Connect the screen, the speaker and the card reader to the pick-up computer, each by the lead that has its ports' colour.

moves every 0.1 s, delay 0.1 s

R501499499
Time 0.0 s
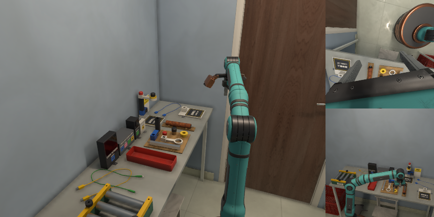C525 R603649595500600500504500400110

B499497500
B495489500
B490478500
B485468500
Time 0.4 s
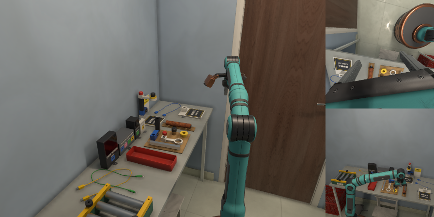C525 R604649597500600500504500400110

B481459500
B478451500
B475445499
B473441499
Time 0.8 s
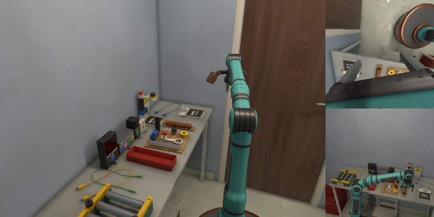C525 R612649617500600500504500400110

B473440500
B473440500
B474443499
B476448499
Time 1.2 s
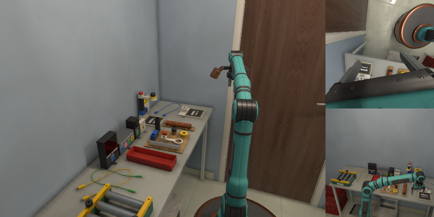C525 R624649643500600500504500400110

B479454500
B483462500
B487471500
B492482500
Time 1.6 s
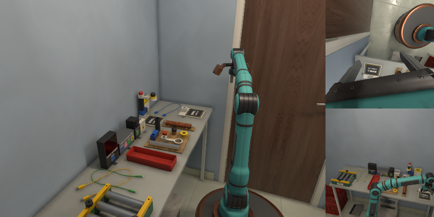C525 R632649662500600500503500400110

hold
hold
hold
hold
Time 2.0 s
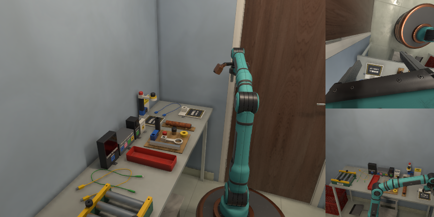C525 R633648664500600500503500400110

hold
hold
hold
R491503502500498501500
R479507505500497502500
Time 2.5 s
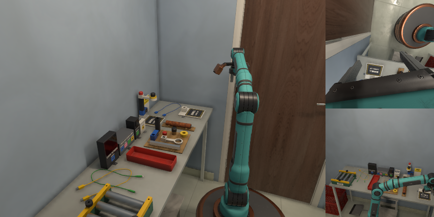C525 R633649665500600500503500400110

R464512509500494504500
R454516512500493505500
R446519514499491506500
R442520515499491506495
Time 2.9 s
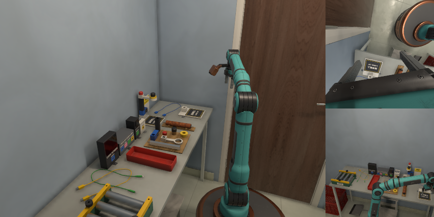C525 R621653668496600500510500400110

R441520515499490506500
R441520514499490506485
R441520515499490507500
R441520515499490507491
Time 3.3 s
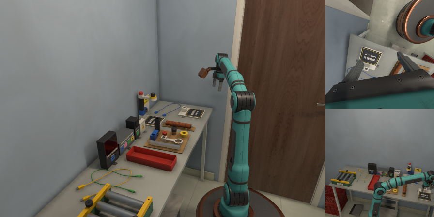C525 R599661674490599497522499403095

R441520515499490507500
R441521514498491506491
R441520514498491507500
R441520515498490507491
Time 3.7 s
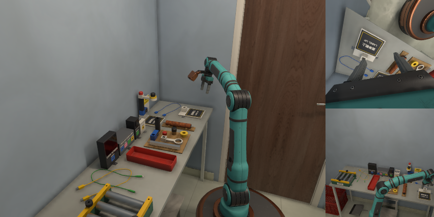C525 R574670681482598493536500407077

R442520515498490506500
R441520515497490506491
R441520514497491506500
R442520514497490506491
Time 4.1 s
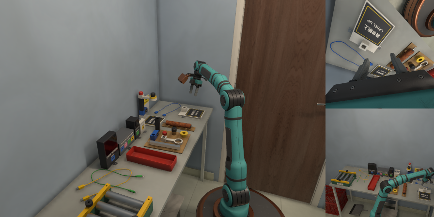C525 R554677687477596488546500411059

R442520514497490506500
R442520514497490506491
R442520514496491506500
R443519514496491506500
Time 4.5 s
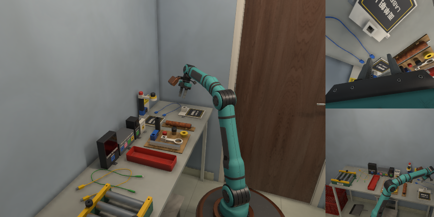C525 R532686692472594480557500418041

R443520514496491505500
R443520514497490505500
R443521513496490505500
R444523512496491505500
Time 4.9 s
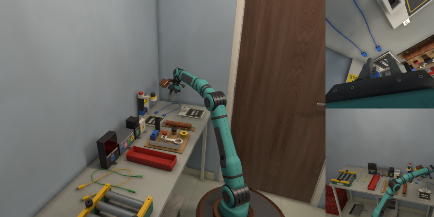C525 R510694698469591472567499426041

R446525511496491505500
R451526509496491505500
R461525506497493504500
R473522502497495502500
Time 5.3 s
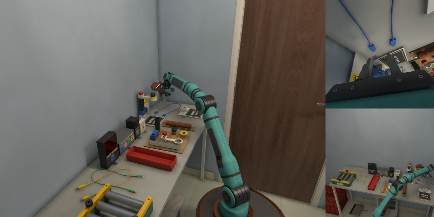C525 R489703703468587463576500435041

R487513499
hold
R500499499500500501500
R501498499
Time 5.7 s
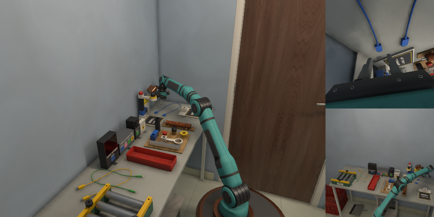C525 R481710704469586459579499438041

hold
R501500499
R500504498
R499511496500500501496
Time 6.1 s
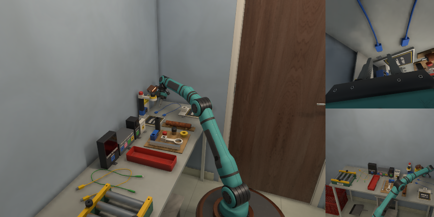C525 R481710704468586459579500438041

R497519494
R496524493499500501500
R497524494
R498521496
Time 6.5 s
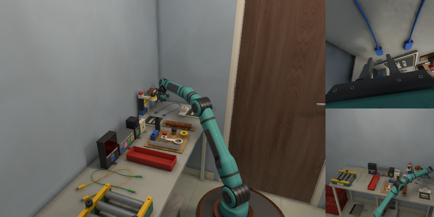C525 R480717702467585459579500438037

R500512498
R501506498
hold
hold
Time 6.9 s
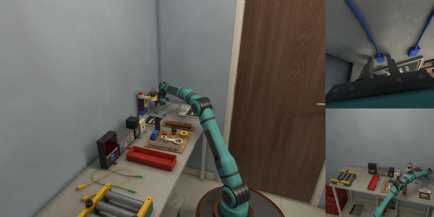C525 R479723701467585458579500438037

hold
R501498500500499500463
hold
hold
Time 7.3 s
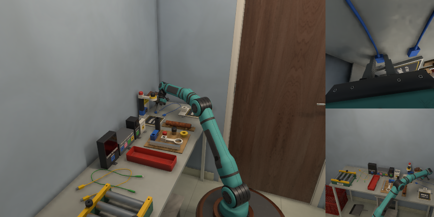C525 R480723701468585458579500439021

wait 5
R501497498
R502497498
hold
hold
hold
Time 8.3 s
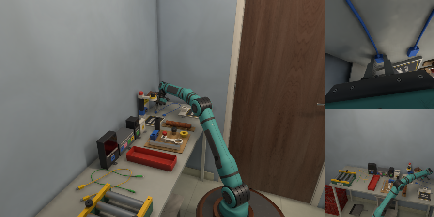C525 R480723701468585458579500439021

R501492498
R502484496
R504469493
R507456489500502500500
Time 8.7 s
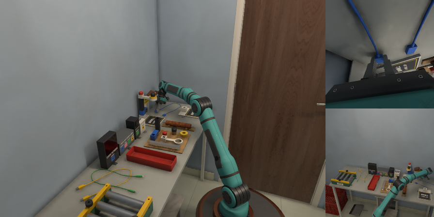C525 R480720700468585458579500439021

R509441483500505501500
R511430479500508501500
R511423477498513502500
R511421478497518503500
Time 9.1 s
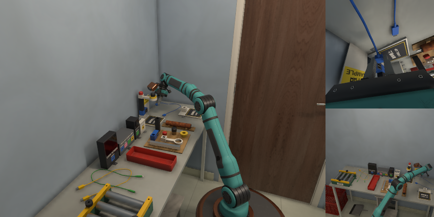C525 R483697694464585461574500433021

R511421478495523506500
R510421479494527509500
R510421482493529513500
R509421486493530516500
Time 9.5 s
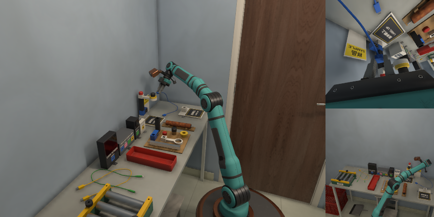C525 R487668687446579469550500414021

R506420491494530518500
R504420496496530519500
R502421502498530520500
R502421505500530520500
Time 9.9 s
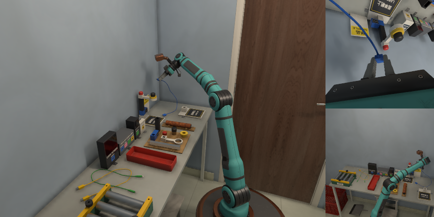C525 R488639684422562489514500401021

R502421506501530520500
R503420506503531520500
R503420507506531520500
R504420506508531519500
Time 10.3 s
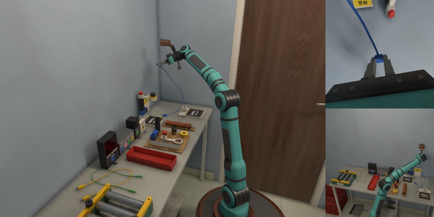C525 R489610686411540523475499403021

R504420506510530518500
R505420505511529517500
R506422503512526516500
R509425500513522515500
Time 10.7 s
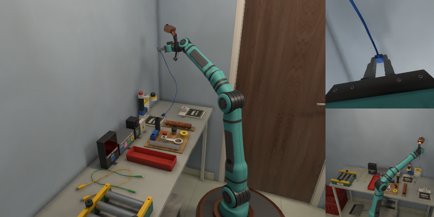C525 R490580689420516558441499419021

R512431494512516513500
R517438487511511510500
R522448477509506507500
R527456468507503505500
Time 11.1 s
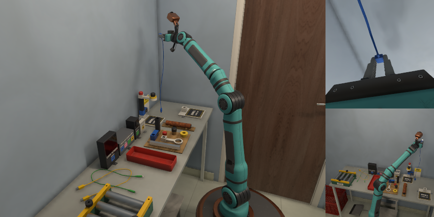C525 R495556686432496573427499432021

R533465459504501503500
R536474452502500502500
R538484445
R538490438500500500500
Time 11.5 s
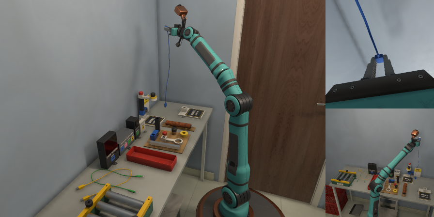C525 R507544671433489574426500433021

R536495432500501499500
R534498428
R532499423499502499500
R530500419499502500500
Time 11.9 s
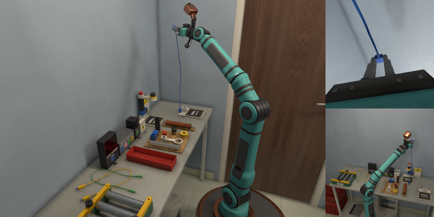C525 R519542645434489574425500434021

R525499415499503500500
R519499416500503500500
R512499427500503499500
R506499441500502499500
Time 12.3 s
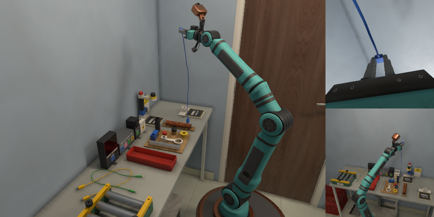C525 R528542614437489577422500437021

R501500451499502500500
R499500456499502500500
R497499459500502500500
R495498462500502500500
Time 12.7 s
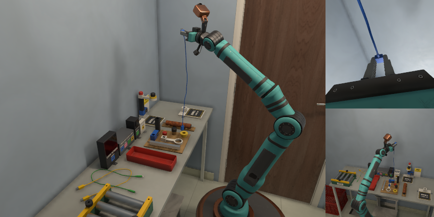C525 R528543595440489579420500439021

R493499465
R492499466500502500500
R491499466
R489499466500502500500
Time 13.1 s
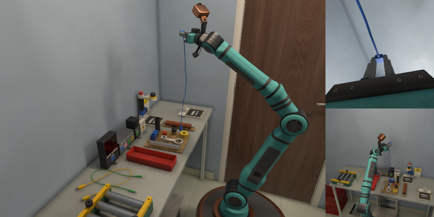C525 R525542581442489581419500442021

R488500467
R487500467500502500500
R486499466
R484499463500502500500
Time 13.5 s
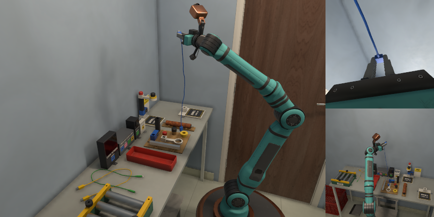C525 R521542568444489582417500444021

R483499461500502500500
R483500459500503500500
R481500454500503499500
R479500450500503499500
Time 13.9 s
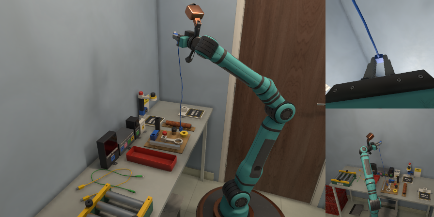C525 R515542553447489584416499446021

R476499444500503500500
R473499437500504500500
R471500430500504499500
R470500427500505499500
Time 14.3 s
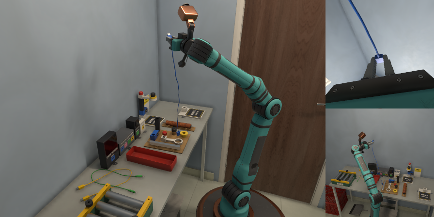C525 R506542532450489586414499450021

R471500428500505500500
R471500430500505500500
R473500433500505500500
R474500437500505499500
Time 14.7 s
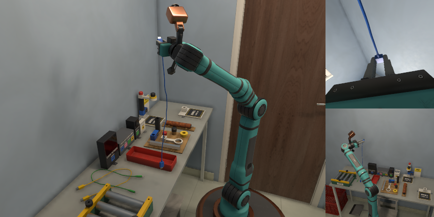C525 R495542505455490589411499455021

R476500442501504499500
R479500448501504500500
R482501455501504500500
R484504460500504500500
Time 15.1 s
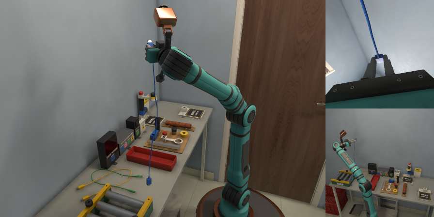C525 R486542483460489591408499460021

R486509466500503500500
R488515471
R491518477500502500500
R493518481
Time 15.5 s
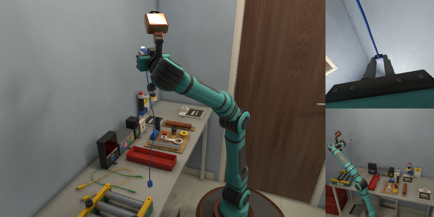C525 R480547470463489592407500463021

R495515486
R498511492
R499506496
hold
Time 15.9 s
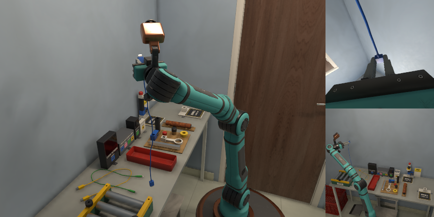C525 R478553464464489593407500464021

hold
hold
hold
hold
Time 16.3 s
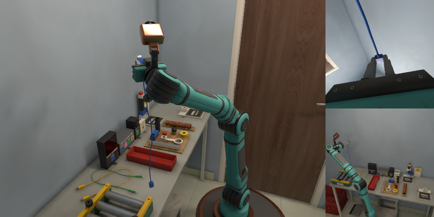C525 R477553464464489593407500464021

hold
R502499504
hold
hold
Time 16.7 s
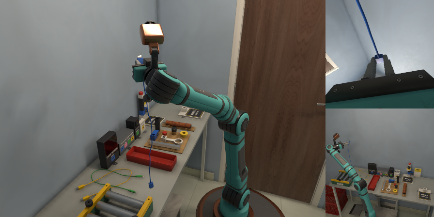C525 R478553464464489593407500464021

hold
hold
hold
hold
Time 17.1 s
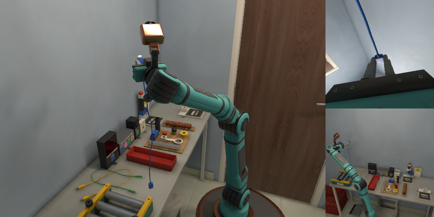C525 R478553464464489593407500464021

hold
hold
hold
hold
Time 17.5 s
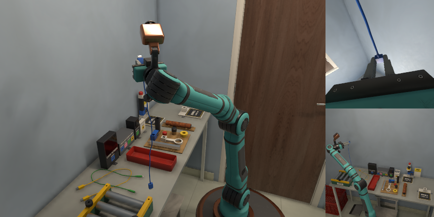C525 R478553464464489593407500464021

hold
hold
hold
hold
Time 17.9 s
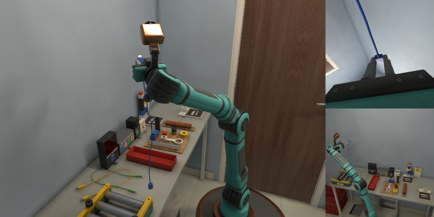C525 R478553464464489593407500464021

hold
R502502502
R502507503
R502516507
R501523512
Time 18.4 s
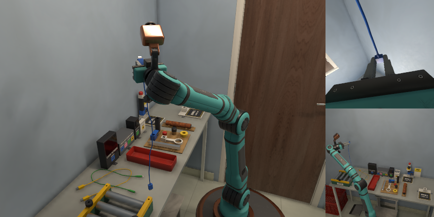C525 R478554464464489593407500464021

R501533520
R501542526
R502551535498500499500
R502558541496500499500
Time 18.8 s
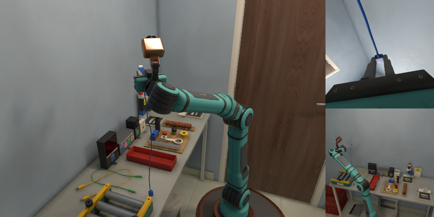C525 R477566470464488593407500464021

R501563547493500498500
R500565550490500496500
R498565552487500494500
R495565553484499493500
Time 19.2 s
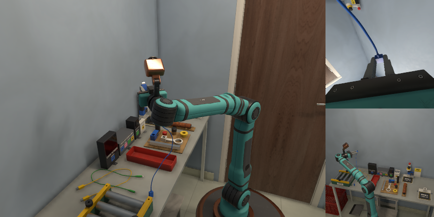C525 R477590487464495593407500464021

R489565553481497492500
R484565553479494491500
R479565552478490490500
R474565551478486490500
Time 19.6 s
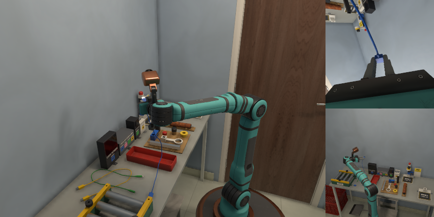C525 R474615507462519590408501461021

R470564548479483489500
R467564545480481488500
R466564540481479487500
R466564536482479486500
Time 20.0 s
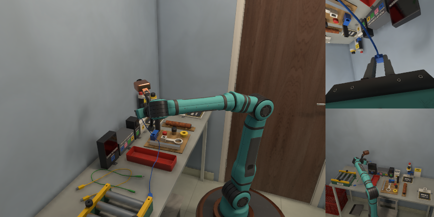C525 R463640525451548573417501444021

R466563534483479485500
R466563532484479484500
R468563530486479483500
R471563528487479483500
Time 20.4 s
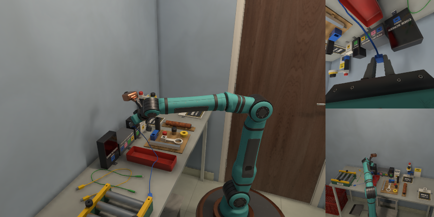C525 R450665539448572546435501424021

R476562523488482482500
R480560519489485482500
R485554513491489483500
R490548509493492486500
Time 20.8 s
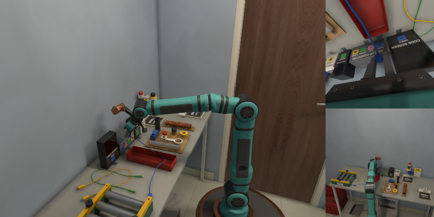C525 R441689548459589521455500411021

R494541505495496489500
R497534503497498492500
R497525502
R497517501499500498500
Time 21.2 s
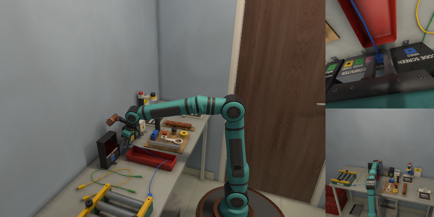C525 R437706551472595511462500408021

R498510500
R499506500
hold
hold
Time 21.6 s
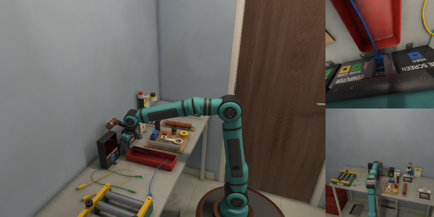C525 R436712551474596510462500408021

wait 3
R501498499
R501498497
hold
hold
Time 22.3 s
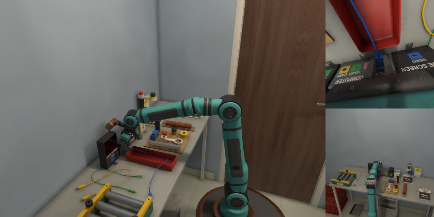C525 R436712551474596510462500408021

hold
R500501501500500499500
R499502501501500499500
R497502502501500501500
R497500501502500504500
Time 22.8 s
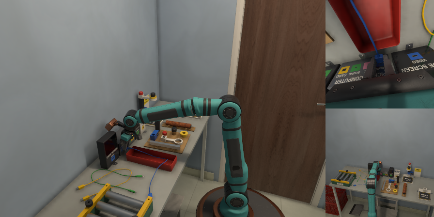C525 R436712551475596511462500408021

R498500502504500509500
R498501501505500512500
R498501501506500515500
R497501501506500514500
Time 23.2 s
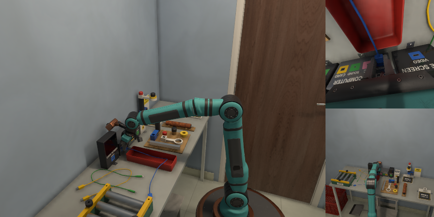C525 R435713551466593514462500408021

R496501501505500512500
R495501502503500509500
R494501503502499506500
R492501503
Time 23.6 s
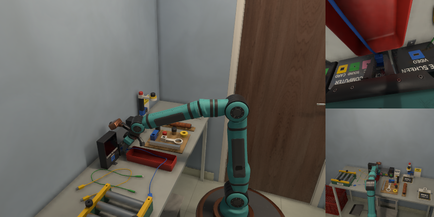C525 R434714552454586520461500408021

R493500503501500502500
R495500502
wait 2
R499500501
R501500500
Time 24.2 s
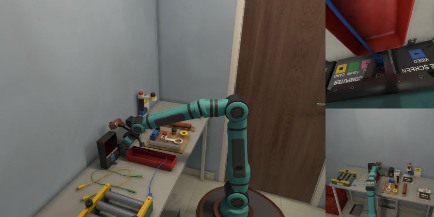C525 R433714552452585520461500408021

R502500499
hold
hold
hold
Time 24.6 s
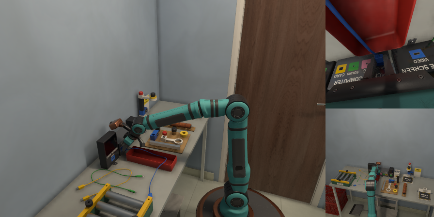C525 R433714552451585521462500408021

hold
R502500500500500500515
hold
hold
hold
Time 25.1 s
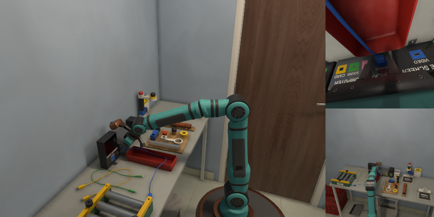C525 R433715552451585521462500408036

R501493499500498500500
R503484497501495501500
R507476491501489502500
R511472481501481504500
R515475469501474505500
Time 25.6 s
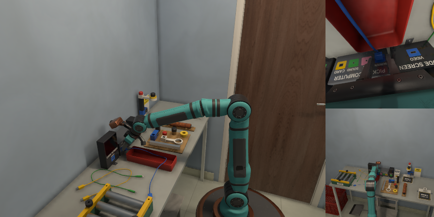C525 R434710551449584518468501405036

R519483459501469506500
R521491452500467506500
R523496449499466505500
R524499448498466505500
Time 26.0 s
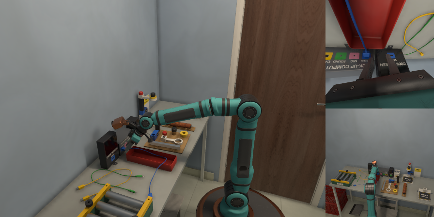C525 R440704537440580499504502400036

R526501447498466505500
R527501447497466505500
R528502447496465504500
R528503448495465503500
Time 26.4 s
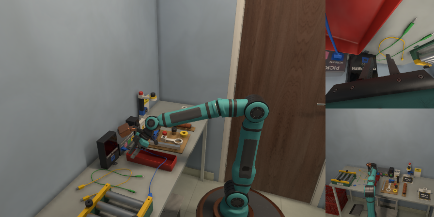C525 R449704518442576471546502411036

R529504448495465503500
R529504449495465502500
R530504449495465502500
R531505450494465501500
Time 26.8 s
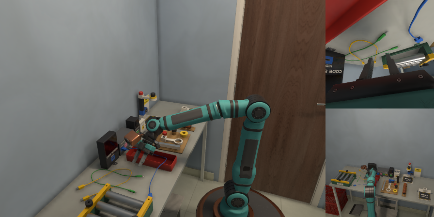C525 R461706496460571442583502445036

R532505450494466501500
R531507452494466500500
R529510455495467499500
R525513462495472498500
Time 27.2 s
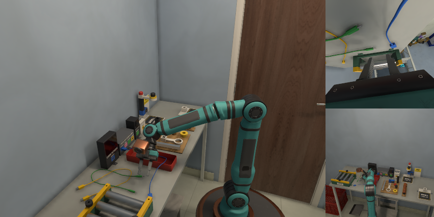C525 R472708478488566426599501485036

R519514471496478498500
R513512481497486499500
R506507491499493499500
hold
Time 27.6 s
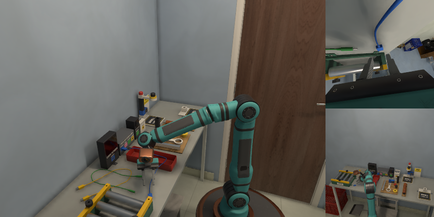C525 R478713468507564423600500510036

R501499500
hold
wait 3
R501500501
hold
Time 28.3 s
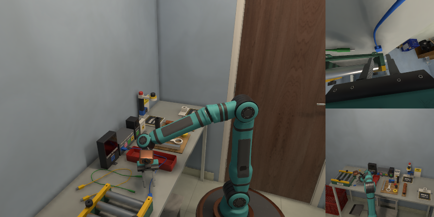C525 R478713467509563423599500512036

hold
hold
R501502496
R502506492
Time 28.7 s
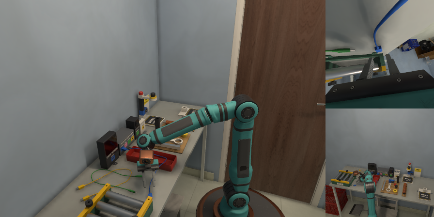C525 R478714467509563423599500512036

R502512488
R502515486499500501500
R502516489
R502514493
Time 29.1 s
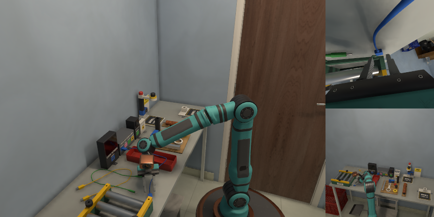C525 R479718463509563423599500512036

R502510497
R501505499
R500501500
hold
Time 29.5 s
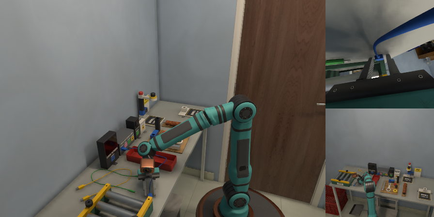C525 R479722461509563423599500512036

R500499500500500500464
R501499500
hold
hold
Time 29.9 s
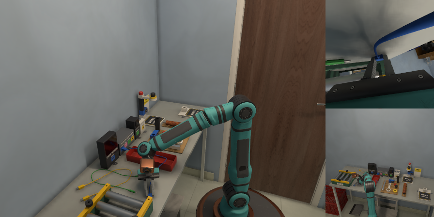C525 R479722461509563423599500512021

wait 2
R496491501500504500500
R490482503501509500500
R481471507502517500500
R474465512502523500500
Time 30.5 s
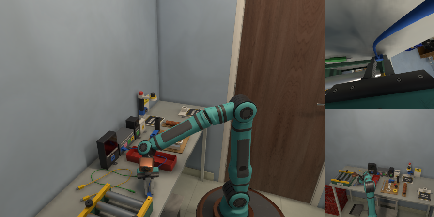C525 R477720462505563423600500507021

R469462520501529500500
R467463528500533501500
R467464535499535501500
R467465538499535502500
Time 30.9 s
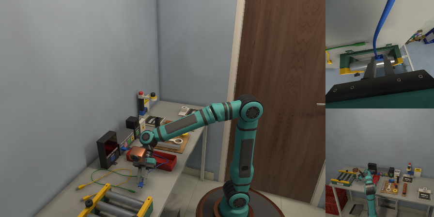C525 R466707468480565426596499473021

R467466540499535502500
R467468540500535502500
R468474541500535502500
R469481541500535502500
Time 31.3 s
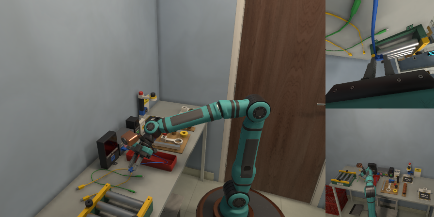C525 R452693485446563444571499430021

R470492542500535501500
R472503541501535501500
R475513537501531501500
R480518532501527501500
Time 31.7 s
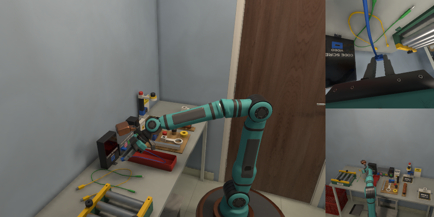C525 R442691498429563469539499408021

R483521529501525500500
R485522526501523500500
R486522524501521500500
R487521523501520500500
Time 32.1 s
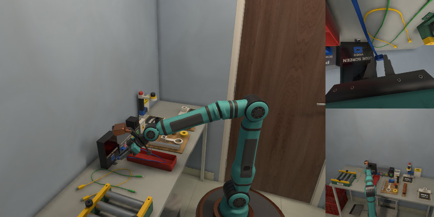C525 R435699510423563494507499400021

R488522524501520500500
R489523525501521500500
R491523526500521500500
R493519523500519500500
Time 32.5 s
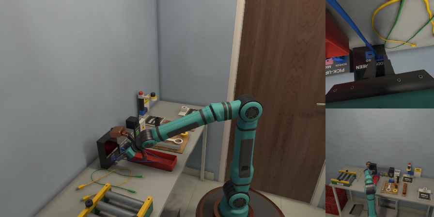C525 R430707518424563514481500402021

R496514519501515500500
R498507511501509501500
R500502505
R501500501500501500500
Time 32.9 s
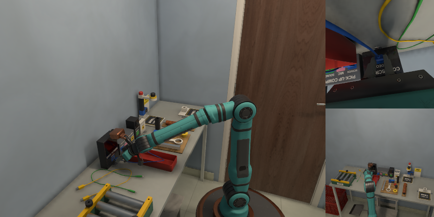C525 R428714526428563529462500407021

hold
hold
R497499501
R494498502
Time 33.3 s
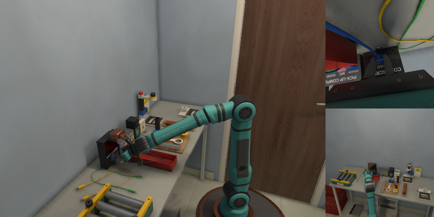C525 R428714526428563530461500408021

R493499503
R493499503
R494498503
R493498503
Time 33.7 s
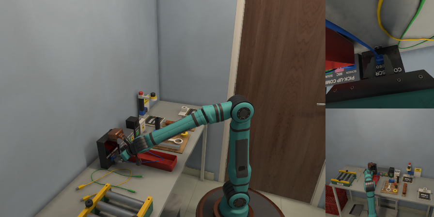C525 R425714527428563530462500408021

R491499504
R490499504
R491499504
R492500503501499503500
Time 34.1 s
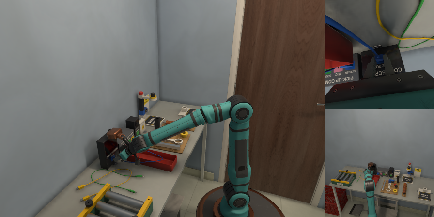C525 R424714527429564530461500408021

hold
hold
hold
R499499501
R502499500
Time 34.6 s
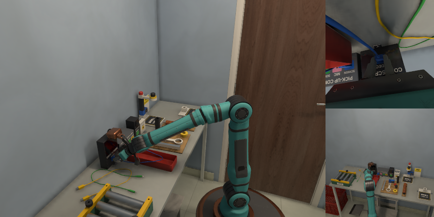C525 R423714528429563530461500408021

hold
R502499500
hold
hold
hold
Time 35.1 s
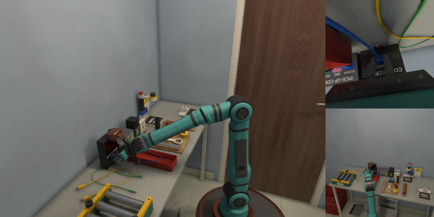C525 R423714528428562530462500408021

R502499500500500500515
hold
hold
hold
R502495499500497500500
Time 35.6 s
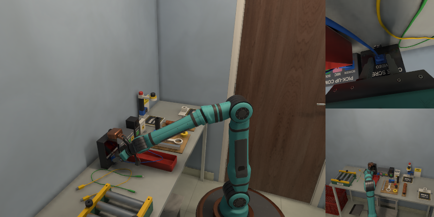C525 R424714527428562530462500408036

R504488498500493499500
R507483497500488498500
R508482496500485497500
R508484495500483497500
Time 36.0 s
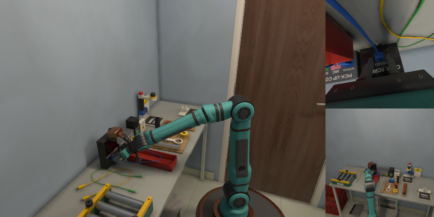C525 R425711527427563525469501405036

R507486495501482498500
R507489494501481498500
R507493493500481497500
R507496492500481497500
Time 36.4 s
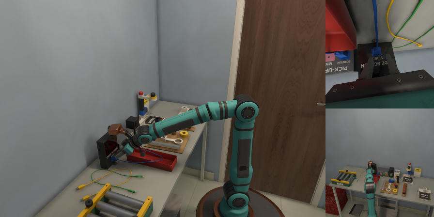C525 R427706525425566508491503400036

R507497491500480497500
R509497489500477497500
R510498487500473496500
R511498486501469496500
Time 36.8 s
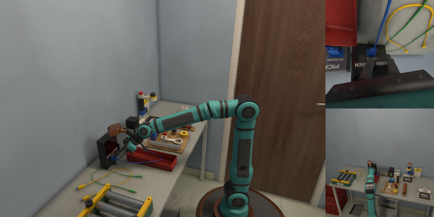C525 R430705522428569489517503402036

R512498485501467496500
R514499485502466495500
R515499485502466495497
R515500486503466495500
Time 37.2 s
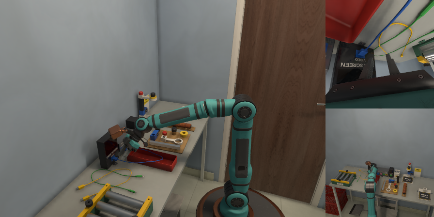C525 R434705517442573464555503417036

R515500487503465496500
R515501487504465496500
R516501488505465496500
R516501489505466497500
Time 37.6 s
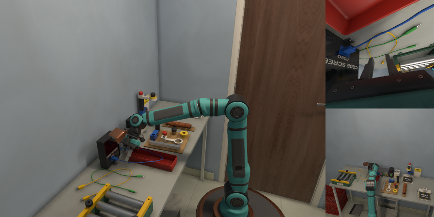C525 R440705511469578446589502454033

R516501490505466497500
R516500490505466498497
R515500490506466498500
R515501491506466499500
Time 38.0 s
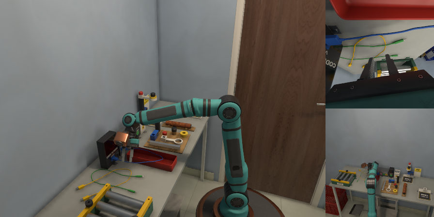C525 R445706507493582443600502490030

R515501492506466499500
R515501492506465500500
R515500492506465501500
R513501493505466502500
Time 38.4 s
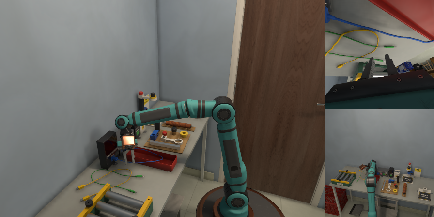C525 R450706504516586451594502534030

R513501494505466502500
R513501494505466503500
R512502494505466503500
R512505494504467503500
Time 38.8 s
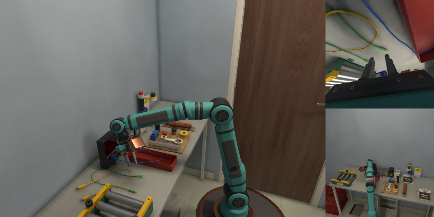C525 R454707502532589468570501572030

R511507494503467504500
R511510495502472504500
R509511496502477503500
R506508498501487501500
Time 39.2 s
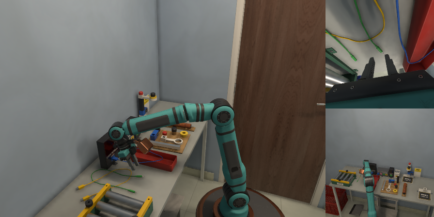C525 R458710499537592486534501594030

R503504499501494501500
hold
hold
hold
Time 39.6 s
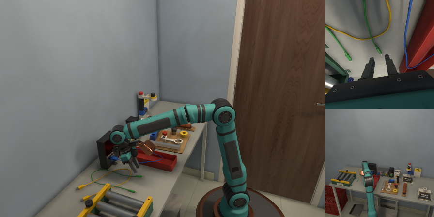C525 R460712499536593492522500598030

R502504500
R504509500
R506516500500499500500
R507520499500498500500
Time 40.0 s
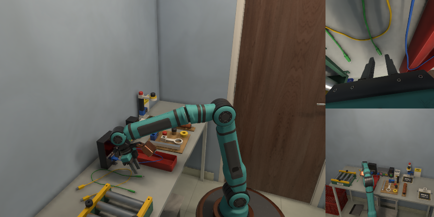C525 R460715499536593492522500598030

R506521499
R504517499
R502511500
R501505500
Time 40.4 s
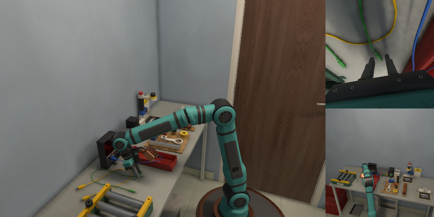C525 R462722498537593493520500598030

hold
hold
R501499501500500500470
hold
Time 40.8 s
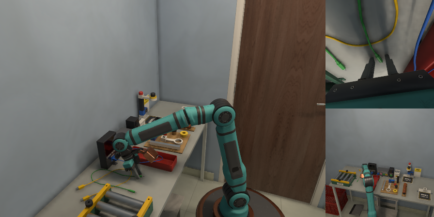C525 R462723498537593493520500598030

hold
hold
hold
hold
R501490501499503500500
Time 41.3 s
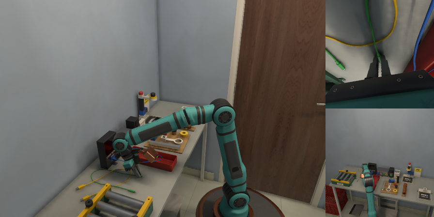C525 R462723499537593493520500598009

R501480503499508500500
R500465506498514501500
R500453509497518501500
R500441512497522502500
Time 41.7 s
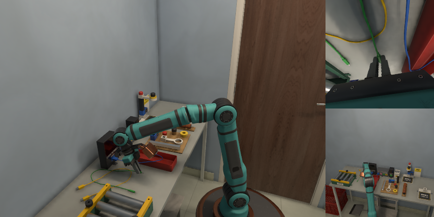C525 R462715500535593487532501595009

R499433514497525502500
R499428515497527502500
R499428516497527502500
R499428518497527502500
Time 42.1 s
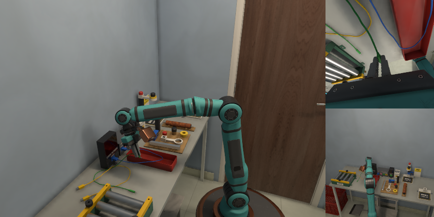C525 R461690505526593473561506579009

R499429521498527502500
R498432525498529501500
R498438530498532500500
R498450534499534500500
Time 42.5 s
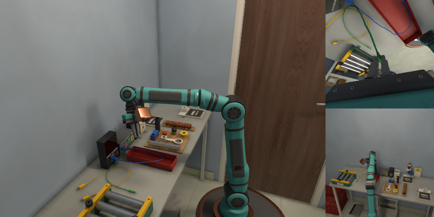C525 R461664514513592463585509552009

R498463537499534499500
R498477539499534499500
R498487540499534499500
R498495541500534499500
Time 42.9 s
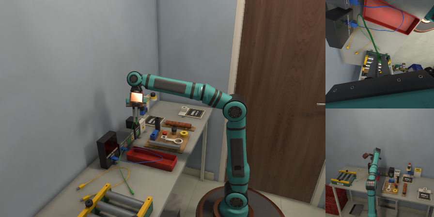C525 R460651528497591459599508509009

R499499542500534499500
R498501542500534499500
R498502542500534499500
R498502542500534499500
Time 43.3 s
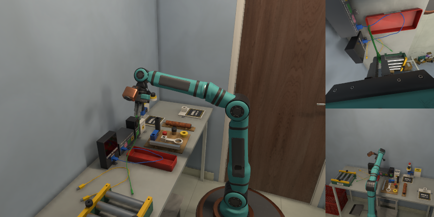C525 R459651544481591463594505465009

R499503543499534499500
R500507543499535500500
R500514543499535500500
R500527541500534500500
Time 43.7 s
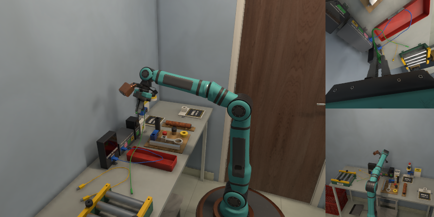C525 R458653560468591472569502428009

R500540541500534499500
R500552540501533499500
R501559539501533498500
R502565535501531498500
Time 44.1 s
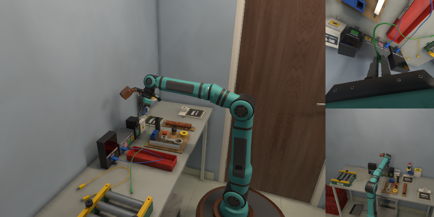C525 R458672577460591489526500404009

R502567533501530498500
R502568530501528498500
R502567529501527498500
R502562525500525498500
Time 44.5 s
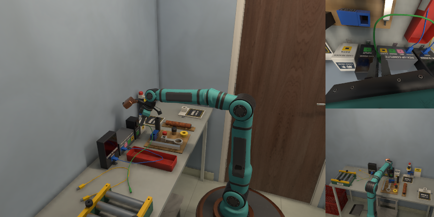C525 R458694588461592502493500400009

R501553522500522499500
R500540516500518499500
R500526511501513499500
R500513506501507499500
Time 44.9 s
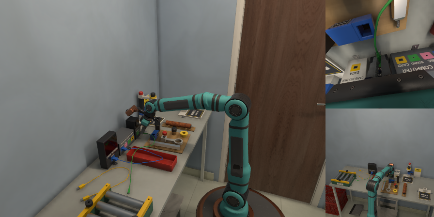C525 R458713597465593513464499407009

hold
hold
hold
hold
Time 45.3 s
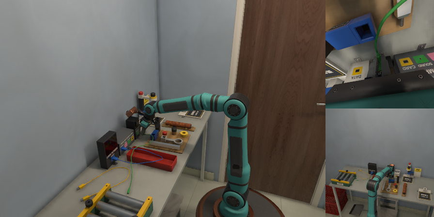C525 R458715598466593514462500408009

hold
R501499498
R501498498
R501498498
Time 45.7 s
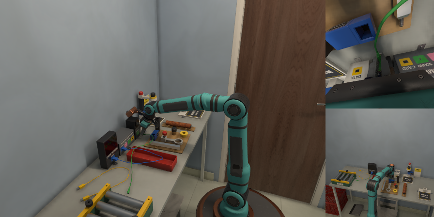C525 R458715598466593514462500407009

hold
hold
R498498501
R495497503500501501500
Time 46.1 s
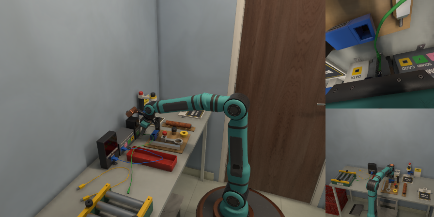C525 R458715597466593514462500407009

R494498503
R494498502
R494498502
R493498502
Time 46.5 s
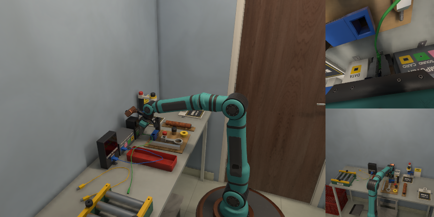C525 R456715599465593514461500408009

R493499503
R492499503
R493499503
R491500503
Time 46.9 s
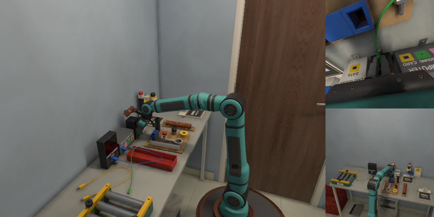C525 R454714599466593514461500408009

hold
R492500503
hold
hold
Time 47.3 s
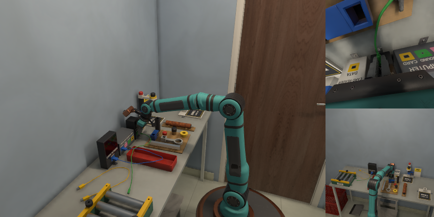C525 R453715600467593514461500408009

hold
R499499500
R502499499
R502499499501500502500
R502499499
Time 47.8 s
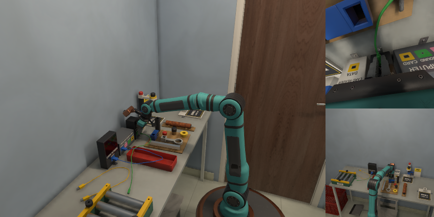C525 R453715600465593514461500408009

hold
hold
hold
R502499499500500500515
hold
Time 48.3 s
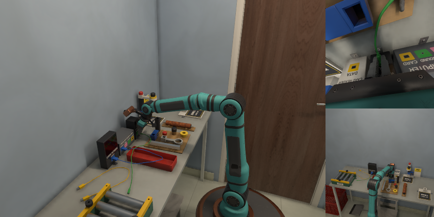C525 R453715600465592514461500408009

hold
hold
R502493497500498500500
R503484495501496500500
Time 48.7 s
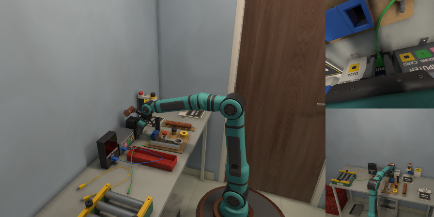C525 R453715600465592514461500408024

R505473487501491500500
R505464477501487501500
R503460464501482501500
R501461452500479501500
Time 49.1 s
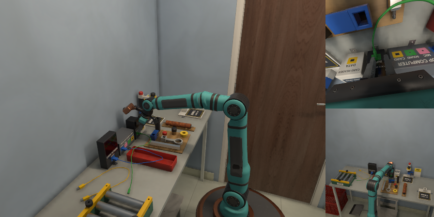C525 R454703592462592510477501403024

R499467444500477501500
R498472439499475501500
R498479436499474501500
R498485434499474501500
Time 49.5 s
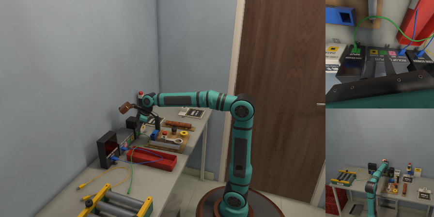C525 R454693573460592500504501400024

R498491433499474501500
R499495432499474501500
R499498432498474501500
R499499432498474501500
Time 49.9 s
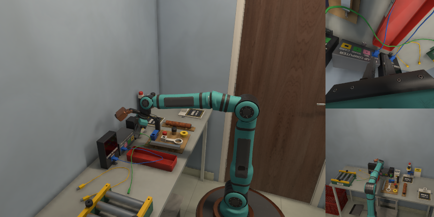C525 R453690549462591486537501407024

R498499432498474501500
R499499432498474500500
R499500432498474500500
R500501433498473500500
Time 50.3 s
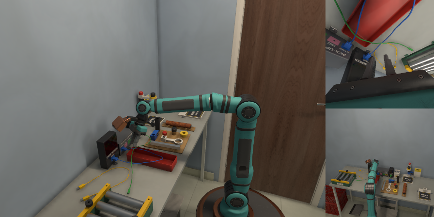C525 R452690523468591473566501424024

R500504434498473500500
R500509434498473500500
R500517437498474500500
R501526441498474500500
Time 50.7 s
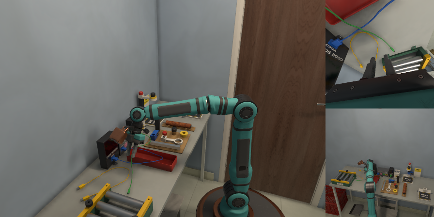C525 R451692499479591463587500451024

R501533447499476500500
R500538452499477500500
R501536461499481500500
R501531471499486500500
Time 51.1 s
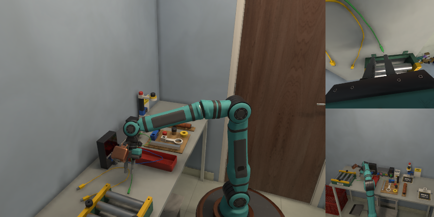C525 R451705479492590458598500481024

R501520483499491500500
R501510492
hold
hold
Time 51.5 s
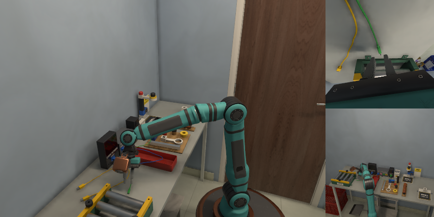C525 R451712473496590457600500492024

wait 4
R501499501
R501499502
hold
hold
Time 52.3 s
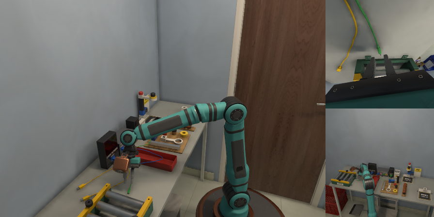C525 R451712473496590456600500491024

hold
R500504498
R500510495
R500517492500499501500
R500520492
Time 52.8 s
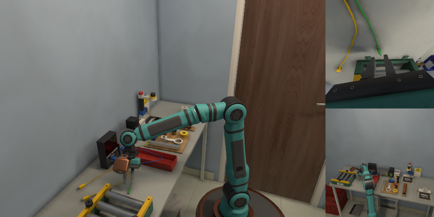C525 R451714473497590456600500491024

R500520493
R501517496
R501511498
R501505500
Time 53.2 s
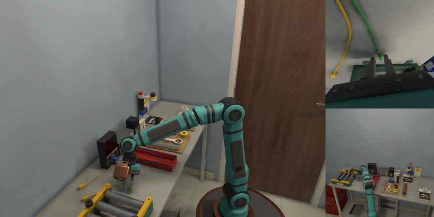C525 R451722470496590456600500492024

hold
hold
R501499500500500500476
hold
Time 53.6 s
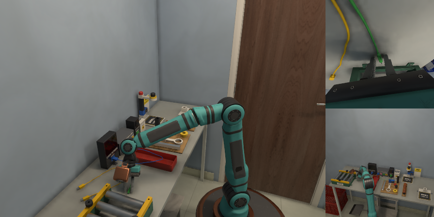C525 R451723470496590456600501492024

hold
hold
hold
hold
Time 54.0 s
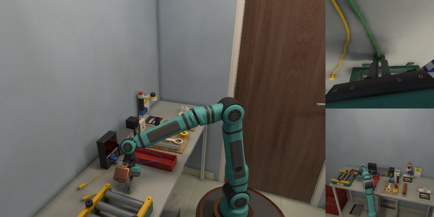C525 R451723470496590456600500492009

R501489503500503500500
R502477506500506500500
R504459511500511501500
R504447514500514501500
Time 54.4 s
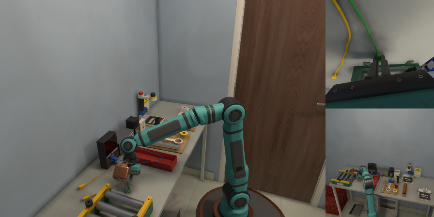C525 R451720471495590456599500489009

R505436518500518501500
R504431520500519500500
R503427520500520501500
R501425518500520501500
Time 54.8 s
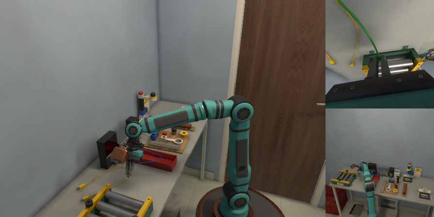C525 R452698477485590459595501468009

R500425517501520501500
R498426519501521500500
R497430526500523500500
R497436537500525501500
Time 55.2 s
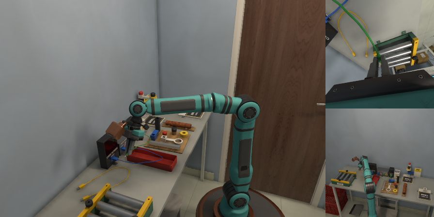C525 R452670484475590465583501444009

R497449552500527501500
R498464565500528501500
R498478574500529500500
R499487577501528500500
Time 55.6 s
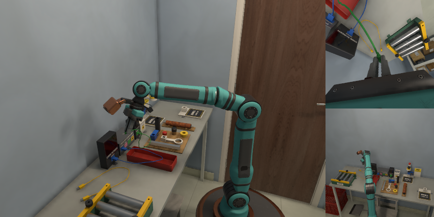C525 R451650501464590474559501419009

R498501577501528500500
R498514575501527501500
R498532569501525500500
R498545561502523500500
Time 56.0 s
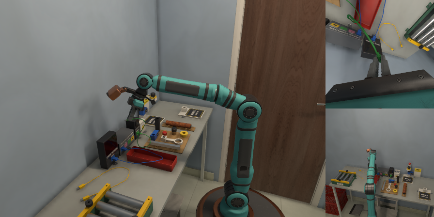C525 R450649530457590488526500403009

R498556553502521500500
R498561547501519500500
R499566542501517500500
R499568538501516500500
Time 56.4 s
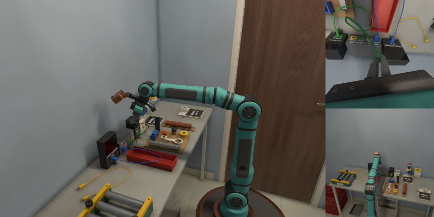C525 R449668551455590501498501400009

R499570533500516499500
R500570529500515499500
R499568524500514500500
R499561519500513500500
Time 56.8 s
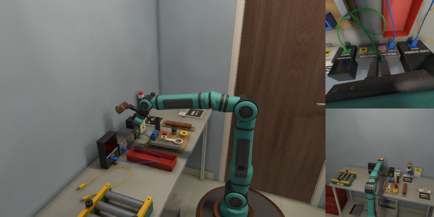C525 R448693564457590510477500403009

R498547512500511500500
R498533506500508500500
R499517502
R501506500500502500500
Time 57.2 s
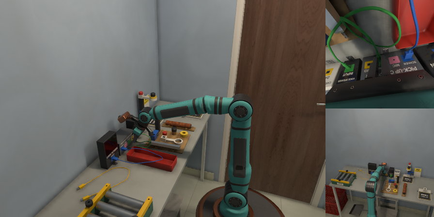C525 R447713570459590516463500407009

hold
R501498499
hold
hold
hold
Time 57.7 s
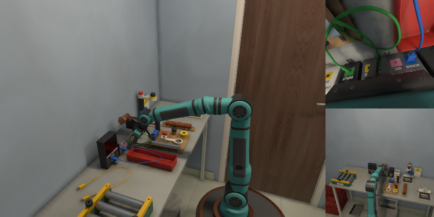C525 R447715570459590517461500408009

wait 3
R498498500
R495498501501500500500
R493499502
R493499502
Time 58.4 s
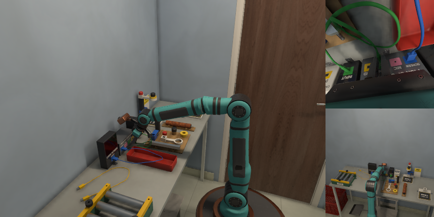C525 R446714571460590517461500408009

R493499502
R493498502
R493499502
R492499503
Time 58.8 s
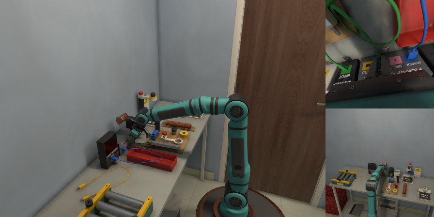C525 R443714572460590517461501408009

R492499503
R491499503
hold
R493500502
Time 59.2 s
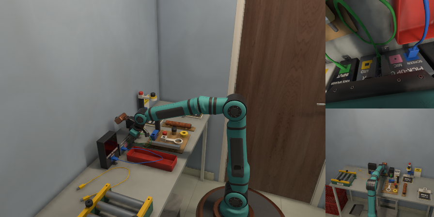C525 R441714572461591517461501408009

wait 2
R499500500
R502500499
R503500498
hold
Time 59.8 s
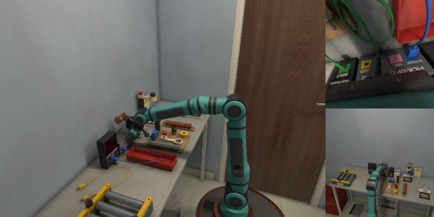C525 R441714572460590517461501408009

hold
hold
hold
R501498499500500500500
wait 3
R501498499
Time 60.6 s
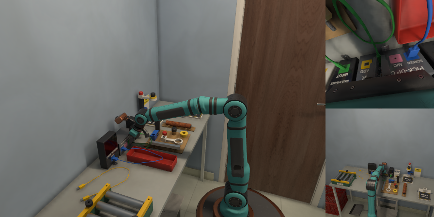C525 R441715572459590518461501408009

hold
hold
hold
R501498499500500500515
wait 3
R502497499
R504490497500497500500
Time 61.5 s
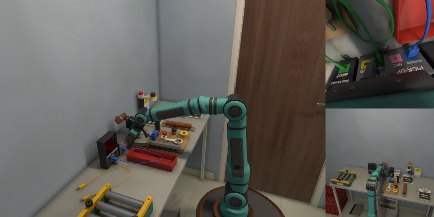C525 R441714572459590518461501408024

R505482493501494499500
R503477484502491498500
R499479472502489497500
R493484458501486497500
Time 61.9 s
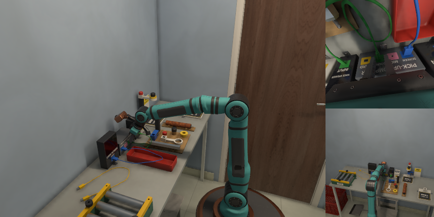C525 R442709570459590516467502406024

R489489447501484497503
R485492440501482497500
R482493438501481497500
R481495438501481496500
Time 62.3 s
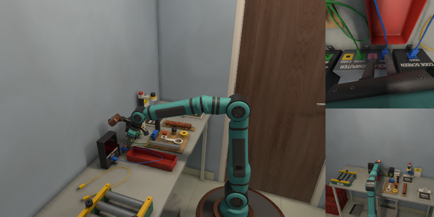C525 R438705552461591510487505401027

R481495438501481497500
R481495438501481497500
R481495438501481498504
R480496439501481497500
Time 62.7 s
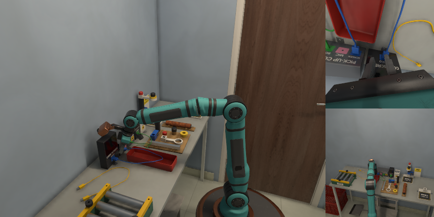C525 R431703529463593503512508401027

R478495440501481498500
R476496445501482498500
R472497450501482499500
R466501455500481498500
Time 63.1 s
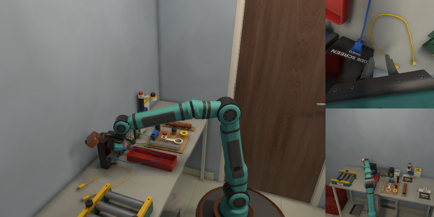C525 R422702507466594497536509407031

R459504458499479498500
R453508464498477497503
R450511468497476497500
R451515474496476496500
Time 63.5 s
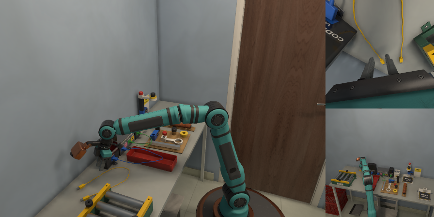C525 R408703491472595488559508420034

R456517479496478496500
R466517485497483497500
R477515489498488498500
R490509494499493499500
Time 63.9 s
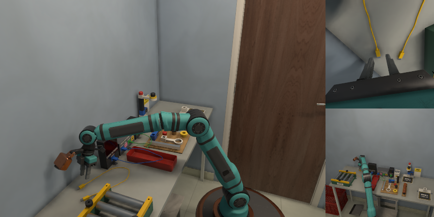C525 R390710482481596478580502440034

R497503498
hold
hold
hold
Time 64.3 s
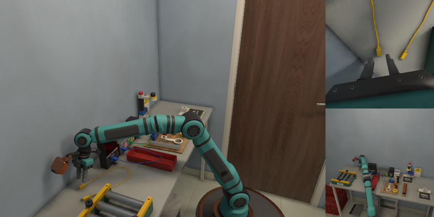C525 R388712481484596476583500445034

hold
hold
R501498501
hold
hold
R501499501
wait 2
R501499500
R500504499
R499509498
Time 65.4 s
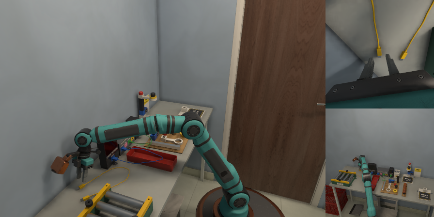C525 R387713481484596476583500445034

R498516497
R498520497
R498520497
R499517498499500500500
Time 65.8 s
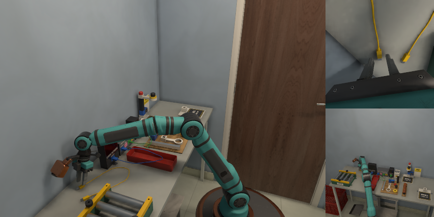C525 R386719480484596476583500445034

R500511499
R501505501
hold
hold
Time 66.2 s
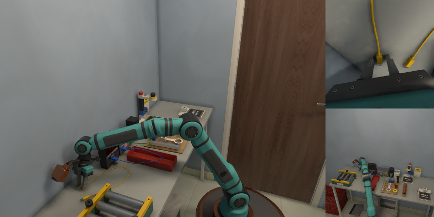C525 R386723479484596475583500445034

R501499500500500500466
hold
hold
hold
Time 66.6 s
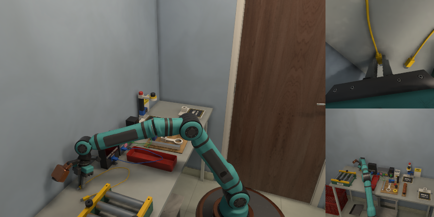C525 R386724479484596475583500445014

hold
hold
R502489501500501501500
R503477503499503501500
R505459506498505502500
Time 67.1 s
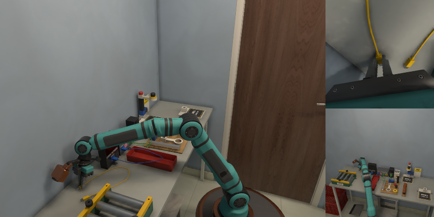C525 R386723479484596475583500445014

R506447509498506502500
R508437512498507503500
R510432515497508503500
R513431520497509504500
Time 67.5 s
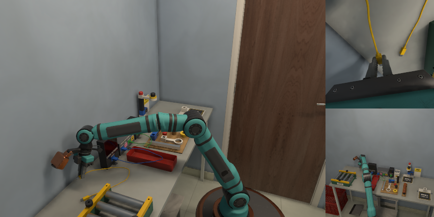C525 R388702483479594475578501437014

R516432525497510504500
R520439534497512505500
R525447541497513505500
R529460551498515505500
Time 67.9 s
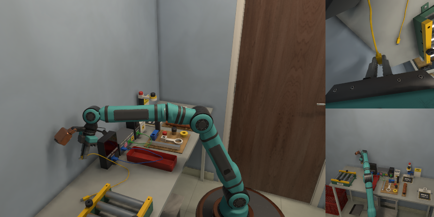C525 R394680491471592474570502429014

R532472557498516505500
R534486562499516504500
R536494564499516504500
R537499564500517503500
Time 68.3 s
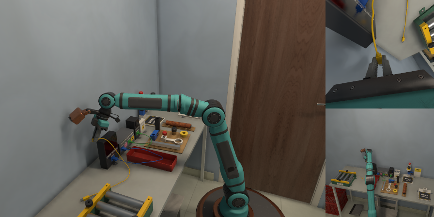C525 R405669512460589478554503416014

R538500564500517502500
R538501563501516501500
R539503562501516500500
R541507561501516499500
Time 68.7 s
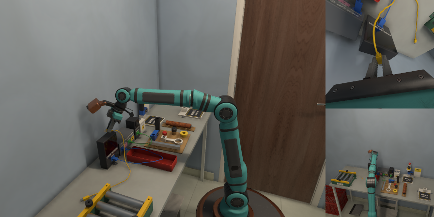C525 R419669536454588486535503406014

R542511560501516498500
R543516559501516497500
R543520558501515496500
R543524557500515495500
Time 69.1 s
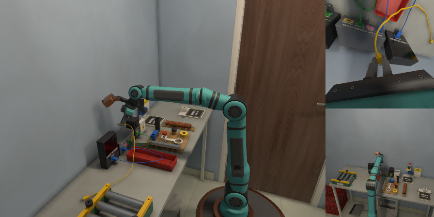C525 R434673559453588496515503401014

R542527555500514495500
R540530555500514494500
R539531555500514494500
R535534557500514493500
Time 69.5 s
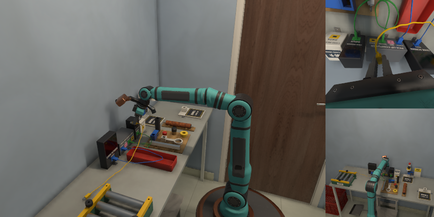C525 R450683580458591503496502400014

R530536557499514493500
R524539557499514494500
R519541554499514495500
R513540546499512496500
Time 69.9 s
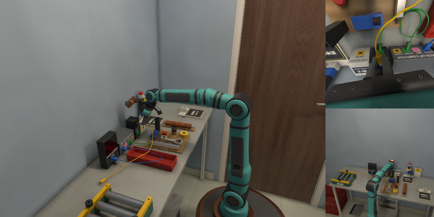C525 R462697601466594508478501402014

R507539537499510496500
R503532525499508498500
R501525515500506499500
R500513507
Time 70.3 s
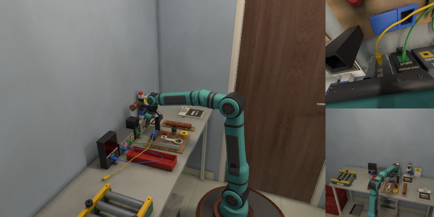C525 R465711616472595510464500407014

hold
R500500500500501500500
hold
R501499499500500500500
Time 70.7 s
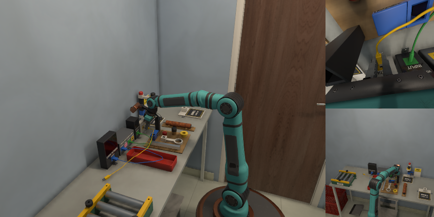C525 R465715618473595511462500408014

hold
R498499501
R495499502
R493499502
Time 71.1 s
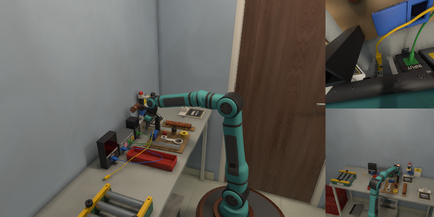C525 R465715618473596511462500408014

R493499502
R494499502
R492499503
R492499503
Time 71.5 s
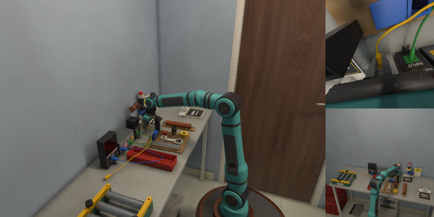C525 R462715619473596511462500408014

R491500504
R492500503
hold
hold
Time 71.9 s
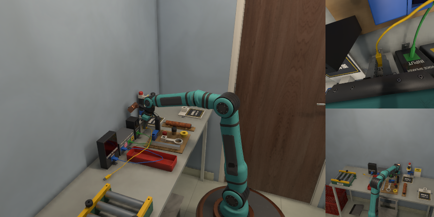C525 R461715620474596510462500408014

R499500500
R502500499
R503500499
hold
hold
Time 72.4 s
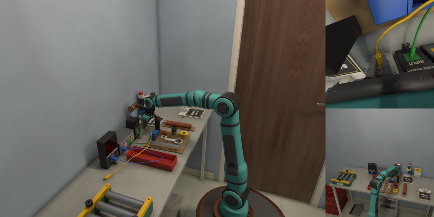C525 R461715620473595511461500408014

hold
hold
R501498499500500500500
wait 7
R501498499500500500515
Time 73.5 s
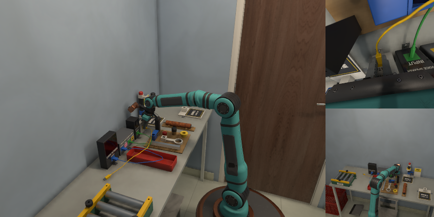C525 R461715620472595511461500408014

hold
hold
hold
R501497499
R504489497501498500500
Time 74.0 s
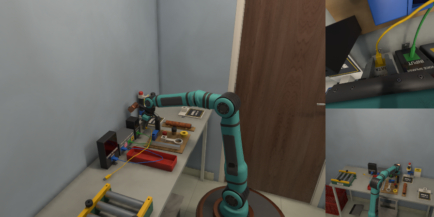C525 R461715620472595511461500408029

R505480493502496500500
R504470483502494500500
R501465472501492500500
R495465459500489501500
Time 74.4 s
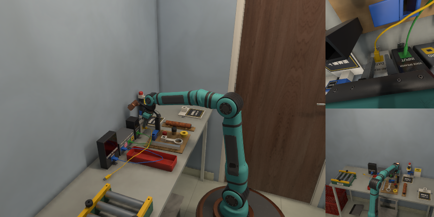C525 R462708616472595512467502406029

R489470449500487501500
R484477441500486502500
R482483438500486502503
R480489437499486502500
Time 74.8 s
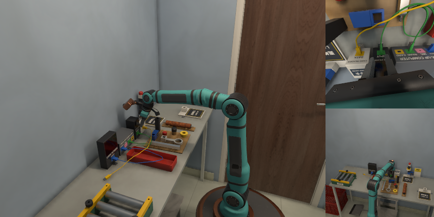C525 R457698597469595507483502402029

R479493437499486502500
R479496437499485502500
R479497436500485502500
R479497436500485502500
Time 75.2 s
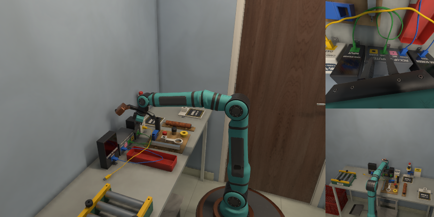C525 R449695574466594501502502400032

R478498436499486502500
R478499436499485502500
R478499436498485502503
R478499436498485502500
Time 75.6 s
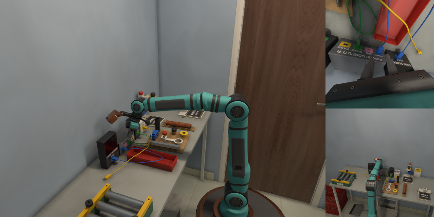C525 R440695550465593495521502402032

R478499436498486502500
R479501436498486502500
R479505437498485502500
R479513439498485502500
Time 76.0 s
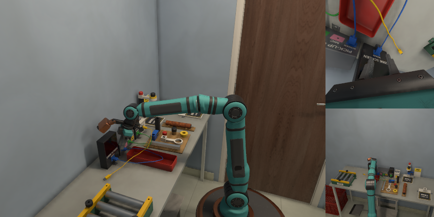C525 R432695526465593487538501408035

R479521442498486502500
R480528448498487501500
R482533456498488501500
R485532467499490500500
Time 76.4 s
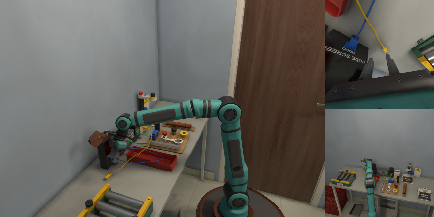C525 R424703506466592479554501416035

R489527478499493500500
R494515489499496500500
hold
hold
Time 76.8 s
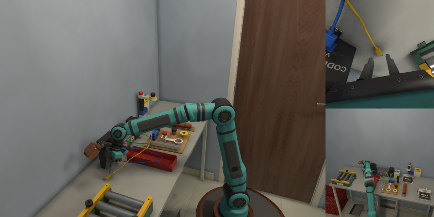C525 R420713498469592475561500421035

R501499500
R499503499501500499500
R497508499502501498500
R495514498504501496500
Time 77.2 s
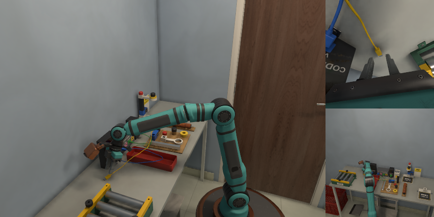C525 R420713498469592476562500421035

R495518497505502495500
R496519496504501495500
R498517498503501497500
R500511500
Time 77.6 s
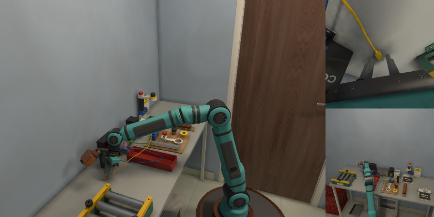C525 R417720496474595481560500420035

R501506500
hold
hold
R501499500500500500465
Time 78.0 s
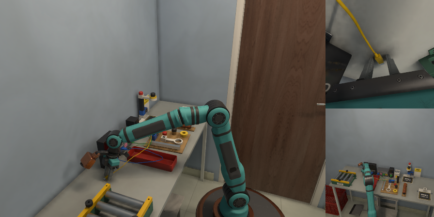C525 R417723496475595482560501420035

hold
hold
hold
hold
hold
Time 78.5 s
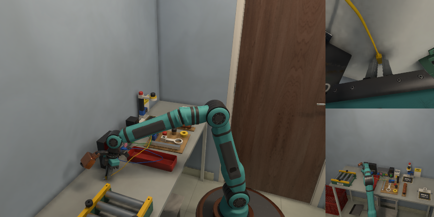C525 R417723496475595482560501420014

R503488502499502501500
R505475504499504502500
R509459508499507503500
R511449513499509504500
R511443519498510504500
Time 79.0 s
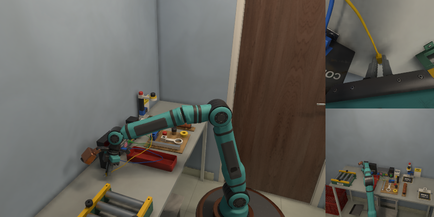C525 R419715498472594482556501417014

R511441525498511504500
R512447534498513503500
R515456543498516503500
R519472553499518503500
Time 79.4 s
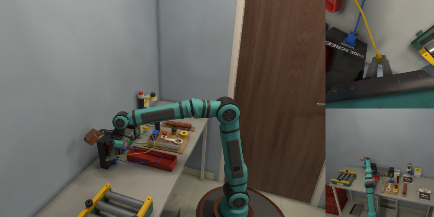C525 R423695507465592484543501410014

R522487559500519502500
R525497562500519502500
R526501563500519501500
R527504563500519501500
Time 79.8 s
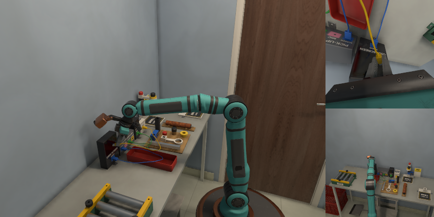C525 R431688528459591492520500402014

R527508562500519500500
R526516560501518500500
R525524557501518500500
R523533554501517499500
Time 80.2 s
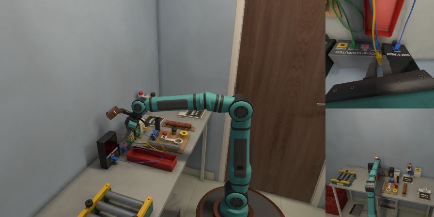C525 R440691551458591501496499400014

R521539550501517499500
R518542546501516499500
R516541541501515499500
R510535533500512499500
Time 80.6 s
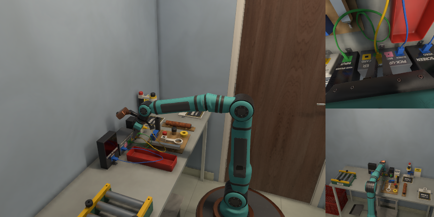C525 R448704570459591510474499403014

R504526524500509499500
R500514513
hold
R501499500501501500500
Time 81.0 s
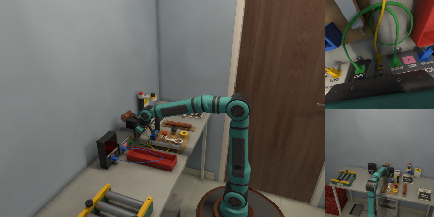C525 R450715581462591515462499407014

hold
R501499499
hold
hold
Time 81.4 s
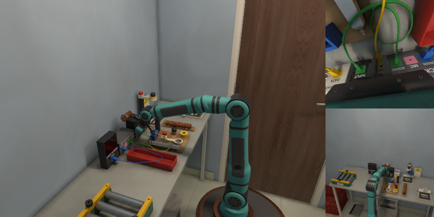C525 R450715581462591516461500408014

hold
R497499500
R494499501
R492499501
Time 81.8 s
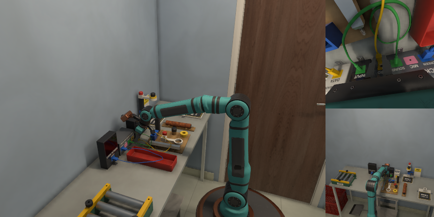C525 R450715581462591516461500408014

R492498502
R492498502500499501500
R492499503
R492499503
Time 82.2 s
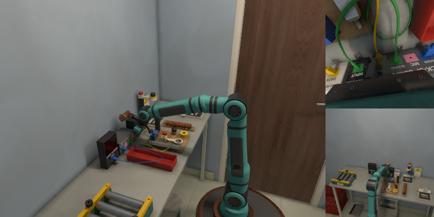C525 R447715582462591516462500408014

R492499503
R493500502
hold
R495500501501500502500
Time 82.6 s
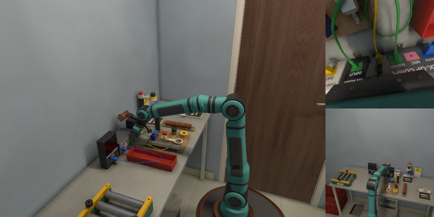C525 R445715583463592515462500408014

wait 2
R499500500
R502500499
R503500499
hold
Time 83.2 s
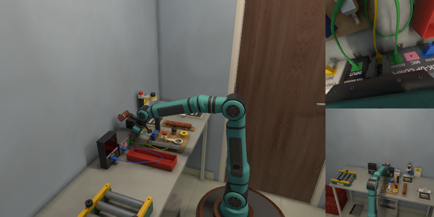C525 R445715583462591516462500408014

hold
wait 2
R502499499500500500515
hold
hold
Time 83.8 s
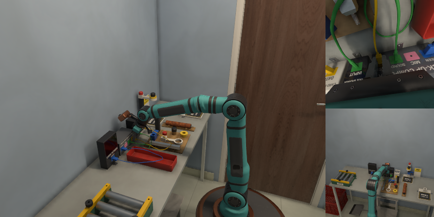C525 R445715583461591516462500408015

hold
R504493498
R508484496
R516471493500500500517
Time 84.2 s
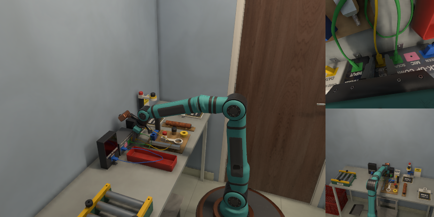C525 R446714582461591516462500408029

R524460490
R531452487500500500538
R534448486
R533450486
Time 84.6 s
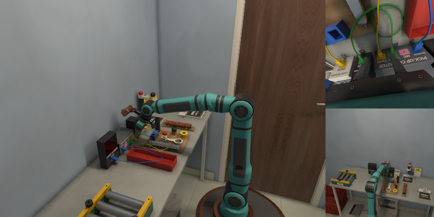C525 R454702579461591516462500408067

R530455487
R522467490
R512481495
hold
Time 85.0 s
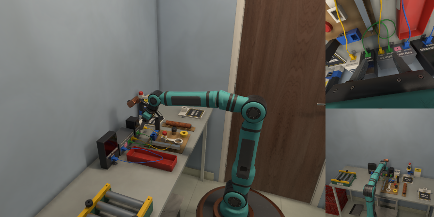C525 R465685574461591516462500408070

R501499500
hold
hold
hold
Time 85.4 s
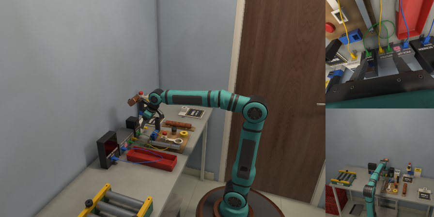C525 R465684574461591516462500408070

hold
R501499499
hold
hold
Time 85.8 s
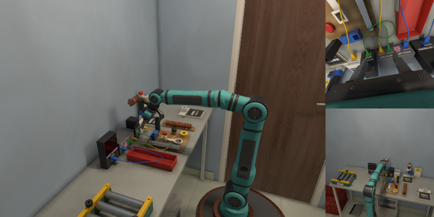C525 R465684574461591516462500408070

R501499499
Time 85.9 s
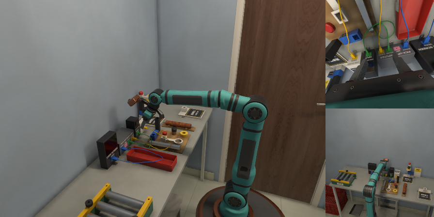C525 R465684574461591516462500408070

done
